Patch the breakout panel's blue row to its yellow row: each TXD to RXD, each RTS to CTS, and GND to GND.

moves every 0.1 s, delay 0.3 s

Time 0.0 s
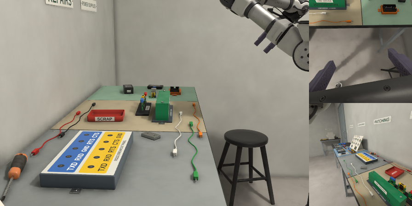C514 R620529607438577513496480598110e576475560

hold
B501502500
B503506502
B507512504
B511518506
B514524507
B517529509
B520534510
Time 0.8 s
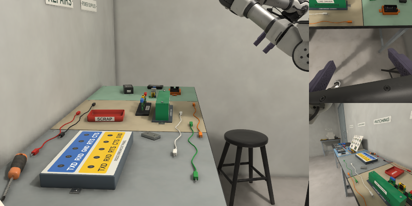C514 R618529605437577513496480598110e574475558

B522537511
B524541512
B525543513
B526545514
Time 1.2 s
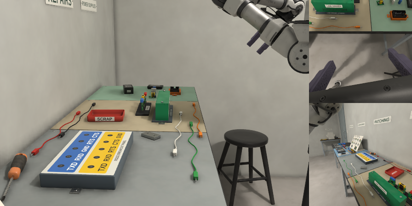C514 R606529594437577512494480598110e563475546

B526545514
B526545514
B525544513
B524542512
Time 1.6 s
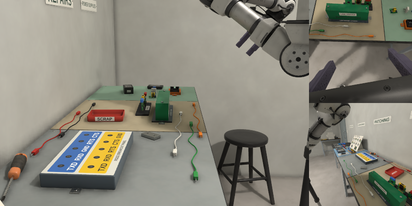C514 R589529576437577509490480597110e548475526

B523539512
B521535511
B518531510
B515526508
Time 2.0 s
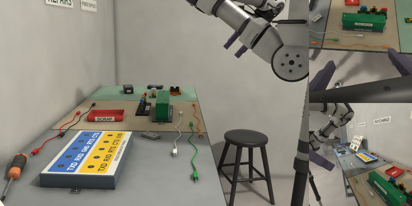C514 R572529556437577507487480597110e533475506

B512521506
B509515504
B505508502
hold
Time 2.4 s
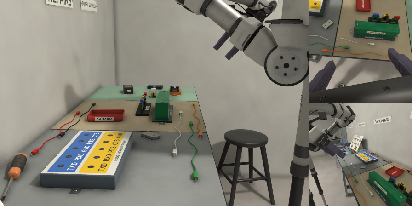C514 R560529542436577505484480597110e523475490

hold
hold
hold
hold
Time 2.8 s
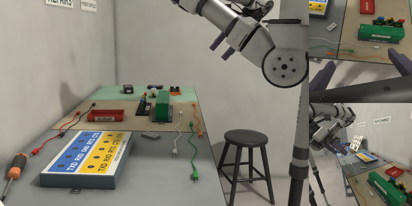C514 R557529538436577505483480596110e519475485

hold
R485515494500499499460
R468529488501497496460
R453532481501490492460
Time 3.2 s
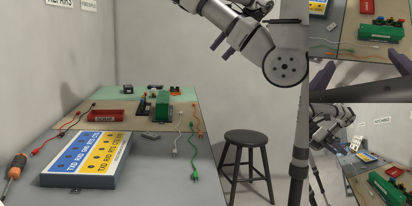C514 R557529538436577505483480597110e520475485

R449523478502481489460e467521455
R453516478503473489470e474516457
R460512481504470490500e481514464
R465510484504468490500e485514469
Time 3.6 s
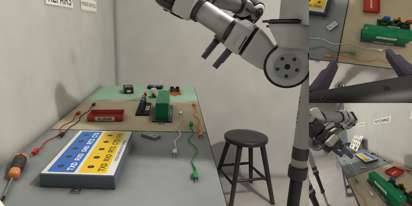C514 R546537533440580502476480595093e510481477

R467509485505468491500e487513469
R467509484506468492500e489512468
R467509484507468493500e491511467
R467509485508468494500
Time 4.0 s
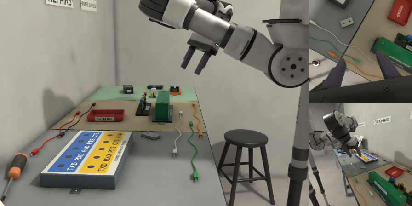C514 R527544525459590483433483573063e500489459

R468509485508468494500
R467509485509468495500
R467509485510468497500
R467510485510468499500e500509465
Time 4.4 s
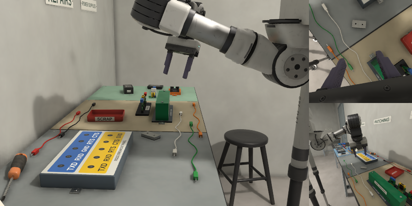C514 R515547519475594478409485540063e497492448

R467510486510468499500e501509466
R467510486510468500500e503507467
R466511485510468502500
R467512484510468503500
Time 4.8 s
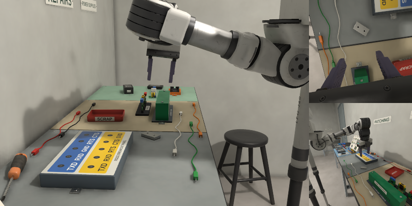C514 R502551513490598483401488494063e496498434

R467512485510468504500
R467512485509468505500
R466512485508468506500e507503476
R466512484507468508500
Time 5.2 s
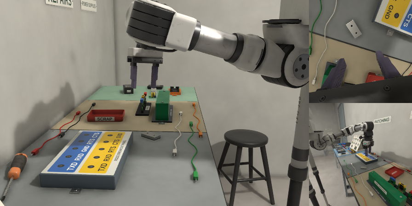C514 R488555507494600494414491449063e497502421

R466512484506468509500
R467513484506468509500
R466513484505468510500
R466512484504468510500e502498497
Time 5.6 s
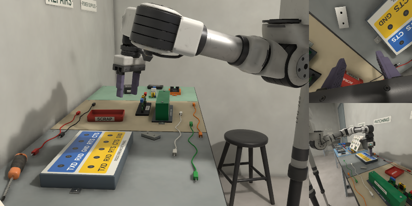C514 R475560501487599501446494416063e499504412

R466511484502468511500
R466510483501468511500
R466509483499468511500
R465509483498468511500
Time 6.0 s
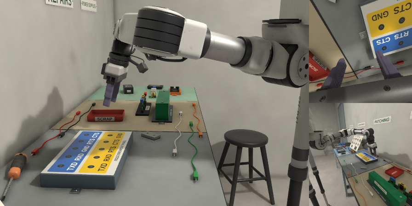C514 R459566494472596498495497400063e500505408

R465509484497468511500e492500522
R465508483496468510500e491501526
R464508482495468509500e490505530
R458512479494470508500e489512533
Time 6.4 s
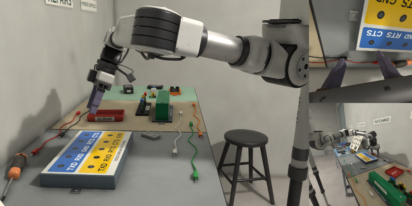C514 R447569488463592484534498406063e499505412

R454516476494473507500e489517534
R458518477496482504500e492518525
R467518481498492502500
R481513489
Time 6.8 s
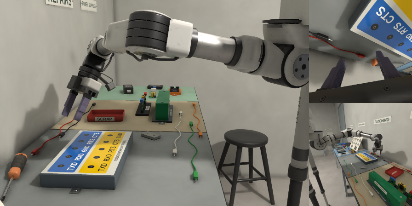C514 R431573480463585462572499430063e495508424

hold
hold
R500500500500500500500
hold
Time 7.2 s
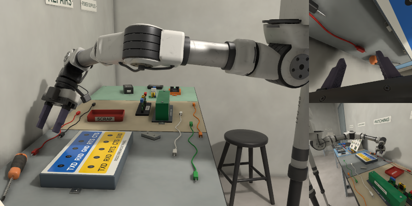C514 R417580472468582453583500444063e492514432

R500500500
R500501499
R497507492
R493515485500501500500
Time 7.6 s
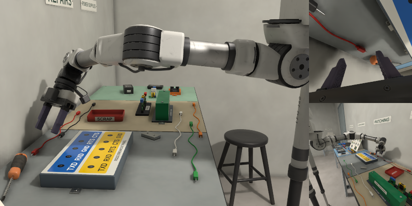C514 R417580472467582453582500443063e492514432

R490520480
R489522481500501500500
R490521484500501500500e501509494
R492518488
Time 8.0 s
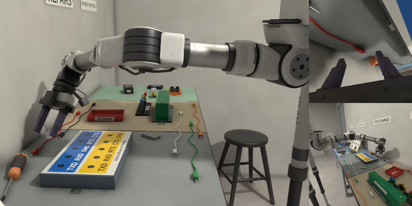C514 R416583469467582453582500443063e492516430

R495510493
hold
hold
hold
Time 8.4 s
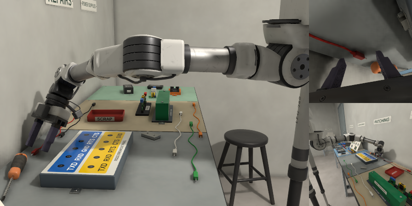C514 R412591463467582453581500442063e492520428

hold
R500500500500500500460
R500500500500500500460
R500500500500500500460
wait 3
R500500500500500500460
R500500500500500500460
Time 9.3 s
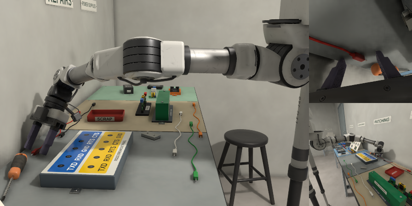C514 R411592462467582453581500442063e492521428

R500500500500500500470
hold
R501497501
R504478503502500499500
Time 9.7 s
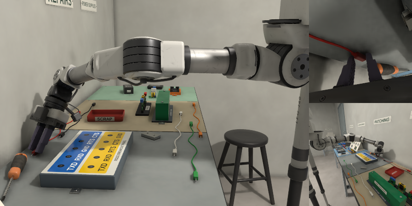C514 R411592462467582453581500442017e492521428

R508458506505498497500e502478495
R512451510512490493500e503478497
R515457513518482490500e501485502
R515464512521477489500e501492501
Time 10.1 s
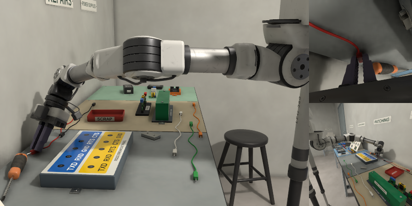C514 R412590463467582454581500442011e492519427

R515469509521475491500e502495495
R515476499521475493500e504499482
R512485488522475495500e508504467
R505495476523475497500e511509458
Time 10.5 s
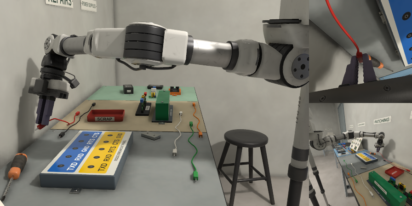C514 R417572467486594468592501460011e493512426

R497501470523474499500
R493499468522474502500
R491494468522475504500
R490488468521475506500
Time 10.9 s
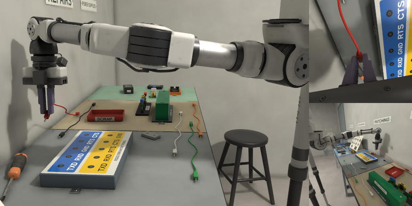C514 R422565463499600496600500495011e496513415

R489486469521475507500
R489485470520475509500e528515459
R488484470520475511500e532516459
R487480468520478514500
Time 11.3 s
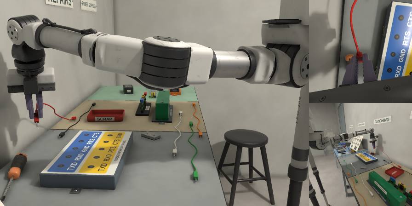C514 R418562450491596525595501531011e504520397

R486478465521482517500
R486474459521489518500
R488471453520495518500e527531481
R502475450513499513500e525519483
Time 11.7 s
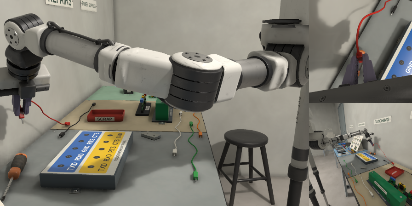C514 R414555438465583544579500561011e516527381

R519484454506500506500
R539502474
R552520496
R557531511e551530481
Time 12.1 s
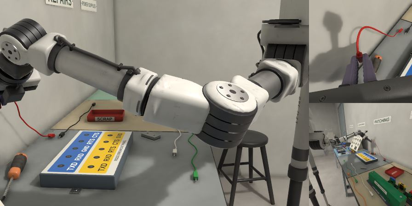C514 R410545420444559558572500569011e527538372

R555535517e550529486
R547541521
R535545522
R517546517
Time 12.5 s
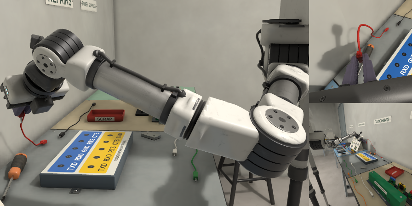C514 R428549415443557559572500570011e545548363

R503541510e507520507
R498526505e501509504
Re500502501
hold
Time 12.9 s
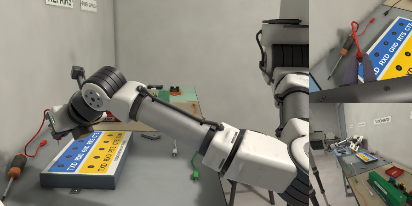C514 R443566422443557559572500569011e559560363

hold
R500507499
R500513499
R500514499
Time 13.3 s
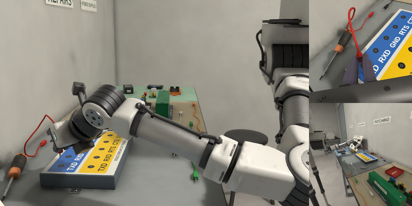C514 R443572423443557559572500569011e559563364

R500510499
R500508500499500500500
R499508500
hold
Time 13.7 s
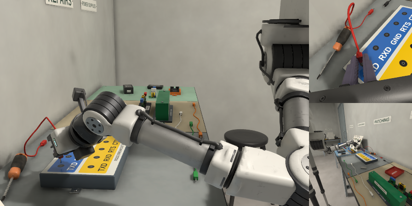C514 R443577423443557559572500569011e560566365

R500506500
R500505499499500499500
hold
hold
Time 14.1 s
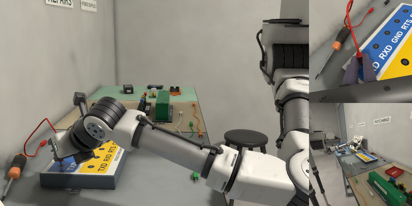C514 R442578423443556560573501569011e560567365

R500505499
R500509499499500499500
R500511499498500498500
R500512498497500497500
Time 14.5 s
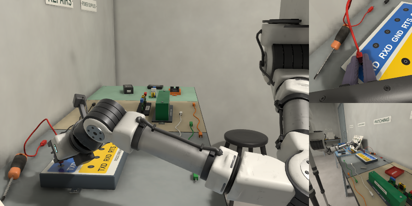C514 R442579424443557560573501569011e560567366

R500512498498500498500
R500510498501500500500
hold
R500510499498500497500
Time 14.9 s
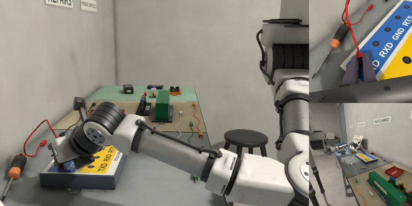C514 R442581424444557559573501569011e560568366

hold
hold
R500505499
R500500499498500498500e499492496
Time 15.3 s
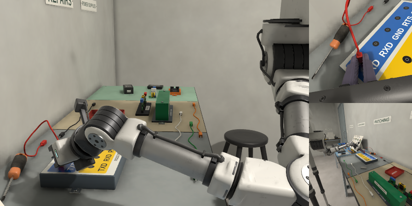C514 R442581424443556560573501569011e561569367

R500498499
hold
hold
R501498498500500500540
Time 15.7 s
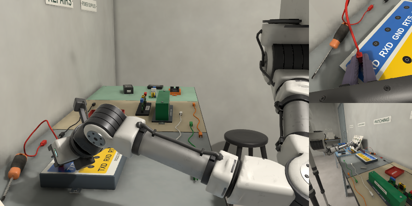C514 R442581424443557560573501569011e561568366

hold
hold
R501499499
hold
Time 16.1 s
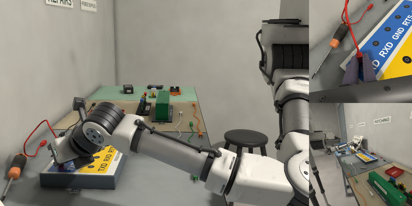C514 R442581424444558559573500568011e560567366

hold
hold
hold
R502489496499501499500
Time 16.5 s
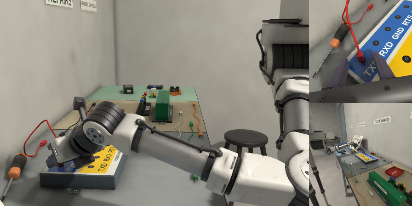C514 R443581423444558559573501568051e560567366

R507471488498504498500
R510459483494511495500
R509461483490520492500e472452489
R505467488487527492500e462446494
R502472491486529493500
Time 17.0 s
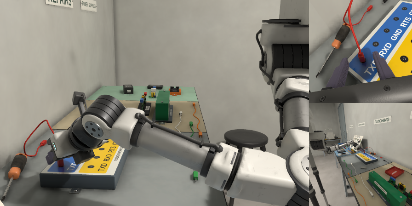C514 R444576421446559560574501567051e560564364

R500475498486530494500
R497479507486530496500
R494484515485529497500
R492490519485529499500
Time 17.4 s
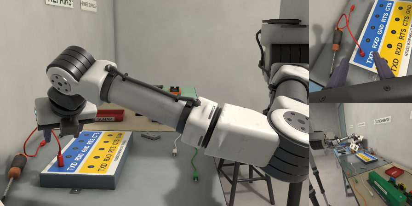C514 R446562415473574562592501539051e547544362

R491495522485529500500e460471527
R491498523485529502500e464474529
R492499523485529504500e469477528
R492500523485529505500e474479527
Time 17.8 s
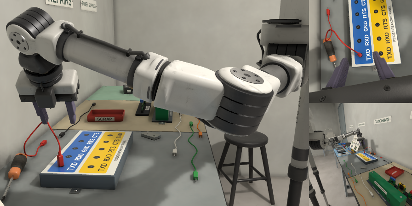C514 R444555420500586551600501498051e528530370

R491501523486529507500e480474524
R491502523487529508500e484475522
R491502523488529509500e487481520
R491502523489529510500
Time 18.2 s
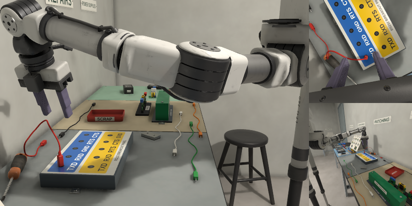C514 R440555430513596525589500453051e513517384

R490503523491529512500
R490503523492529513500
R490503523493529514500
R490504524494529514500e500496502
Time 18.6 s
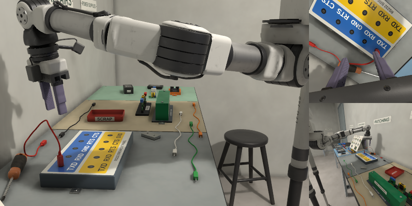C514 R437556440506600504562499422051e509512391

R490505523496529514500
R490505523497529515500e501509496
R489505523499529515500
R489506523501529515500
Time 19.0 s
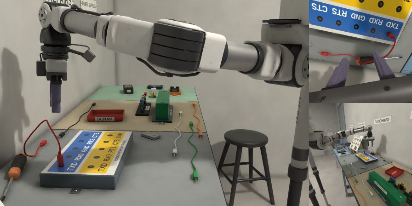C514 R433557448489599497530500405051e508511393

R489507523502529515500
R489509522504529515500
R488511521505529514500e506524490
R488515519506530512500
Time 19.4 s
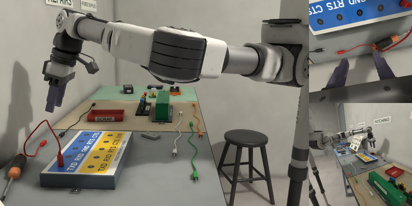C514 R429559458469595503489500401051e508516391

R487521517506531510500
R485529516506531507500e500536503
R483535516504525504500e494528511
R483536516502515502500
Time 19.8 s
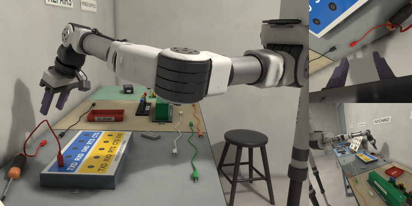C514 R424564467457586528445500416051e511529386

R487528512
R494513506
R499503501
R500500499500500500500
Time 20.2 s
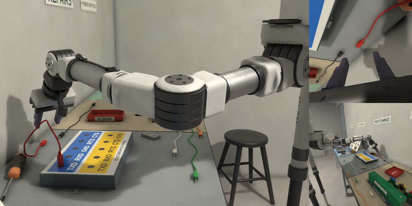C514 R418576473463582544424500435051e509538390

R500500500
hold
hold
hold
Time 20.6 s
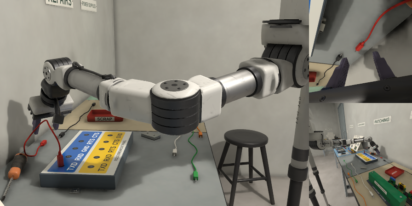C514 R416580475463582544423500436051e508540392

R500499500
hold
hold
hold
R500500500500500500515
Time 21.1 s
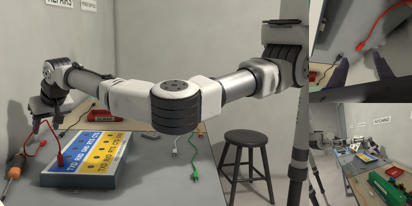C514 R416579475463582544423500436051e508540392

hold
hold
hold
hold
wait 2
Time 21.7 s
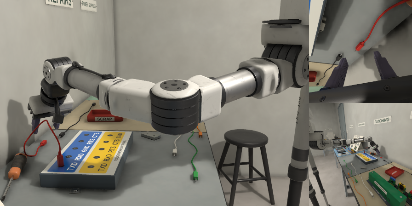C514 R416579475463582544423500436062e508540392

hold
hold
hold
R500501500
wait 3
R497514509500504500500
R495527517500507500500
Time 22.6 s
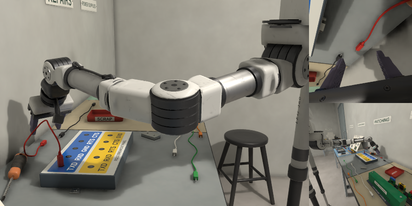C514 R416580475463582544423500436066e508540392

R492533521500507500500
R491527517e492509517
R494516510
R498506503500500500500
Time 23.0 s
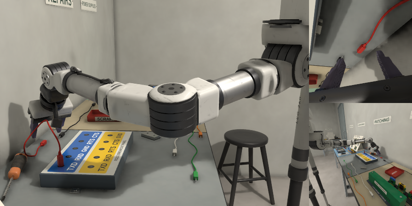C514 R415585478465582546420500440066e506543395

hold
hold
R500500500500500500460
R500500500500500500460
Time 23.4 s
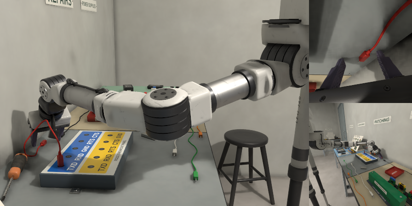C514 R413592483467582547418500443066e504545400

R500500500500500500460
hold
R500500500500500500460
R500500500500500500460
R500500500500500500468
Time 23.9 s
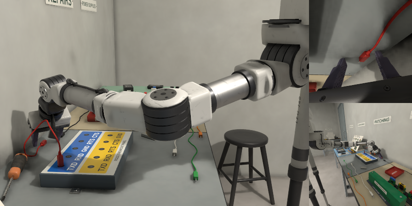C514 R413592483467582547418500443053e504545400

hold
hold
hold
R501497499
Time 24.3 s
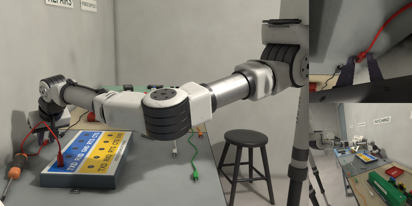C514 R413592483467582547418500443021e504545400

R508482494498502499500
R516466488496506497500
R523464483490513494500
R527474481484520491500
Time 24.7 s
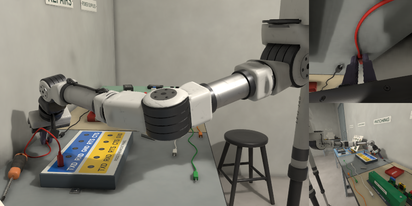C514 R414591482467582547418500443011e504545400

R527482481480523491500e491464508
R527486480478524491500e491464511
R526489479477524493500
R526491479477524495500
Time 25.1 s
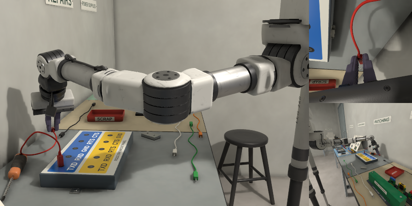C514 R423579475483591538408499460011e504536397

R525493478477523497500
R525494477476523499500
R525495477476523501500e503473499
R524496476476523503500
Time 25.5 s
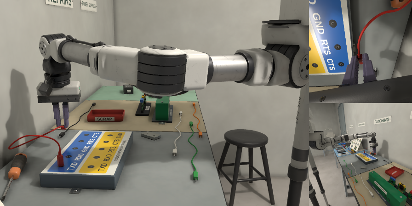C514 R433575467498599510400499493011e501523401

R524497476477523505500
R523498476478523506500
R523498476479522508500
R522497476479522510500e515475487
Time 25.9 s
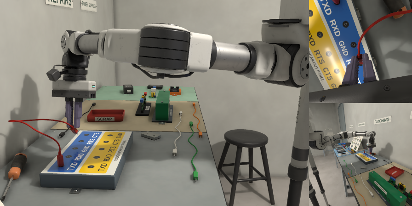C514 R443573457493597478403499525011e503513400

R522498477480523512500e517474487
R522498477481523513500
R523498476482522515500
R522498476484520516500
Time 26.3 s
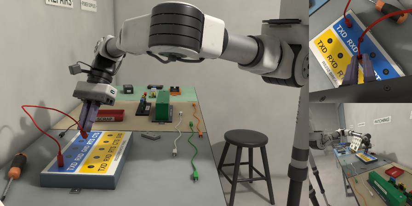C514 R452572447470585456416500555011e508505395

R515500483488516513500e515496485
R507502491492510509500e506510488
R501503497e501513491
hold
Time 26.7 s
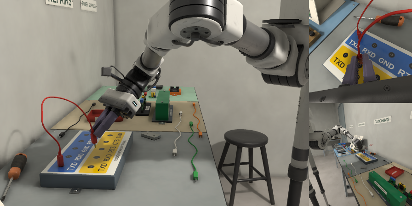C514 R461571438440564451437500578011e516495388

R500500500500500500500
R500499500
hold
R500501500
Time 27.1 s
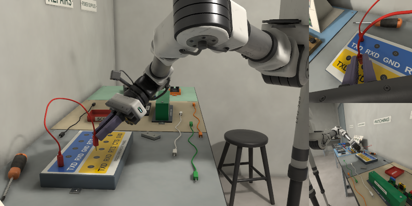C514 R462572437434558452442500581011e518499385

R501507500500501500500
R502512500
R502512500
R501509500
R500508500
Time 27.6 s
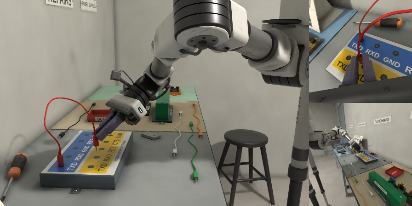C514 R462572437434558453442500582011e518499385

R499508499
R499507499
hold
hold
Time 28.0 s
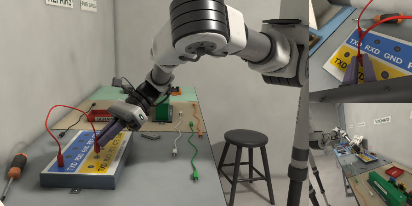C514 R463576437433558453443500582011e516502385

hold
R500506499
R500510499
R500512499501500498500
R500513499503500496500
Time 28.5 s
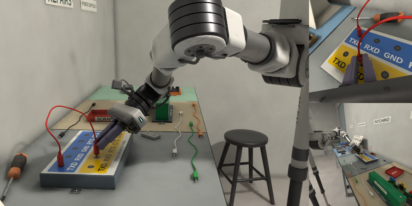C514 R462578437433558453443500582011e516503385

R500512499501500498500
R501511499499500500500
hold
R500511499502500497500
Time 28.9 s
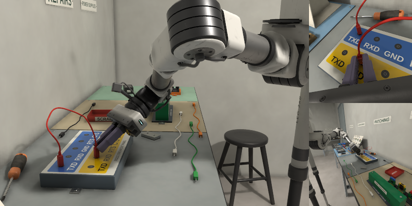C514 R462580437433558454443499582011e516504385

hold
R500511499502500496500
hold
hold
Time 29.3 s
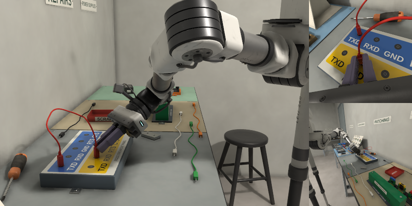C514 R462580437431555453443499582011e515505386

R501505499
R501500499501500497500
R501499499
hold
R501498499500499500500
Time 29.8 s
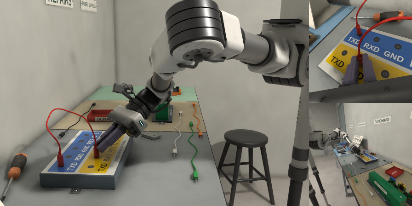C514 R462580437432556453443500582011e515505385

hold
hold
R501498499499500500533
hold
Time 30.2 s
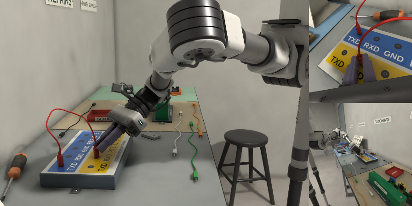C514 R462580437433558454443500582011e516504385

hold
hold
hold
hold
R501498502501500499500
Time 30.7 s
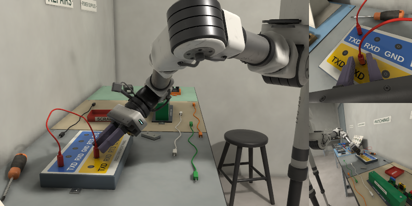C514 R463579436433558453443500582032e516504385

R506483509504500495500
R510467518508498489500e510480497
R508462524512492484500e504484502
R503468526515486482500e495494508
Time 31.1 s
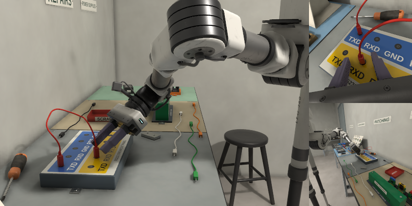C514 R463577438435560454443500582044e517502384

R499478525516479484500e486503515
R496486523515474487500e481507519
R495492521513471490500
R494495520512470492500e483501522
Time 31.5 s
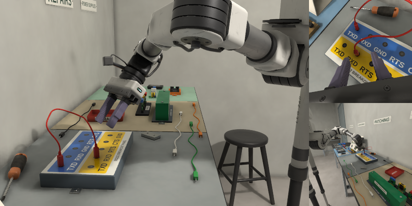C514 R465565446454579458432500574044e517498386

R493497519512470494500e488495520
R492496519513470496500e490498516
R491498519514470497500e491507510
R491499519514470499500
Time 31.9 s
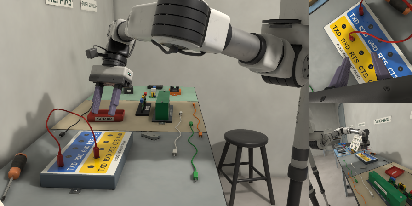C514 R463561455483591461409500540044e510501394

R490501519514470500500
R490500519514471502500
R489501519514471503500e498510499
R489501519513470504500e500507497
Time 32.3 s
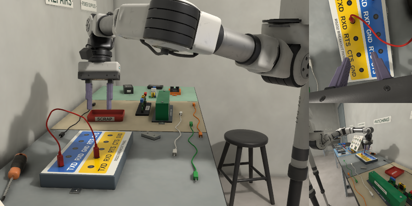C514 R460561462500597476400500499044e506502399

R489502519512470506500e502507494
R489502518512470507500e502509493
R488502518511470509500e501512494
R488503518510470510500
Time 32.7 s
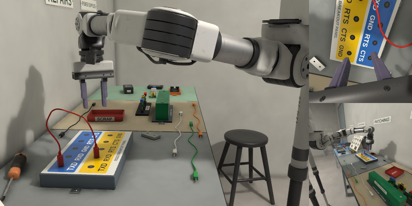C514 R455561471501600498412500453044e505507398

R488503518509470511500
R488502517509470511500
R487503517507470512500
R487504517506470513500e496493509
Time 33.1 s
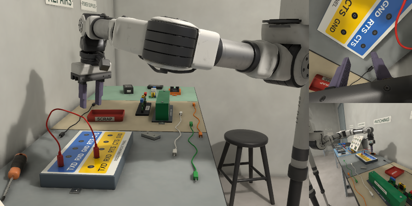C514 R450562478488599509435499424044e505510397

R487504517504469514500
R487503516503469514500
R487504516501469514500
R486505515500469513500
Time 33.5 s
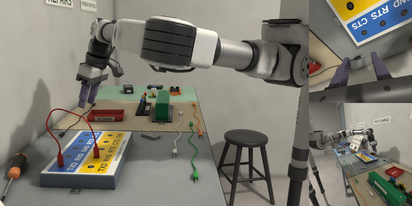C514 R445563485467594509472500404044e504510398

R486506514499469511500
R486507514498468509500e484499547
R487509514498467506500e485497555
R487509515498467503500e488500557
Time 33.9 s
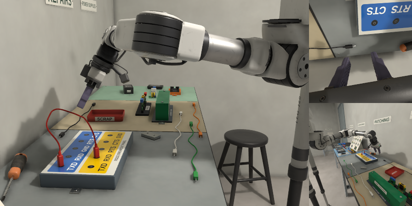C514 R439565492449586489520500402044e498508413

R487509515499467501500e490508557
R488510516500467500500e493515556
R487513519500467500500
R486516522500469500500
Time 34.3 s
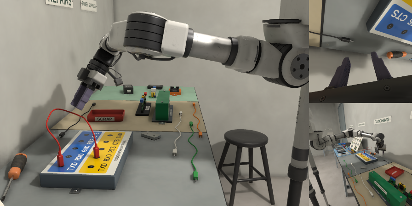C514 R434569497454582467557499418044e494507430

R485522522500478500500
R485525519500487501500
R489518511500495501500
hold
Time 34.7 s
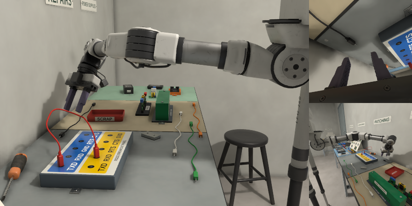C514 R429574505473582450587499451044e492515455

hold
hold
R494513489
R489526479500500501500
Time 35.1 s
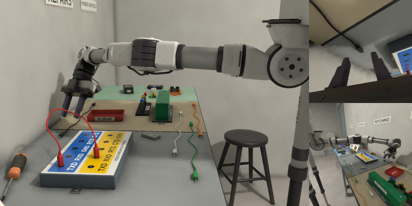C514 R425580509476582448591500458044e494522469

R487532475e496513485
R490527481e497509491
R495516489e498507495
R498507496e499505498
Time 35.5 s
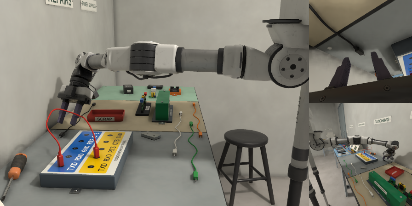C514 R422588502475582448591500458044e493526464

Re500502499
hold
hold
R500500500500500500460
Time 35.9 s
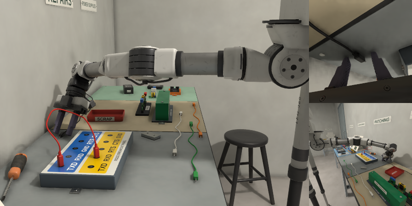C514 R420593499475582448591500458044e493528463

R500500500500500500460
R500500500500500500460
R500500500500500500460
hold
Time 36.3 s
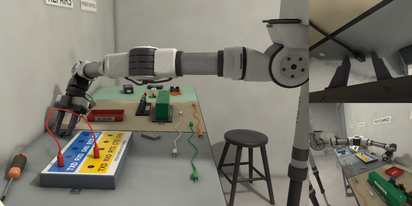C514 R420592499475582448591501458040e493528463

hold
R501497499500501500500
R505484496501507499500
R509471491503514498500
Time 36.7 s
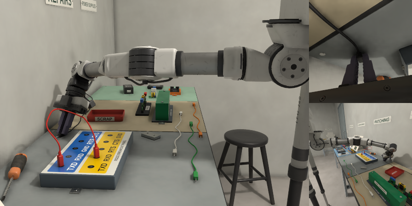C514 R420592499475582448591501458011e493528463

R512470488506522497500e495472442
R512479487507528495500e500475438
R512487489507531492500e504482442
R511490490507532490500e506489449
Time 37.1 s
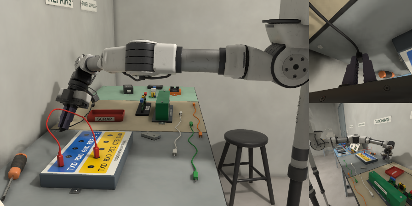C514 R423585497470584454584501446011e491523454

R511490491507531490500
R512491490506531489500
R512491490505531488500
R512492490504531488500e508500472
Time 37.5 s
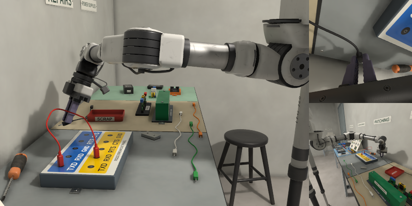C514 R428579493465591477554500416011e492515431

R512492490502531488500e508500477
R512492489501532488500e506501483
R512493488499532487500e504503489
R512494487498531488500e502501494
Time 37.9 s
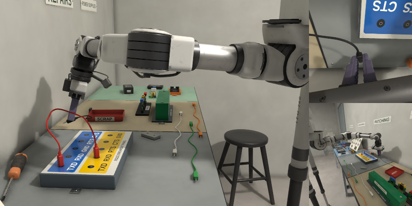C514 R433576489474597497513500401011e496515416

R512494487497531488500e500501499
R511494486495531489500e500499501
R510496485494532489500e498497506
R509498484493532490500
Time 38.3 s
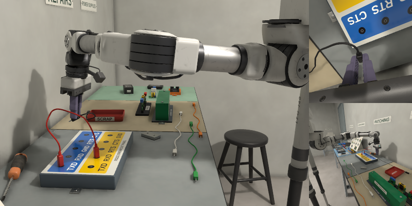C514 R437573484491600503470500405011e497516411

R508499483492531491500
R507500483491531492500
R505502482490531493500e499494506
R503504482490531494500e498493507
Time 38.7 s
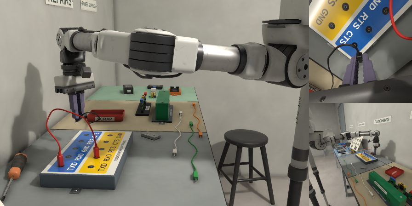C514 R441571478505600495432500427011e497515412

R502506482489531495500e499494505
R501507483488531496500e501488504
R501506483488531498500e503480502
R501505482488531499500e505481497
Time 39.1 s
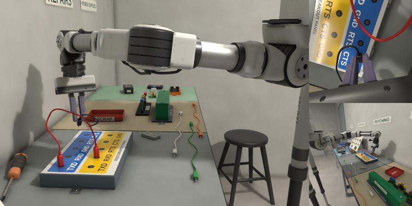C514 R443573470509597478407500463011e496514414

R502505481488531501500e506485492
R503505482488531502500
R504504483489531503500
R505503483489530503500
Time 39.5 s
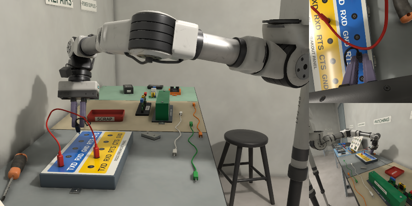C514 R444575463498592460400500506011e497508415

R506502483489530505500
R507501484490531507500
R508499484491531508500e520488470
R508498483491530509500e522496465
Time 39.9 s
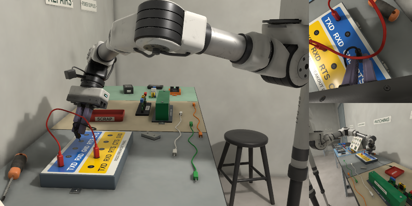C514 R445577456474584452412500548011e501503409

R504494479490528511500e525505460
R500491474490525514500e530502459
R491490471492517513500
R484493471495508510500e520501477
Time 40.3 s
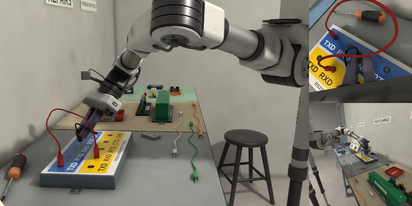C514 R449576448441571461444500583011e511500393

R486496481497502506500e509507487
hold
hold
R500500500
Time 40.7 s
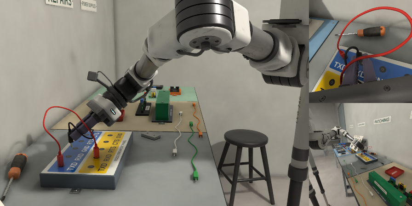C514 R444573438426558466458500591011e519500382

hold
hold
hold
hold
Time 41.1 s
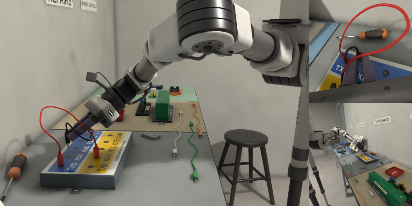C514 R444573438426557466458500591011e519501382

hold
R501508501
R501515501
R501516501
R500511500
R500509499
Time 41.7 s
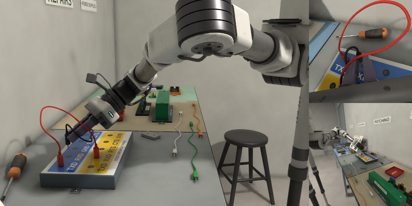C514 R444576438426557466458500591011e518503383

R499507499
R499506500
hold
hold
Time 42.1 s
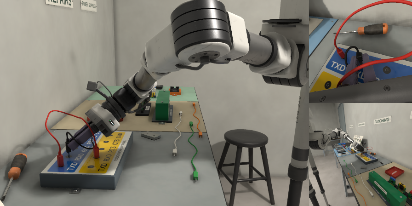C514 R444579438425557466458500591011e517505383

R500506499
R500511499
R500513499501500497500
R500513499502500496500
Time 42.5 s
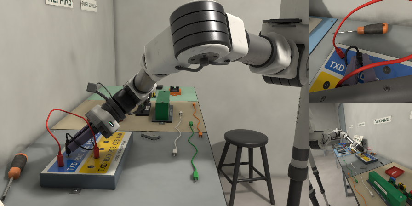C514 R444580438425557466458500591011e517506383

R500514499501500497500
R500513499499500500500
hold
R500510499501500497500
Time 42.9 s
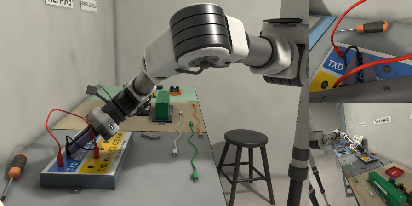C514 R444582438426558466458499591011e517507383

hold
hold
R501505499
R501500499501499498500
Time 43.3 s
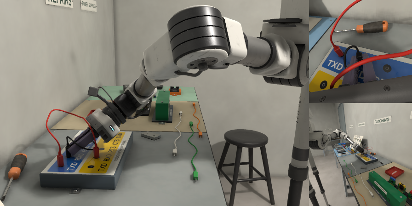C514 R444582438425556466459500591011e516508383

R501498499
hold
R501498499500500500500
hold
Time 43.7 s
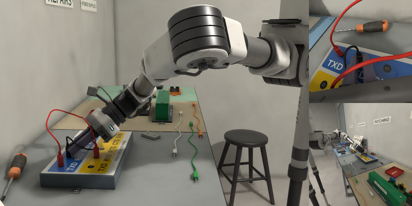C514 R444582438425557466458500591011e516507383

hold
R501498499499500500525
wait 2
R501498499500499500500
hold
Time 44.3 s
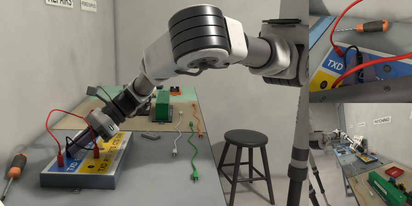C514 R444582438425557466459500591011e517507383

R500501500
R501499503
R507489516501497498500
R511480530503493494500
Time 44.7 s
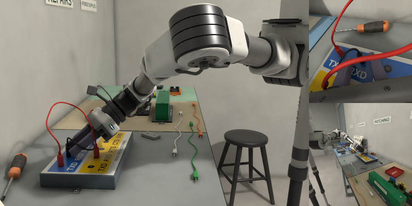C514 R444581438426557466458500591036e517507383

R510483538507487488500e477497529
R506494538511481483500
R504501537515478480500
R503503536517478480500
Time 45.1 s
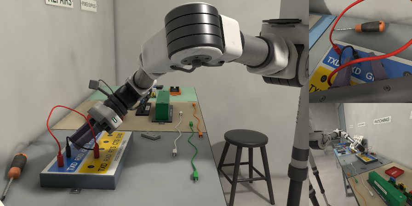C514 R446577444429560464454500589036e514506386

R503503535518478481500
R502504535520478483500
R502504535521479485500e489521517
R502502535522479487500e492520513
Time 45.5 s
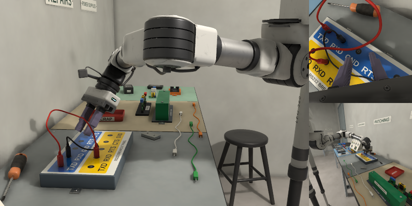C514 R448576460463585462428500569036e502514401

R502500535523479489500e495521508
R503500535524478490500e497523504
R503499535524478492500
R504498536525478494500
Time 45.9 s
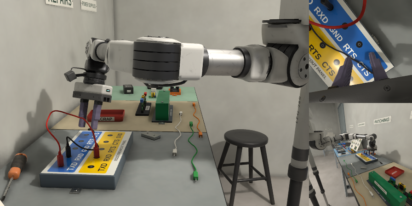C514 R449577473488597479412500548036e499520406

R506498535525479496500
R507499533526479498500
R504502527527480500500e516535479
R498505520526482501500e520539478
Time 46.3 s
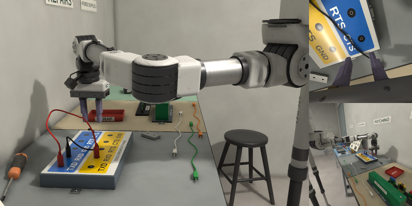C514 R451577489502599516401500514036e499533405

R484509514521488502500e514534490
R472510511514494502500
R477508506507498501500
hold
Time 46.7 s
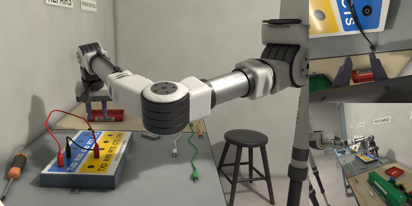C514 R452577499496589546400500490036e504544399

hold
hold
R499504504495498500500
R498507508491497499500
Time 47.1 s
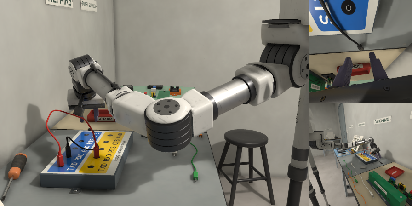C514 R444580502492582557401501485036e506551401

R499509509487496498500
R499510508486495498500
R499510506486495498500
R498511506487496498500
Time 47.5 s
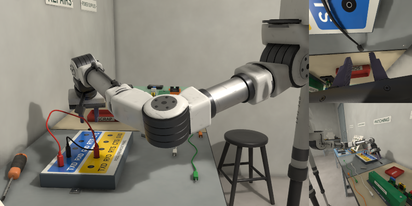C514 R444582504491586550402500482036e502547405

R498516507490497498500
R498520507494498498500e494497515
R499515504497499499500e497499508
hold
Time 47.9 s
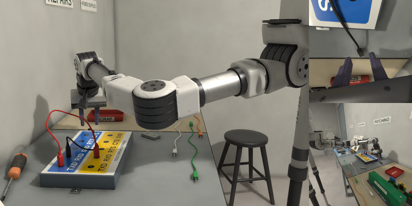C514 R444586506491593534403499477036e498542411

R500500500
R500500500
R500500500500500500464
hold
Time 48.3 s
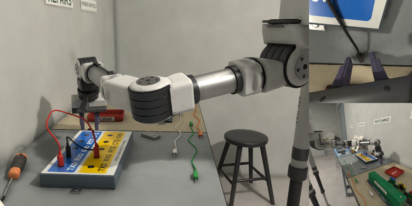C514 R443591508492595529403499475036e497542415

R500500500
hold
hold
hold
R501497500
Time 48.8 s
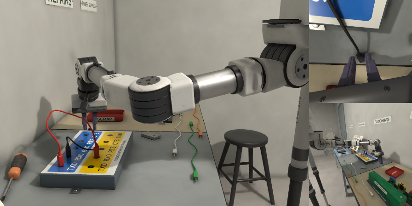C514 R443591508492595529403499475013e497542415

R506480500500501500500
R512461499499504500500
R522454492494512499500
R528460484489520498500e498470497
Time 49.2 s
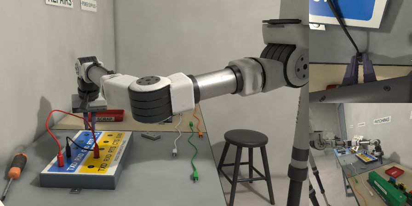C514 R444589508492595529403499475011e497541415

R526471474486526498500e500470494
R519481466485528499500e502473491
R512487461485529501500
R509489459485529503500
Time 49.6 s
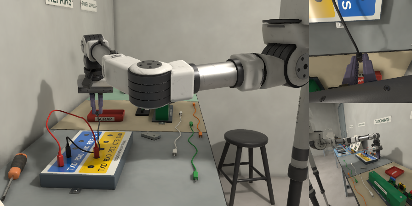C514 R452573504497598520400499494011e496533414

R508491458485529504500
R506491458485528506500e512472478
R505490458486528507500e516463475
R504488459487528508500e519467473
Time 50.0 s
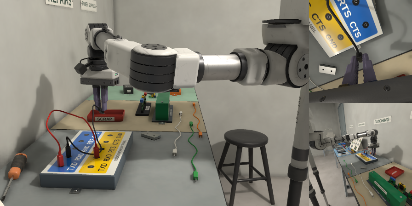C514 R457568486498600497408499539011e498522407

R503488459489528509500e522478470
R502487460490528510500e526484466
R500484460491528512500e531487462
R499482461492528513500e536490460
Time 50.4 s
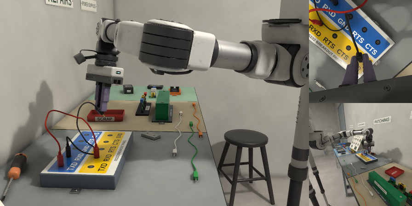C514 R459563469482597483430499572011e506510396

R498481462493528513500e542493458
R497481463494528514500e548499456
R498486462496528514500e556509454
R500494460498528514500e565521453
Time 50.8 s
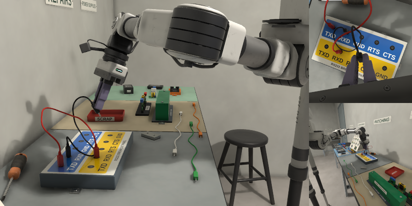C514 R459557455461591483459499591011e516506384

R502507461499528515500
R504518464501528515500
R506531467502526515500
R507538469503522514500
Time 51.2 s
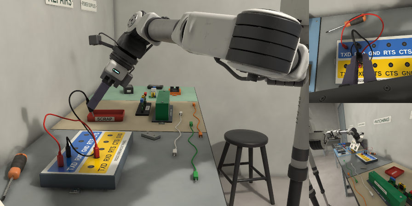C514 R459553439440580499498500600011e538509366

R505539475503514510500
R502535482502507506500
R500522491
R500509497
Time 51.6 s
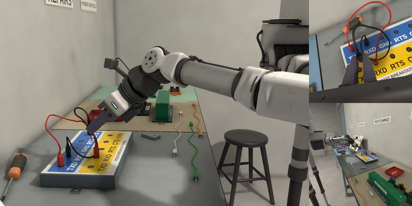C514 R461565426428566523531500595011e568530354

hold
hold
R500508499
R501515498500500501500
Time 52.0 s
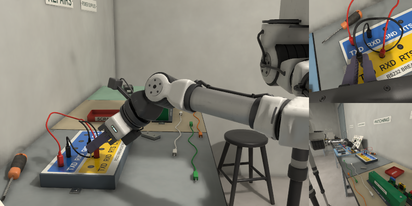C514 R461572423427563527534500594011e577539354

R501516499
R500511500
R499509500
R499508500
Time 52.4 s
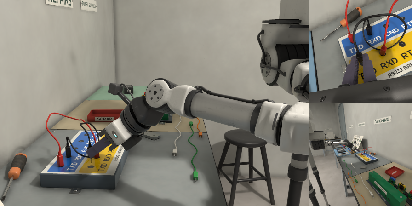C514 R461576422427562527534500594011e577541354

hold
R501504499
hold
hold
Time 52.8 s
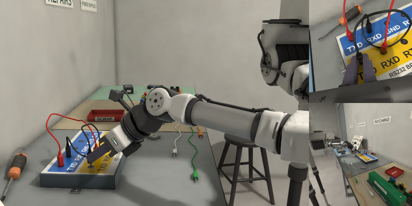C514 R461579423426562527535500594011e578544355

R501506499
R501509499
R501509499
R501508499499499497500
hold
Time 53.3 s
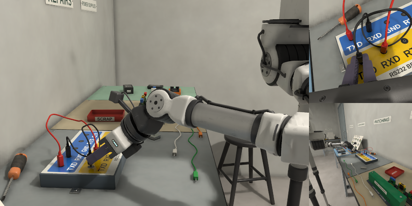C514 R461580423426561527535500594011e578544355

hold
hold
R501508499
R501511499499500495500
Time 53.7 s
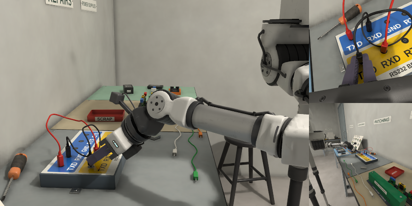C514 R461580423425561527534501594011e578545355

R501514499498500494500
R501515499499500497500
R501512499500500500500
hold
R500512499499500495500
hold
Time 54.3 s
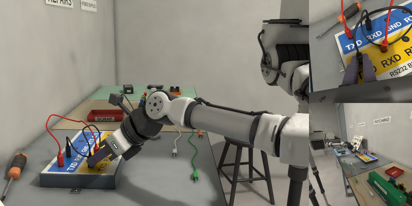C514 R461581423425560527535501594011e579547355

hold
R500512499499499496500
hold
hold
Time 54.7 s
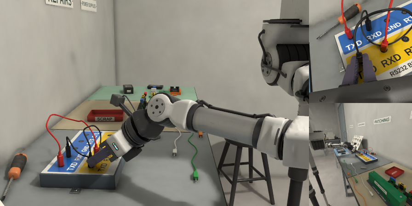C514 R461581423425561527535501594011e579546355

R500512499498499494500
hold
R500513499499500497500
R500513499501500500500
R500513499500500499500
R500513499499499495500
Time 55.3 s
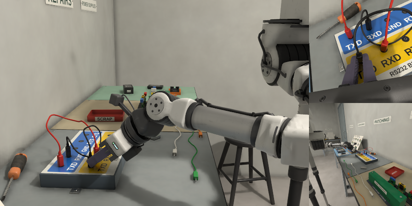C514 R461581423426562527534501594011e578545355

hold
hold
hold
R500506499499500496500
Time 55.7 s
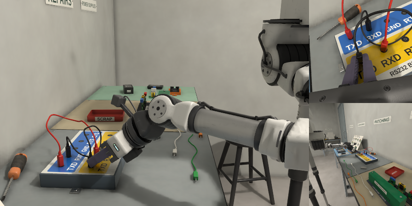C514 R461581423425560527535501594011e579546355

R500500499499500497500
R500498499
hold
hold
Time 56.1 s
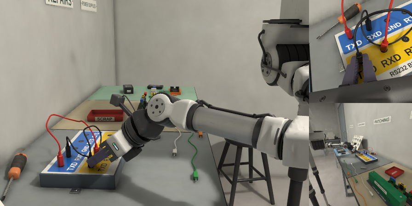C514 R461581423426561527535500594011e578545355

hold
R501498499500499500525
hold
hold
hold
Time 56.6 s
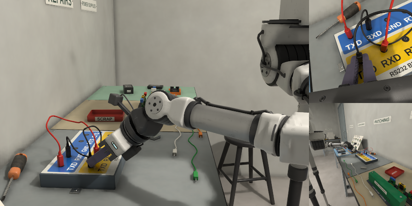C514 R461581423427563527535500594011e578544355

hold
hold
hold
R502491500
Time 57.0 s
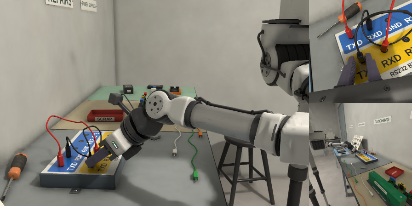C514 R461581422426562526534500594035e578544355

R506476498
R510463496500501499500
R514456495499500498500
R518455495498500494500
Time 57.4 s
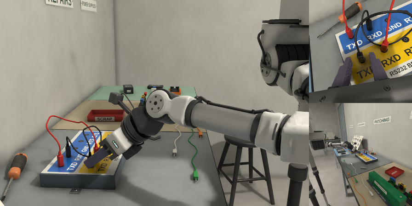C514 R461580423426562526534500594036e578543354

R521457493497500490500
R524460492496500488500
R527463491496501487500
R527469492496501489500
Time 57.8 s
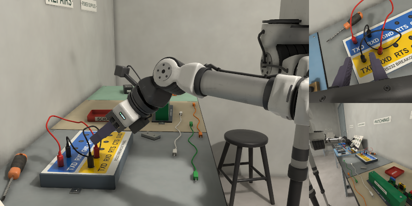C514 R467563421429566525534500594036e582528353

R523475493498500493500
R516484495499500496500
hold
R501499499
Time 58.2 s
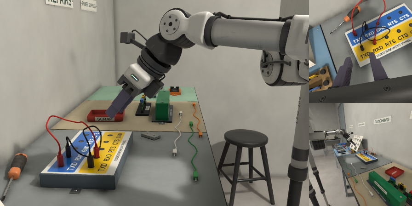C514 R477548417441578521534500594036e587510354

hold
hold
B499502500
B497508500
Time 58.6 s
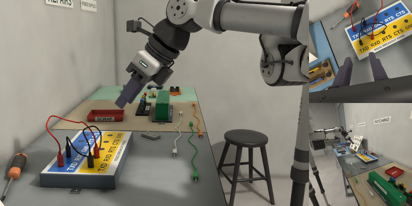C514 R481544416444580521534500594036e590508355

B494517500
B491526500
B488533500
B486538500
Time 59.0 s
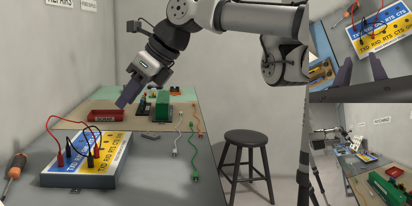C514 R482544414444580521534500594036e590508354

B485540500
B486539500
B487537500
B489532500
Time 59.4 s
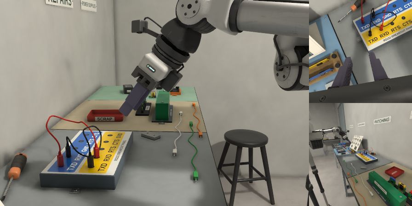C514 R486544397443580521534500594036e594508337

B491526500
B493518500
B496509500
hold
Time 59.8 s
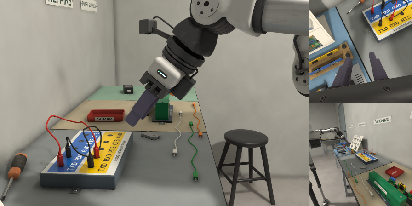C514 R490544383443580521534500594036e598508323

hold
hold
hold
hold
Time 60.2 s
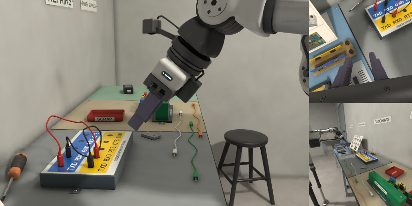C514 R490544381443580521534500594036e599508321

hold
R497495511500501499508
R496494523499502497500
R498511536496508491500e459479504
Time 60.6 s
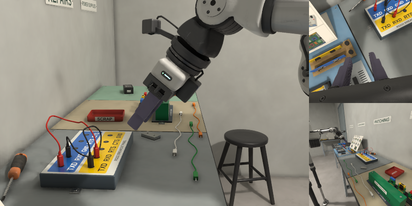C514 R490544381443580521534500594036e599508321

R503532542492514484500e444479507
R509540547489518479500e431481512
R513536549487519478500e421494517
R517530551485520478500e415496527
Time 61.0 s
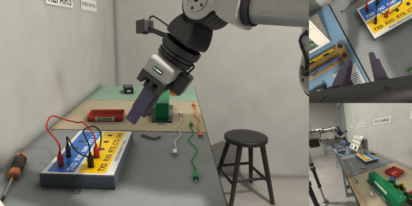C514 R490546392452585521541500591040e590504321

R518527552483520479500e411505535
R520523553482520480500e413500548
R521522554481520482500e419489563
R521519555479520484500e426481577
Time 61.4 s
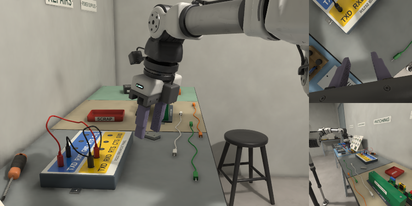C514 R495561411485598512564500577044e559500328

R520518555478520485500e432489588
R518516556478520486500e440500596
R516514557478520488500e451508602
R513510559479518491500e464513602
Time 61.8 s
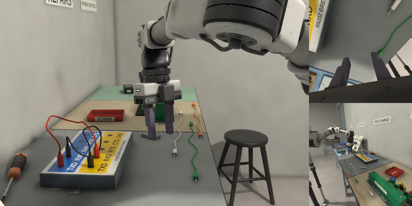C514 R505570436512597480585501553044e520495362

R510509559482515493500e477517596
R508512550489510496500e488517573
R507516537e495515547
R504512520e498511522
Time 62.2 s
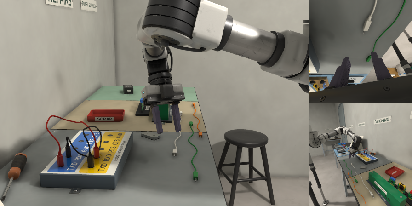C514 R510575459516584448595500530044e504500402

hold
R500501501
hold
R500502499500501500500
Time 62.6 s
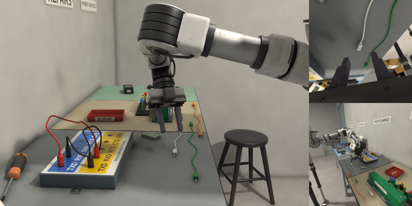C514 R512580469515582444597500526044e503504415

R502514491500503500500
R504527483500505499500e497510489
R505532479e497511487
R504527481500502500500
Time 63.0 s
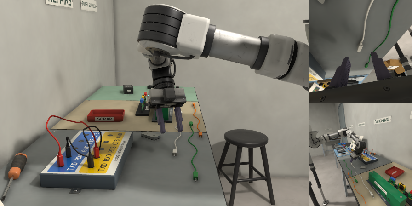C514 R512582468514582444597501524044e503506414

R503516489
R501506496
hold
R500500500
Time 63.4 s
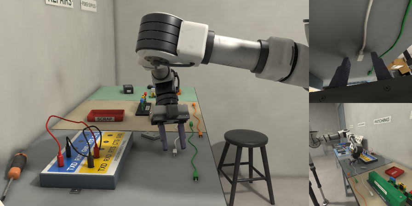C514 R514592461512582444598500521044e502509411

R500500500500500500460
R500500500500500500460
R500500500500500500460
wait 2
R500500500500500500470
hold
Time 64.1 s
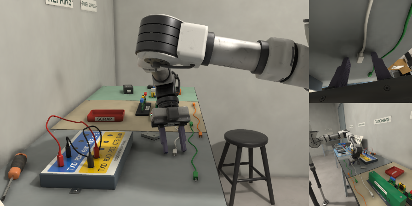C514 R514593460512582444598500521037e502510410

hold
R498497500501500500500
R490484501504496501500
R481471501508492502500
R473472502513485504500e506483466
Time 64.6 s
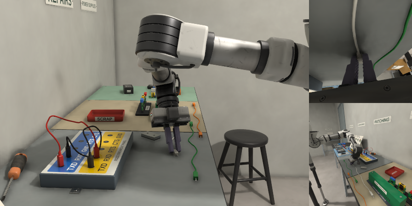C514 R514593460512582444598500521011e502510410

R470483502518480507500e507488460
R468491503520477509500e508494458
R469492503520477511500e510495457
R469491503519476513500e512494460
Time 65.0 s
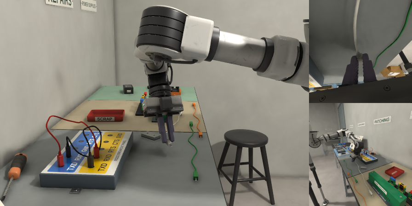C514 R507584461515588455595500531011e503505402

R470491502518476515500
R469493501517477516500
R468496501515477517500
R467498500513476519500e511493479
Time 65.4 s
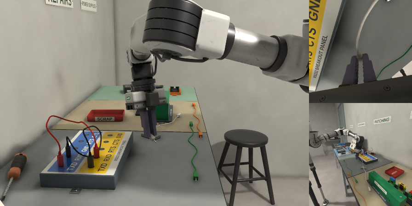C514 R495580462511598485580500561011e507503385

R467498500512476520500e510491485
R467498500511477521500e507491492
R466498499509477521500
R467497498507477522500e498503502
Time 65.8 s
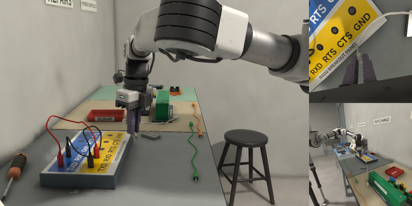C514 R482578463489599507555500583011e511501373

R467496496505476523500e493514506
R468494494503476523500e490514513
R468492491501476523500
R470489487499476524500
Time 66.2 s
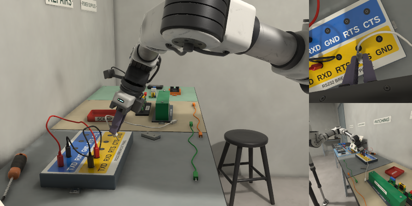C514 R468577462457590511526500597011e513499371

R471488483498477523500
R471493479498483517500
R471499479498489510500
R481502485
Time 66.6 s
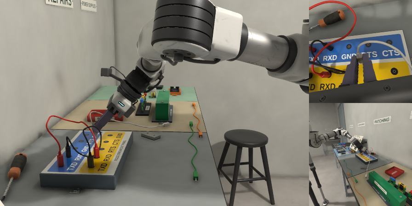C514 R454574458428568491488500599011e508503380

R493501494499498502500
hold
hold
R500500500
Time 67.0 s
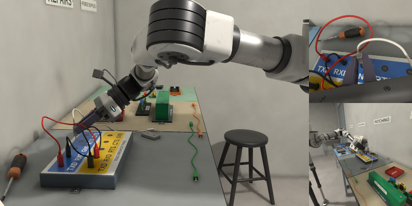C514 R445573452422559480475500597011e507505381

R500501500
R500508500
R501515501
R501515501
R500510500
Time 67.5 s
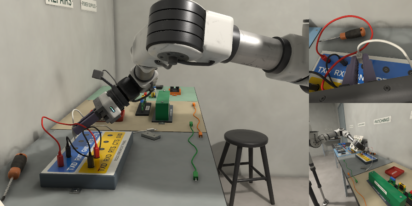C514 R445573451421558479474500597011e507505382

R500508499
R500508500
hold
hold
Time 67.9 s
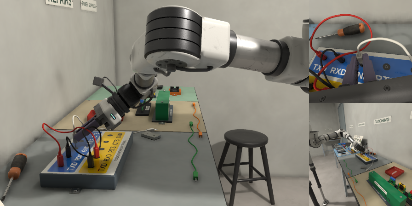C514 R445578451421558479474500597011e506508382

hold
R500506500
R500510500501501498500e499503502
R500512500501501497500
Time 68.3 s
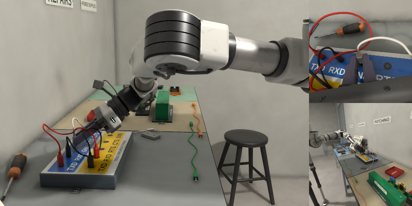C514 R445580451421557479474500597011e506509383

R500513500501500495500
R501512500501500498500
R501511500500500501500
hold
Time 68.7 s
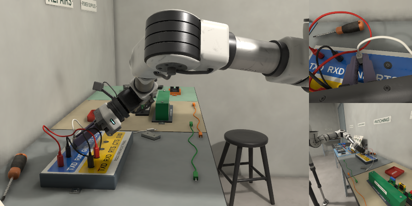C514 R445582451421558480475500597011e505510383

R500511500501500496500
hold
hold
hold
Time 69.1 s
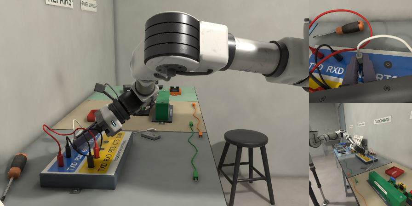C514 R445582451420556479475500597011e505510383

R500506500
R500501500500500498500
R501500500
hold
hold
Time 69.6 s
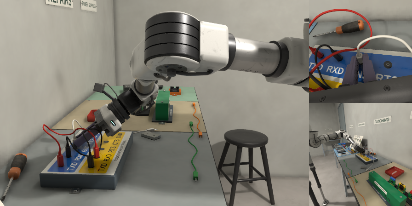C514 R445582451421557479475500597011e505510383

R501500500500500499536
hold
hold
hold
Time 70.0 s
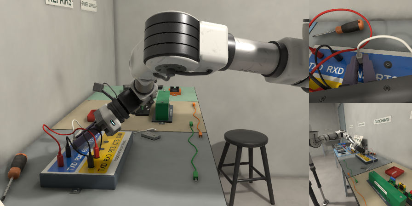C514 R445582451421558479475500597011e505510383

hold
hold
hold
hold
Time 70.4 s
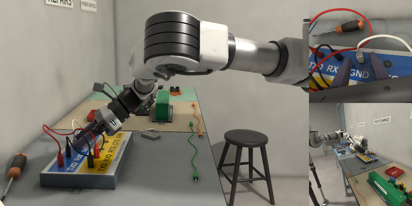C514 R445582452421558479475500597046e505510383

R505490502501499499500
R515472504502498495500
R524462509504495488500e506477499
R528466515507491480500e503483505
R530479524510488474500e498494512
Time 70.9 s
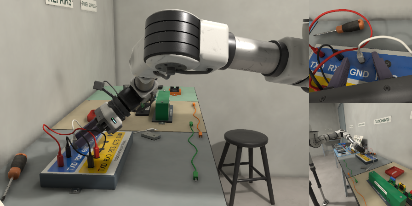C514 R446579452422559479474500597047e506509383

R530490530511487471500
R530497534512487471500
R529500535514487473500
R529501535516487474500
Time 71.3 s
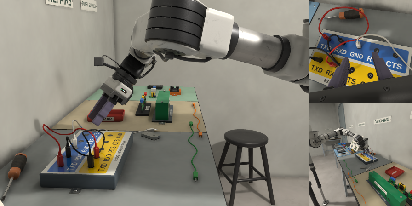C514 R459567460450584478460500591047e506503386

R529502535517487475500e493524513
R528503535517487475500e495523509
R527503535518487476500
R527503536520487477500
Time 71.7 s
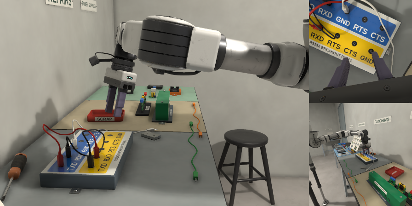C514 R471567475488599492443500582047e503512393

R527505536521487478500
R527508535522487479500
R527514535522488481500e504546492
R523521531518490485500e506543493
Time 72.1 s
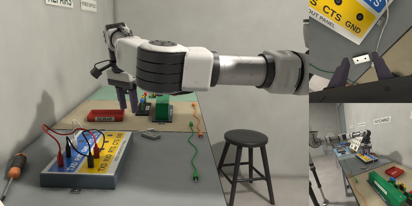C514 R481568487516598515430500572047e501521394

R516529524511494492500e505533499
R510527514505497497500
R504516505
R501504501
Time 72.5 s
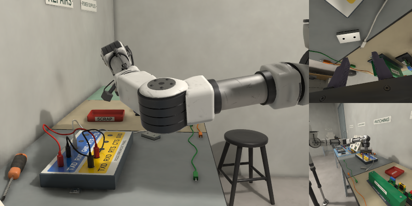C514 R492576502534583545420501560047e503542392

hold
hold
R502508504500497500500
R504516509500493500500
R505521512500491500500
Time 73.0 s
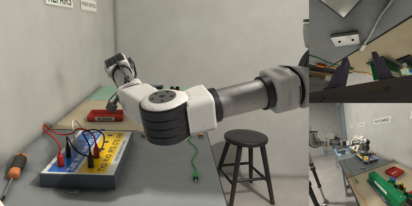C514 R493580503534582546419500559047e504545392

R505521513500491501500
R506521512501494501500e501507503
R506518511e501507505
R503511506e500504504
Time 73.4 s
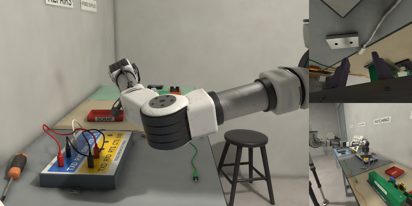C514 R494585506530582549415500553047e504548392

hold
hold
R500499500
hold
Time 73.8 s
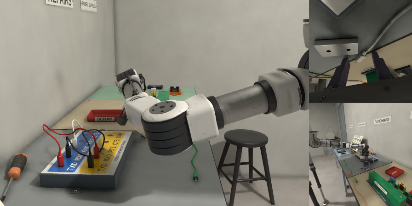C514 R496592510527582551413499548047e505550394

hold
R500500500500500500460
R500500500499500500460
R500500500499500500460
R500500500500500500460
hold
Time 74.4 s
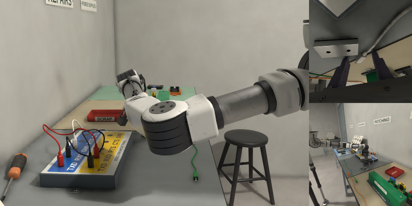C514 R496592510527582551413499548047e505550394

hold
hold
hold
R500490501498501501500
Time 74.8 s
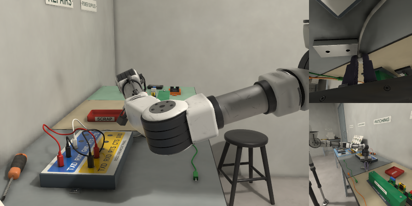C514 R496592510527582551412499548011e505550394

R500472500494503503500
R499459498488506507500
R496460493481509512500e488442528
R491468488477511515500
R485476481476512517500
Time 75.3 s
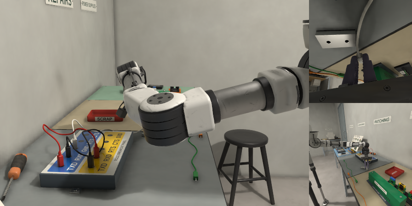C514 R496585510526585546414499551011e503546396

R481481477477512518500
R479483475477511519500
R479484475478511520500e505459515
R479485474479512521500
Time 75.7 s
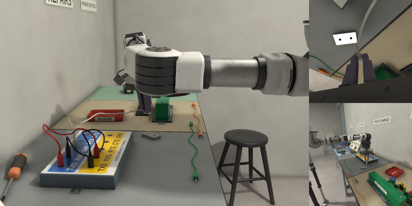C514 R491573504511598514423499564011e500525406

R478486473480512522500
R478488474481512523500
R477488475482511524500
R477489474483511524500
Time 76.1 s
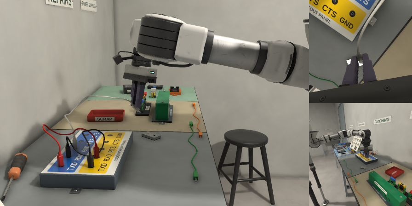C514 R482566492478596482436500577011e502506413

R477495475484511524500e507478500
R477506478485511525500
R480518484489509521500
R484528490493506513500
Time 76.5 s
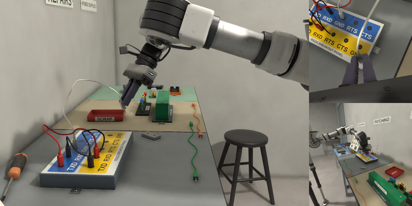C514 R473562483448579468448500585011e504499414

R490526494497503506500
R496515498
hold
hold
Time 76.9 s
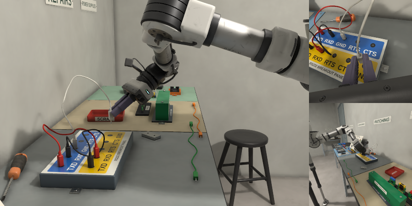C514 R466570477427559466458501591011e505497415

hold
hold
hold
hold
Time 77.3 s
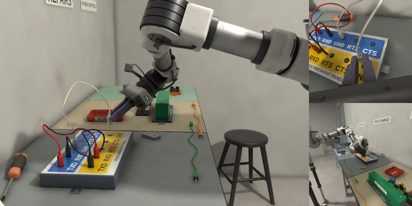C514 R465572477426558466458500591011e504499416

hold
R500509500
R501516501
R500517501
R500511500
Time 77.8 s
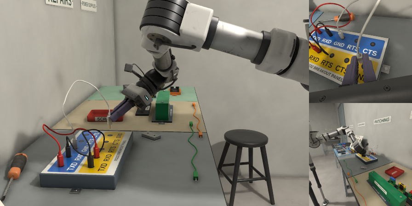C514 R465572477426558466458500591011e504499415

R499508499
R500508499
R500506500
hold
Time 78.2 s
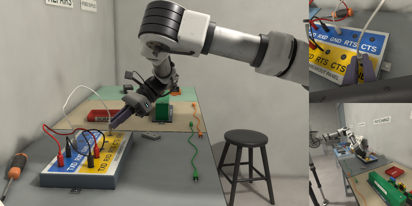C514 R465579477426558466458500591011e503504417

hold
R500506500e500500502
R500511500
R500513500501500497500
R499515500502500495500
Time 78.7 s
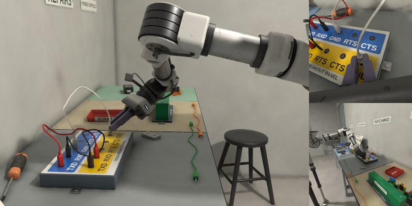C514 R465580477426558466458500591011e503504417

R499513500501500498500
R500513500499501501500
R500513499500501499500
R500513499501500496500
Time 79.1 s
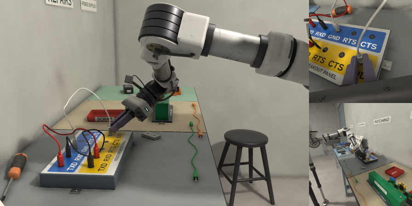C514 R465581477426558466458500591011e503505418

R499513499502500495500
hold
hold
R500507499501500496500
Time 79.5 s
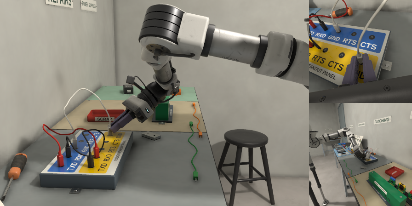C514 R465581477424556466458499591011e503505419

R500501499501500497500
R500500499
hold
hold
hold
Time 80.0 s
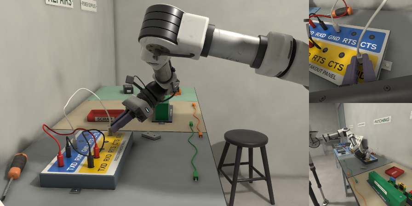C514 R465581477425557466458500591011e503505418

R500500500500500500530
hold
hold
hold
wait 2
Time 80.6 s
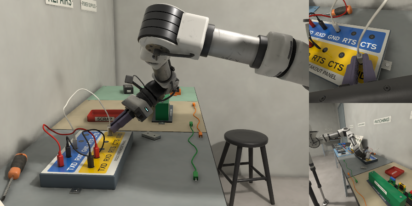C514 R465581477426558466459500591011e503505417

R505497500500501499500
R519487501501505496500
R533481502503510492500e505478481
R537488499504517487500
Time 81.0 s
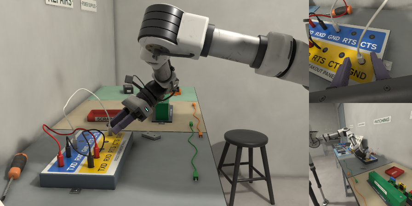C514 R465581477426558466458500591041e503505417

R535500496504522482500e502498449
R531506492504525479500e502511439
R529506490503526478500
R528505487501526478500
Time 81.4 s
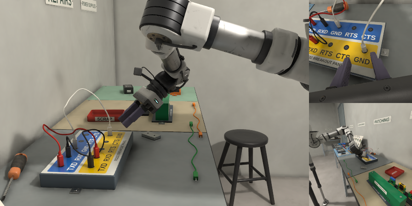C514 R476576478428566478471500596041e504498410

R527504484498526478500
R525503481496526478500
R524501479495526479500
R522500478494526479500
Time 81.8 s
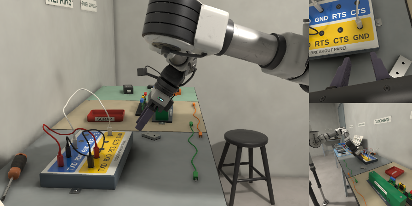C514 R490578473451587505511500599041e508501382

R521500476491526480500e509503479
R520500475489526481500e505502490
R521499475488526482500e502501496
R521499476486526483500
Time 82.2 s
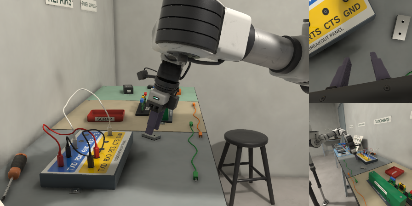C514 R499578464481598510546500589041e513503369

R521499475485526485500
R520500475483526487500
R520501475482525488500e493494518
R520501476481525490500e492492523
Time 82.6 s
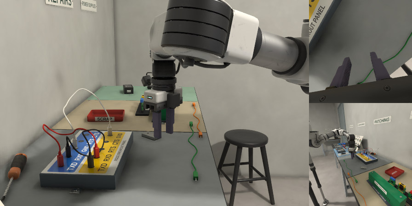C514 R508578454505600494575500567041e512504369

R520501475480525492500e492492524
R523501472480526494500e493493524
R521502473481523495500e494494521
R514504478487516497500e496498513
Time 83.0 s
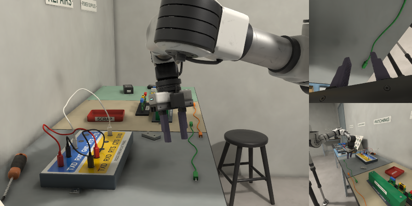C514 R515578445514594470591500541041e510502375

R506506486493508499500e498500505
R501504493
hold
hold
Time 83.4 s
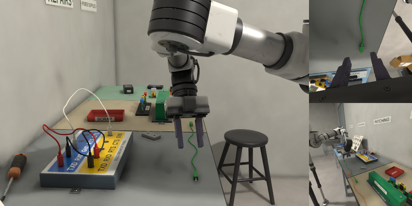C514 R523579434506583445599499510041e508500383

hold
R502514491
R504527482501501500500
R504532478e502514484
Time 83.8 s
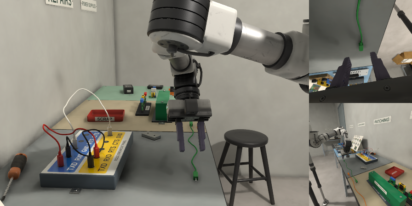C514 R523580433505582443600500508041e508500383

R502527481
R501516489
R500506496
R500501500
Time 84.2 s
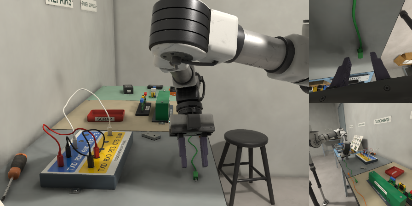C514 R524590426504582443600499507041e508504378

hold
R500500500500500500460
hold
hold
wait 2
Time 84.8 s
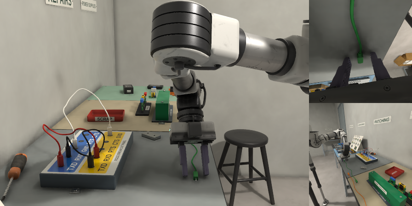C514 R524593424504582443600500507041e509506377

hold
R500498502
R501487513504496500500
R499477524508492501500
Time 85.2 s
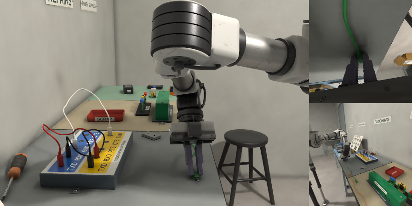C514 R524592424504582443600500507011e509506377

R489479530515485503500
R477488530519480504500e509501479
R468492525522477506500e513504472
R464492521522476509500e516504467
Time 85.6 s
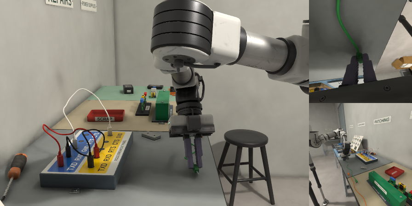C514 R524588429507585448599500512011e509505376

R463490517521476511500e517505468
R462489515520476512500e517506470
R462489515519476514500e515505476
R462490515518477516500e513505481
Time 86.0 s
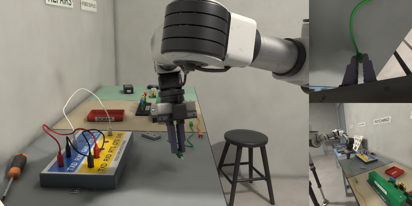C514 R513583440511597477591500542011e514505366

R462489516516477518500e509503487
R462489516515476519500e506501492
R462489517513476520500
R461490516512477521500
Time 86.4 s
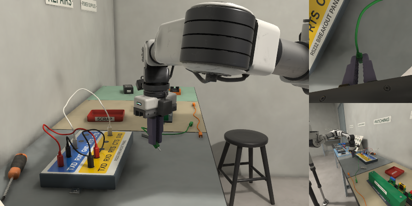C514 R497579446495600505572500569011e520507356

R460490516510477522500
R460491515508476522500
R461492515506476523500
R460493514504476524500
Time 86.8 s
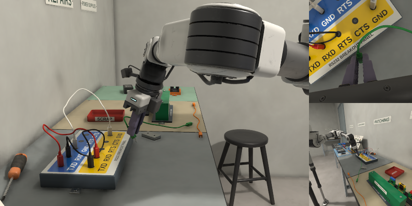C514 R482574453465592517545500589011e520508355

R456495515502477524500
R453498516501479522500
R456504514500486516500
R463509511499493509500
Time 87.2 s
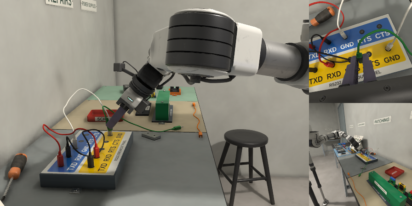C514 R463570460431572506509500600011e510510370

R478508505
R492504502
R499501500
hold
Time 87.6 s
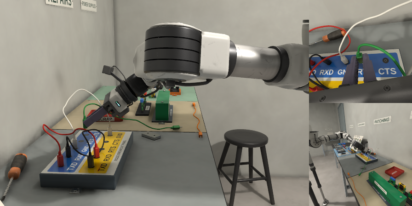C514 R448572465419558494492499600011e505514381

hold
hold
hold
R501507500
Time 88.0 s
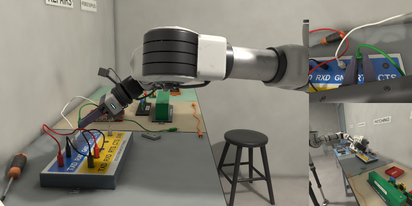C514 R446573465419558494492500600011e505515382

R501514500
R501515500
R500511500
R499508500
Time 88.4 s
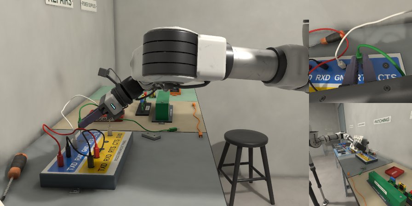C514 R446574465419558494492500600011e505515383

R499508500
hold
hold
hold
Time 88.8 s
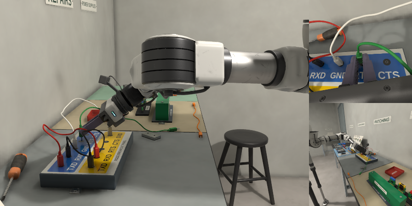C514 R446579465419558494492500600011e504519383

R500506500
R500510500
R500513500500500499500
R500515500500500498500
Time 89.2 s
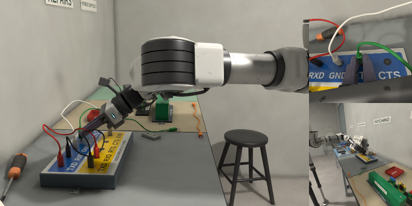C514 R446580465418557493492500600011e504519383

R500514500
hold
hold
R500505500
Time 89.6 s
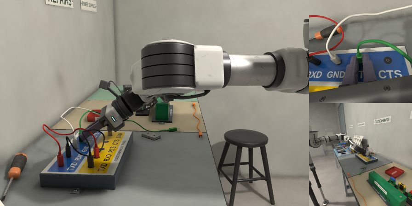C514 R446582465418557494492500600011e504521384

R500501500500500498500
R500500500
hold
hold
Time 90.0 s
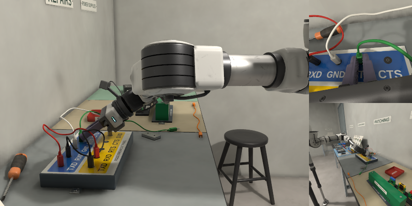C514 R446582465418557494492500600011e504521384

R501500500500500500525
hold
hold
R500499500
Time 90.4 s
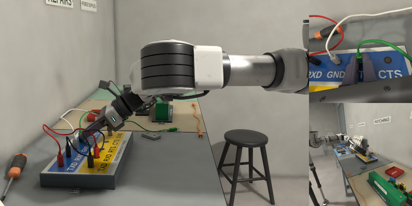C514 R446582465419558493492500600011e504521384

hold
hold
R508493500500500498500e501491499
R522479499501499495500
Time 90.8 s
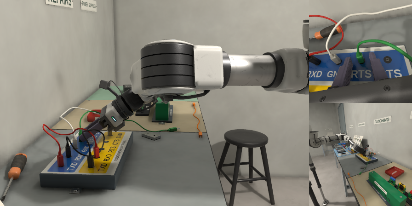C514 R446582465418558494492500600036e504520384

R536471497502497488500
R544476495502496479500
R547487498503495471500
R548496503504494468500
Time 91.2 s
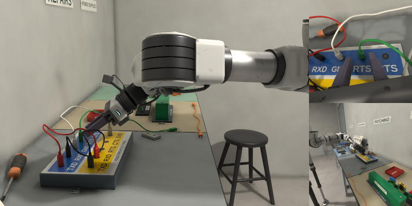C514 R452576465421561493491500600036e504517383

R544505512505493468500e496511507
R538513523506493468500e492519518
R534516531507494468500e491524523
R533514534508494469500e492526525
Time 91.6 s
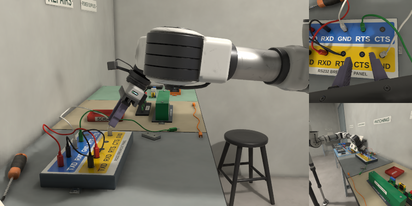C514 R470572465451587492484500599036e506515379

R534508533508494470500
R535502532509494470500
R536500533509494470500
R534499534510494470500
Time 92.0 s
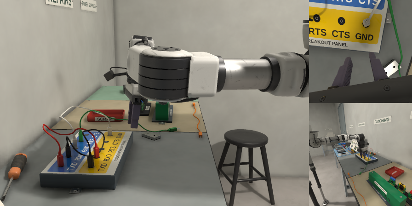C514 R486577478498600499474500596036e502526390

R532500538510494471500e500530523
R530501544510494473500e501528527
R527504544508496480500e502524528
R523509539505498490500e502517526
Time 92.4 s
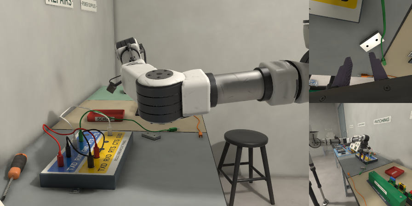C514 R500577492538592514465500594036e502538398

R516509527e501508519
hold
R501501503
hold
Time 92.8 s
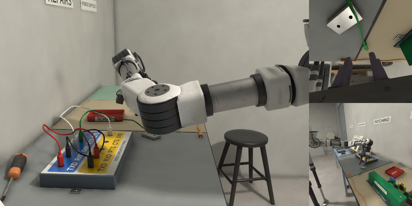C514 R510580508553582522462500593036e502545409

hold
R506514504500495500500
R512527508500491500500
R515533509500492500500
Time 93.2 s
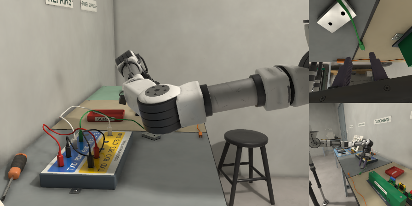C514 R510580508553582522462500592036e502545410

R513527508501496501500e504513498
R509516505
R504506502
hold
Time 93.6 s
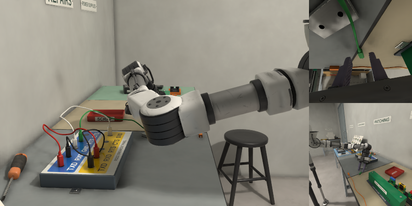C514 R514590511551582527454500589036e504551408

hold
R500500500500500500464
hold
hold
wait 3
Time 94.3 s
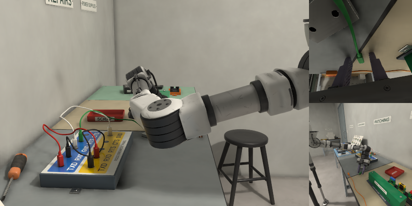C514 R516592512550582528453499588036e504553408

hold
hold
R500496500499500500500
R500478500498501502500
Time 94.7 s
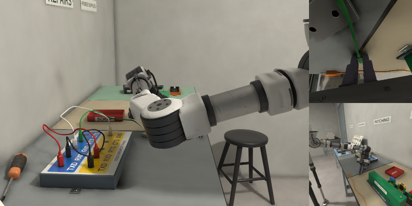C514 R516592512550582528453499588011e504553408

R499459498497504505500
R491455489495510513500e490456507
R482463479492516520500
R475474472491518525500
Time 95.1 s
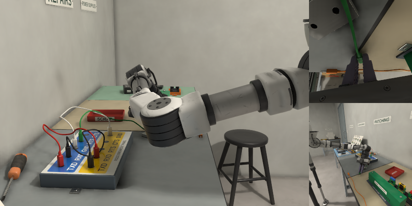C514 R516590512550583526454500589011e504551409

R473482468492519526500
R470487466494519527500
R470488466495519527500e501467477
R469489467497518527500
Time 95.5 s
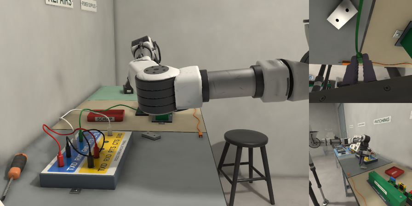C514 R510574505531595511471498596011e500533410

R469490467499518527500
R469490467501519527500
R469490467503519527500
R469490467505518527500e516493444
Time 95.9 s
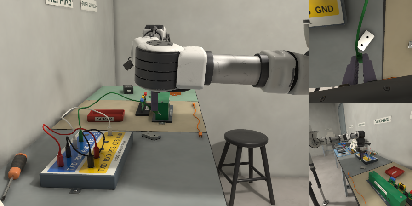C514 R497569492494600501498499600011e501520402

R469491467507518526500e522498437
R469492467509519525500
R468494468510519525500
R467501471511518523500
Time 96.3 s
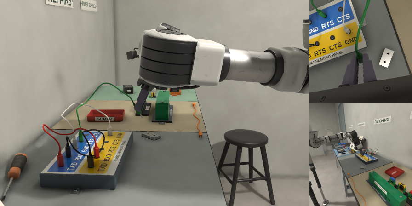C514 R485565478459590511525499597011e505516382

R468510477511516521500
R475523488508510514500
R484531500504505507500
R493523505
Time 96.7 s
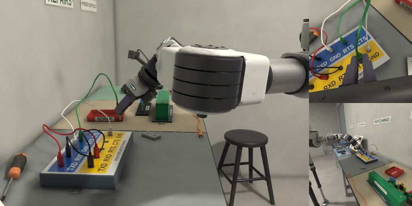C514 R472563466437569536549500587011e518522355

R498510502
R500501500501500499500
hold
hold
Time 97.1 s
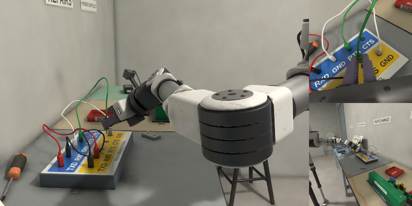C514 R465572464433557547558501581011e524535348

hold
hold
hold
hold
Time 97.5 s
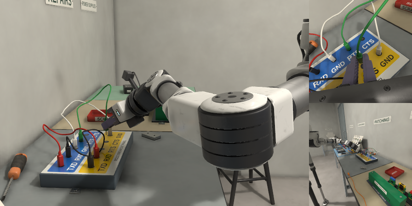C514 R465572464433557548558500581011e525536348

R500507500
R500514500
R500515500
R500510500
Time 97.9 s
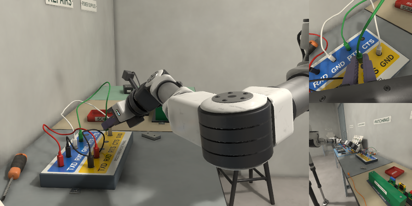C514 R465572464433557548558500581011e525536348

R500508500499500500500
R499507500
R499506500
R500504500500500499500
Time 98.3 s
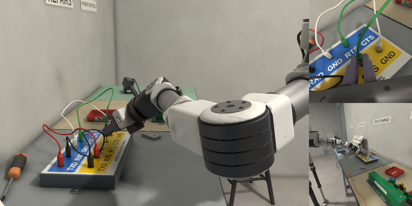C514 R465577464433557548558499581011e525539348

hold
hold
R500507500
R500511500
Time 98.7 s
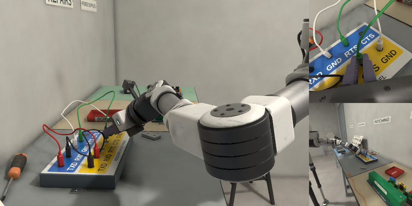C514 R465579464433557548558500581011e525540348

R500514500499500498500
R500516500
hold
R500513500
R500511500
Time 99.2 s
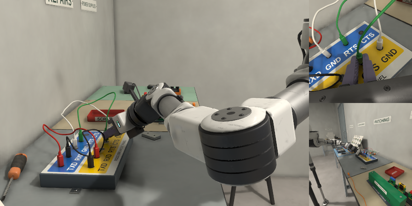C514 R465580464433556548558500581011e525541348

hold
R500510500
R500505500
R500501500499500498500
R500500500
hold
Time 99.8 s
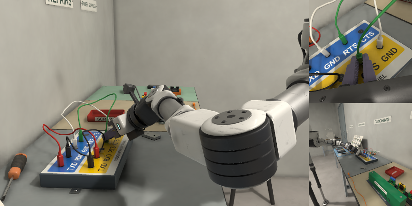C514 R465581464433556548558500581011e526542348

hold
R500499500500500500525
hold
hold
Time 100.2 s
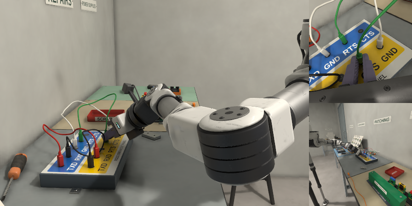C514 R465581464433558548558500581011e525541348

hold
hold
hold
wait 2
R509495498499501499500
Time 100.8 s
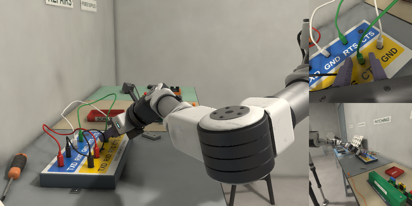C514 R465581464433557548558500581036e525541348

R523484495498503497500
R536483499494507493500
R544496510489512486500e489455507
R545508521484517482500
R543511525481519481500
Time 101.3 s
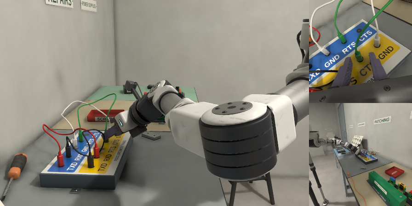C514 R469578463435559548560500580036e526537347

R542507525479519482500
R543504524478518483500
R544501523478518484500
R544498521477518485500
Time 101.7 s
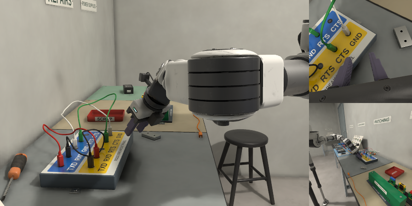C514 R486579469459580545575501567036e519519354

R544496520476518487500
R544495519475518489500
R543494518475518491500e488486573
R542494518474518493500e493489577
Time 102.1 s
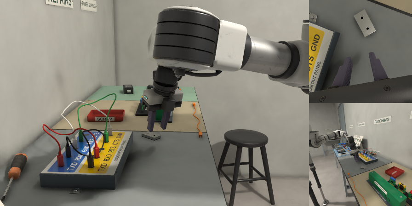C514 R503580478488596523589501545036e509507375

R541493520474518495500e499493581
R540494523473518496500e506498586
R537495528474517497500e515502589
R533497535475516499500e524508592
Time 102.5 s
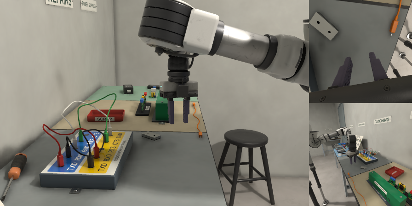C514 R520578485502599489598501521036e504501404

R526503537479512500500e527514580
R519511534487507501500e523519559
R511514523495502501500e515516535
R505509511
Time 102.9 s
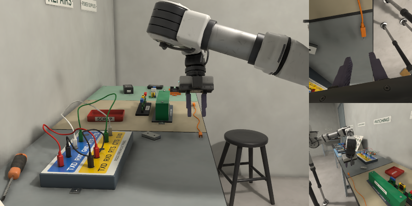C514 R535576496498589454600500497036e509502440

R501503503500500500500
R500500500
hold
R498507495
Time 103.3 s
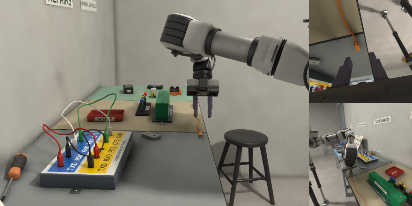C514 R541580506494582443600501491036e516508457

R494521488
R492531481500499499500e490511487
R493532480
R497523485
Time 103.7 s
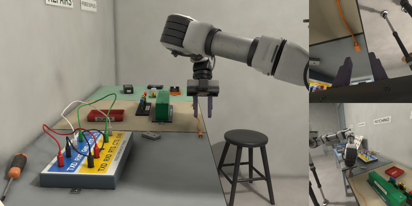C514 R541580505494582443600500490036e516508457

R499512492
R500503498
hold
hold
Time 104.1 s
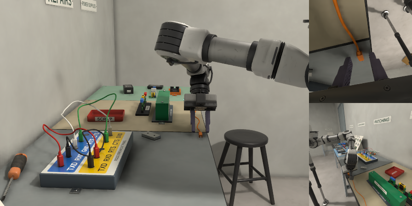C514 R538592498496582443600499491036e512513452

R500500501500500500464
hold
R500500500
hold
hold
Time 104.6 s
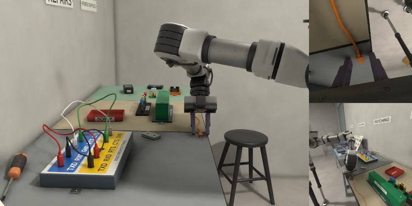C514 R538593498496582443600499491036e512514451

hold
hold
hold
R498489499501499500500
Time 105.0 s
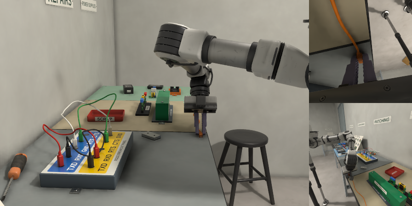C514 R538593498496582443600499491011e512514451

R494470496503497500500e496480485
R489459491508491500500e491471468
R483463486515483501500e486471448
R478474483519478502500e484477434
R475481482521476503500e488482430
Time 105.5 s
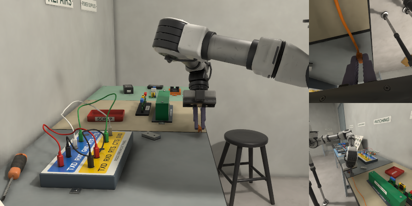C514 R536585497497584446600500494011e511510449

R475485482520476504500e490495430
R475486482520476506500e493505429
R474487482520476508500e500501434
R474488482519476510500e507494438
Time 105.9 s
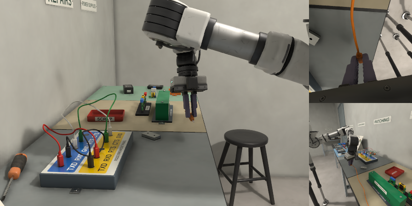C514 R526574489507596474596500529011e504500418

R474488482517477512500
R473489481516477513500
R472490481515476515500e513500452
R472492480515476516500e512509457
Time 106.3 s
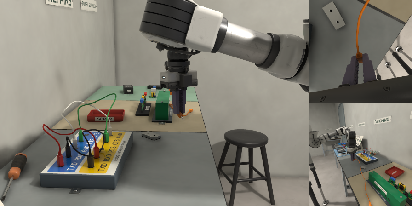C514 R517569483501600500583500556011e505500397

R472493481513476517500
R471495480512476518500
R471498479510476519500
R471502479508476520500
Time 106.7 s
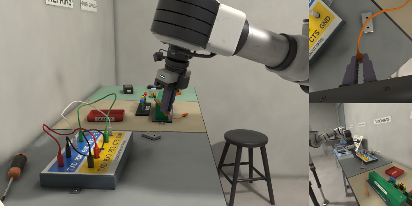C514 R505565474473595519557500582011e511500374

R471505479506476521500
R472508480505476522500
R472512479504476522500
R469516477502477522500
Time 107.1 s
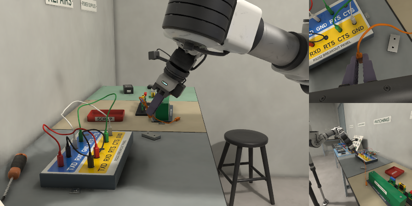C514 R493565466443581515527500596011e514498370

R463519475500481518500
R456521475499488511500
R453519477499494504500
R456513483500498501500
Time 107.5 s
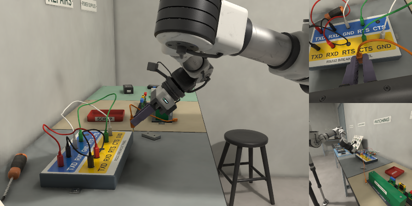C514 R482570458422563500499499600011e511500375

R469507490
R485502495
hold
hold
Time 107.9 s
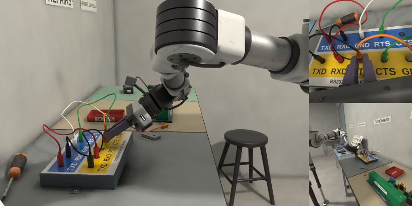C514 R463577450419558493491500600011e510505372

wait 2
R502500501
R504500501500501500500
R503503501
R501505500
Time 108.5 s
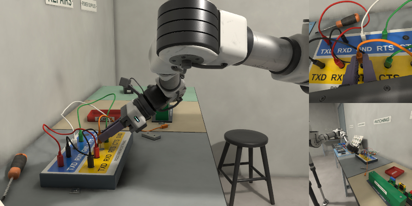C514 R463577450419558493491500600011e511505372

R499508500
R499508500
R500506500
hold
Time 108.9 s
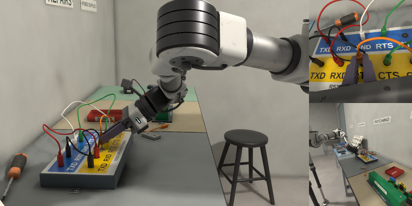C514 R464579450419558494492500600011e510506372

R500502500500500499500
hold
hold
R500506500
R500510500500500499500
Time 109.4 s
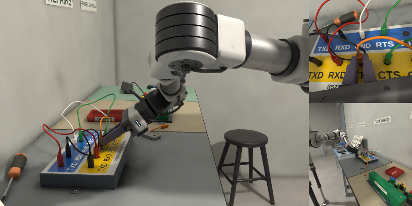C514 R463580450419558494492500600011e510507372

R500513500
R499514500500500498500
R499512500
hold
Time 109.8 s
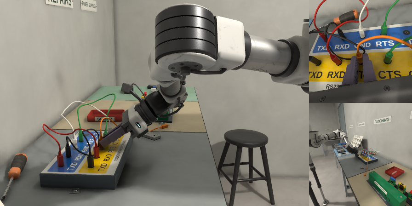C514 R463582450418557494492500600011e510508373

hold
R499506499
R499501500500500498500e501494500
R500500500
hold
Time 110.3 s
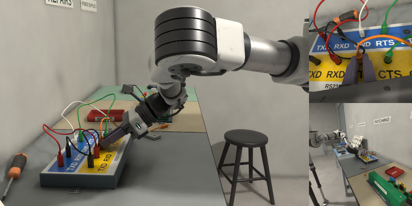C514 R463582450418557493492500600011e509509373

hold
R500500500500500500525
hold
hold
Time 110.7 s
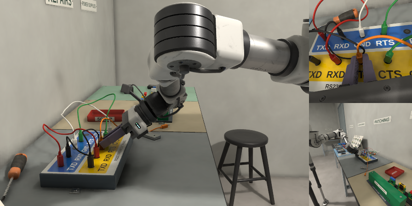C514 R463582450419558493492500600011e510507373

hold
hold
hold
R508496502500500499500
R523489506500500498500
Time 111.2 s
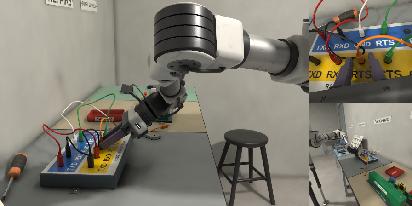C514 R463582450419558493492500600036e510507373

R535490516501497492500
R539499530503492482500
R537506541504488474500
R535505544506487470500
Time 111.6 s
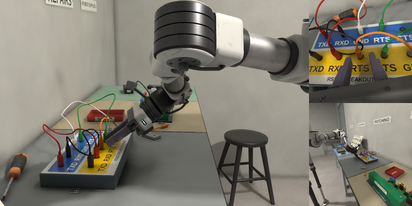C514 R469579452420560493492500600036e510506374

R533502543507487469500e488520532
R532500542509487470500e491519529
R531501543510487470500
R531501543512487471500
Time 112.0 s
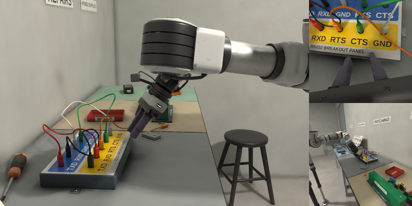C514 R484580467448584487475500597036e504511385

R530501543513487472500
R530500543514487473500e498531516
R529500544516487473500e499532513
R529500545517487474500e501534511
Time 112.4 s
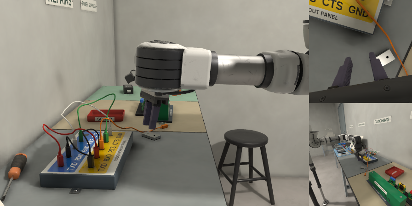C514 R496580484488599494458500591036e501521397

R524500545518487475500e503540509
R515494547519487476500e505537510
R500497537516490481500
R481502520511494488500
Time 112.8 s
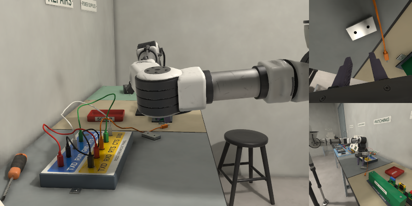C514 R509580505528594520440501580036e501538404

R475504506506498494500
R485503500
hold
hold
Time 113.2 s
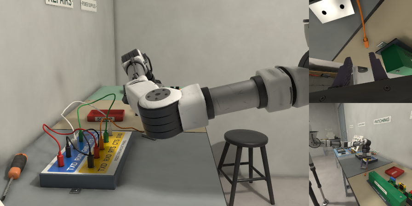C514 R506580515542582538432501574036e503547406

hold
R504513507500500501500
R508526515
R512532517500501501500e504514511
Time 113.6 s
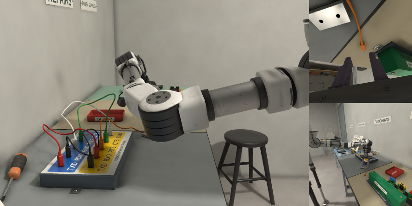C514 R504580515543581539433501574036e503548407

R511528514e503510508
R507516508
R503506503
hold
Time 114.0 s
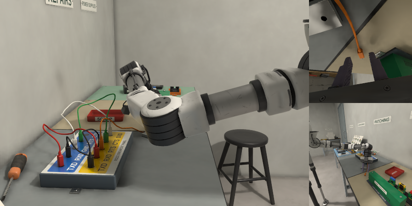C514 R508591520543582538433500575036e504553411

hold
hold
R500500500500500500464
hold
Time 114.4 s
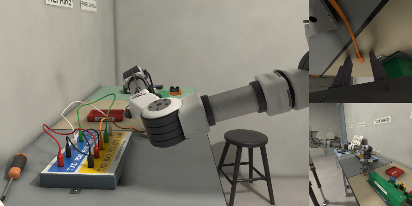C514 R509592521542582539433500574036e504553411

hold
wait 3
R499497499500500501500
R492482496496500505500
R483467492490499511500
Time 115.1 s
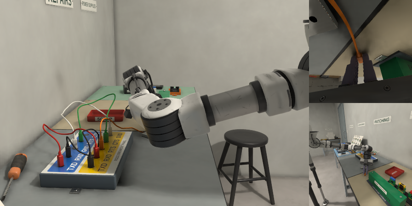C514 R509592521542582539433500574011e504553411

R472466485484499518500
R465478477479499522500e492444513
R461490470477499524500e496450509
R462495466477499525500e498457508
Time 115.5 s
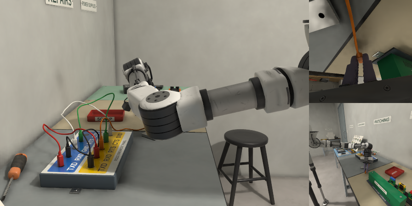C514 R505586519536587534433499574011e502547412

R461496467476499525500e501461511
R458496470476499525500
R455492475476499525500
R455491477476499524500
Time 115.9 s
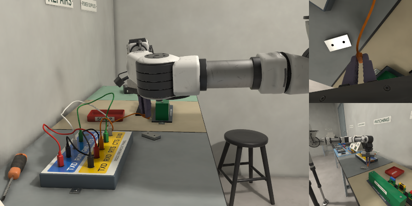C514 R490580508505600506432499573011e500527416

R455490478476499524500
R454490478476499524500e508485528
R454489475477499524500e507489525
R455489472478499523500e506493518
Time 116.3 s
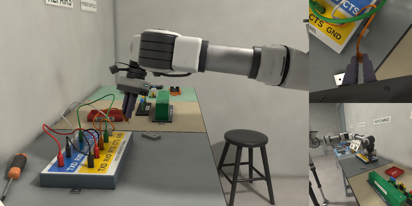C514 R473577497472592473431500573011e502515424

R462496468485499516500e501498502
R471502469492500508500
R484504479
R495503492
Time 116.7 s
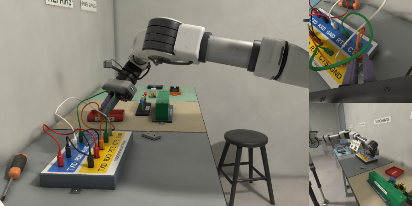C514 R454572487446565447430500571011e505510434

hold
hold
hold
hold
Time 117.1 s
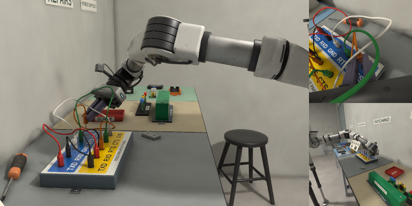C514 R446573479441557442430500571011e504510430

R500508500
R501514501
R501515500
R500510500
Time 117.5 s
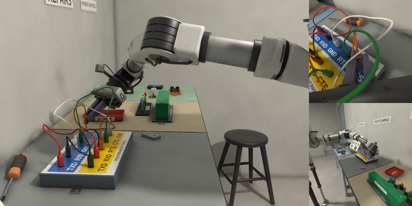C514 R446573479442557442430500571011e504511430

R499508499
R499507500
R500506500
hold
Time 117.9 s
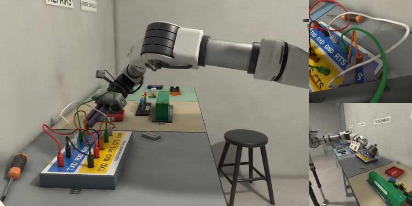C514 R447578479442557442430500571011e504514431

hold
hold
R500506500501500499500
R500511500
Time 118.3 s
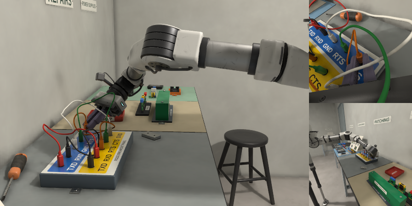C514 R446580479441557442430500571011e504515431

R500514500501500499500
R500515500501500498500
R500514500
hold
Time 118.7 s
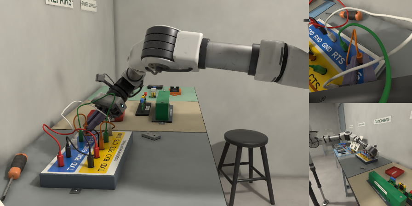C514 R446581479441557442430500571011e503515431

hold
R500506500501500498500
R500501500e500496500
R500500500
hold
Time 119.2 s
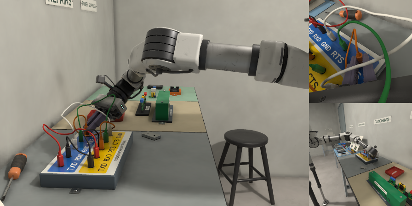C514 R446582479441557442430500571011e503517432

hold
R501500500500500500525
hold
hold
hold
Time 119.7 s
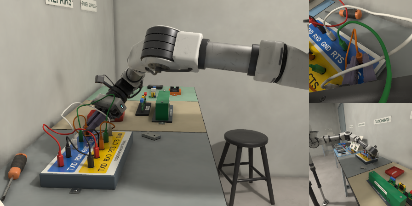C514 R446582479442558442430500571011e504516431

R500500500500500500500
hold
R502499503
R513496513
R525491525500502500500
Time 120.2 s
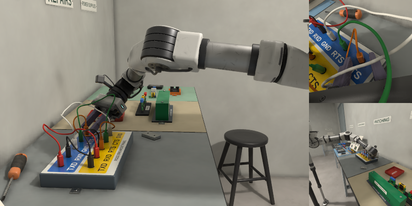C514 R446582479442558442430500571036e504515431

R534486535500506500500e507490519
R536482537501510499500e510475518
R532474532504513495500e508467506
R525466524507513491500e504467490
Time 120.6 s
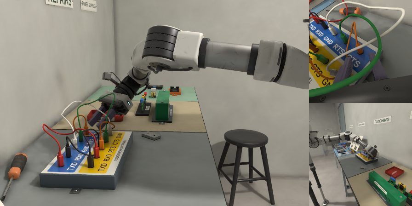C514 R453580485441558444431500572036e504515434

R516459516508512488500e502469478
R510457511508512488500e499478474
R506460507506509490500
R504467505504505493500
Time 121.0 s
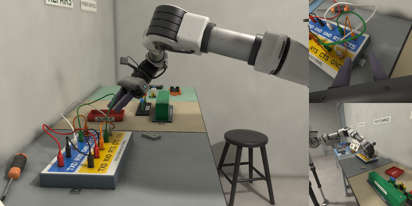C514 R465568497437566458444500583036e507504437

R502480503
hold
R500499500500500500500
hold
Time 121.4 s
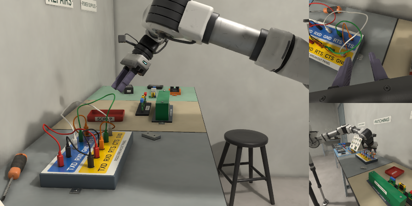C514 R468552500442576470454500589036e508496429

R501498500
R506488503501502499500
R512476507501503497500
R516467508502505495500
R517466509502506494500e507483496
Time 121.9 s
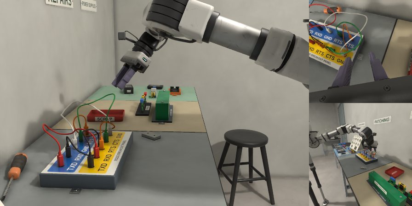C514 R468552500442576470454500589036e508495428

R515469508502506495500
R512475507502504497500
R507486504
R502495501
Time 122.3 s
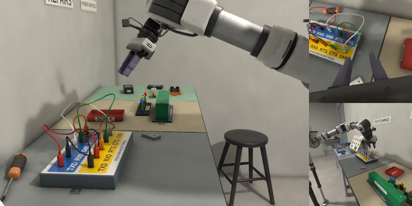C514 R474539504446581476461500592036e510489428

hold
hold
hold
hold
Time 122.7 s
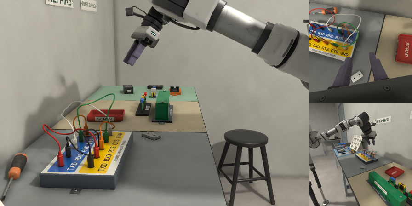C514 R477534505447582479463500593036e511487427

hold
hold
hold
hold
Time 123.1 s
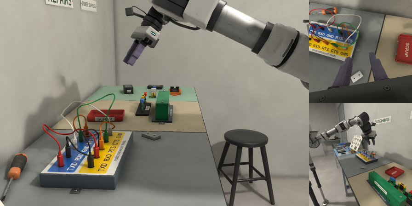C514 R477534505447582479463500593036e511487427

hold
hold
hold
hold
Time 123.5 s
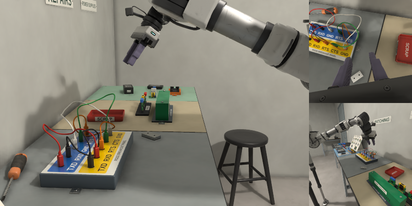C514 R477534505447582479463500593036e511487427

done
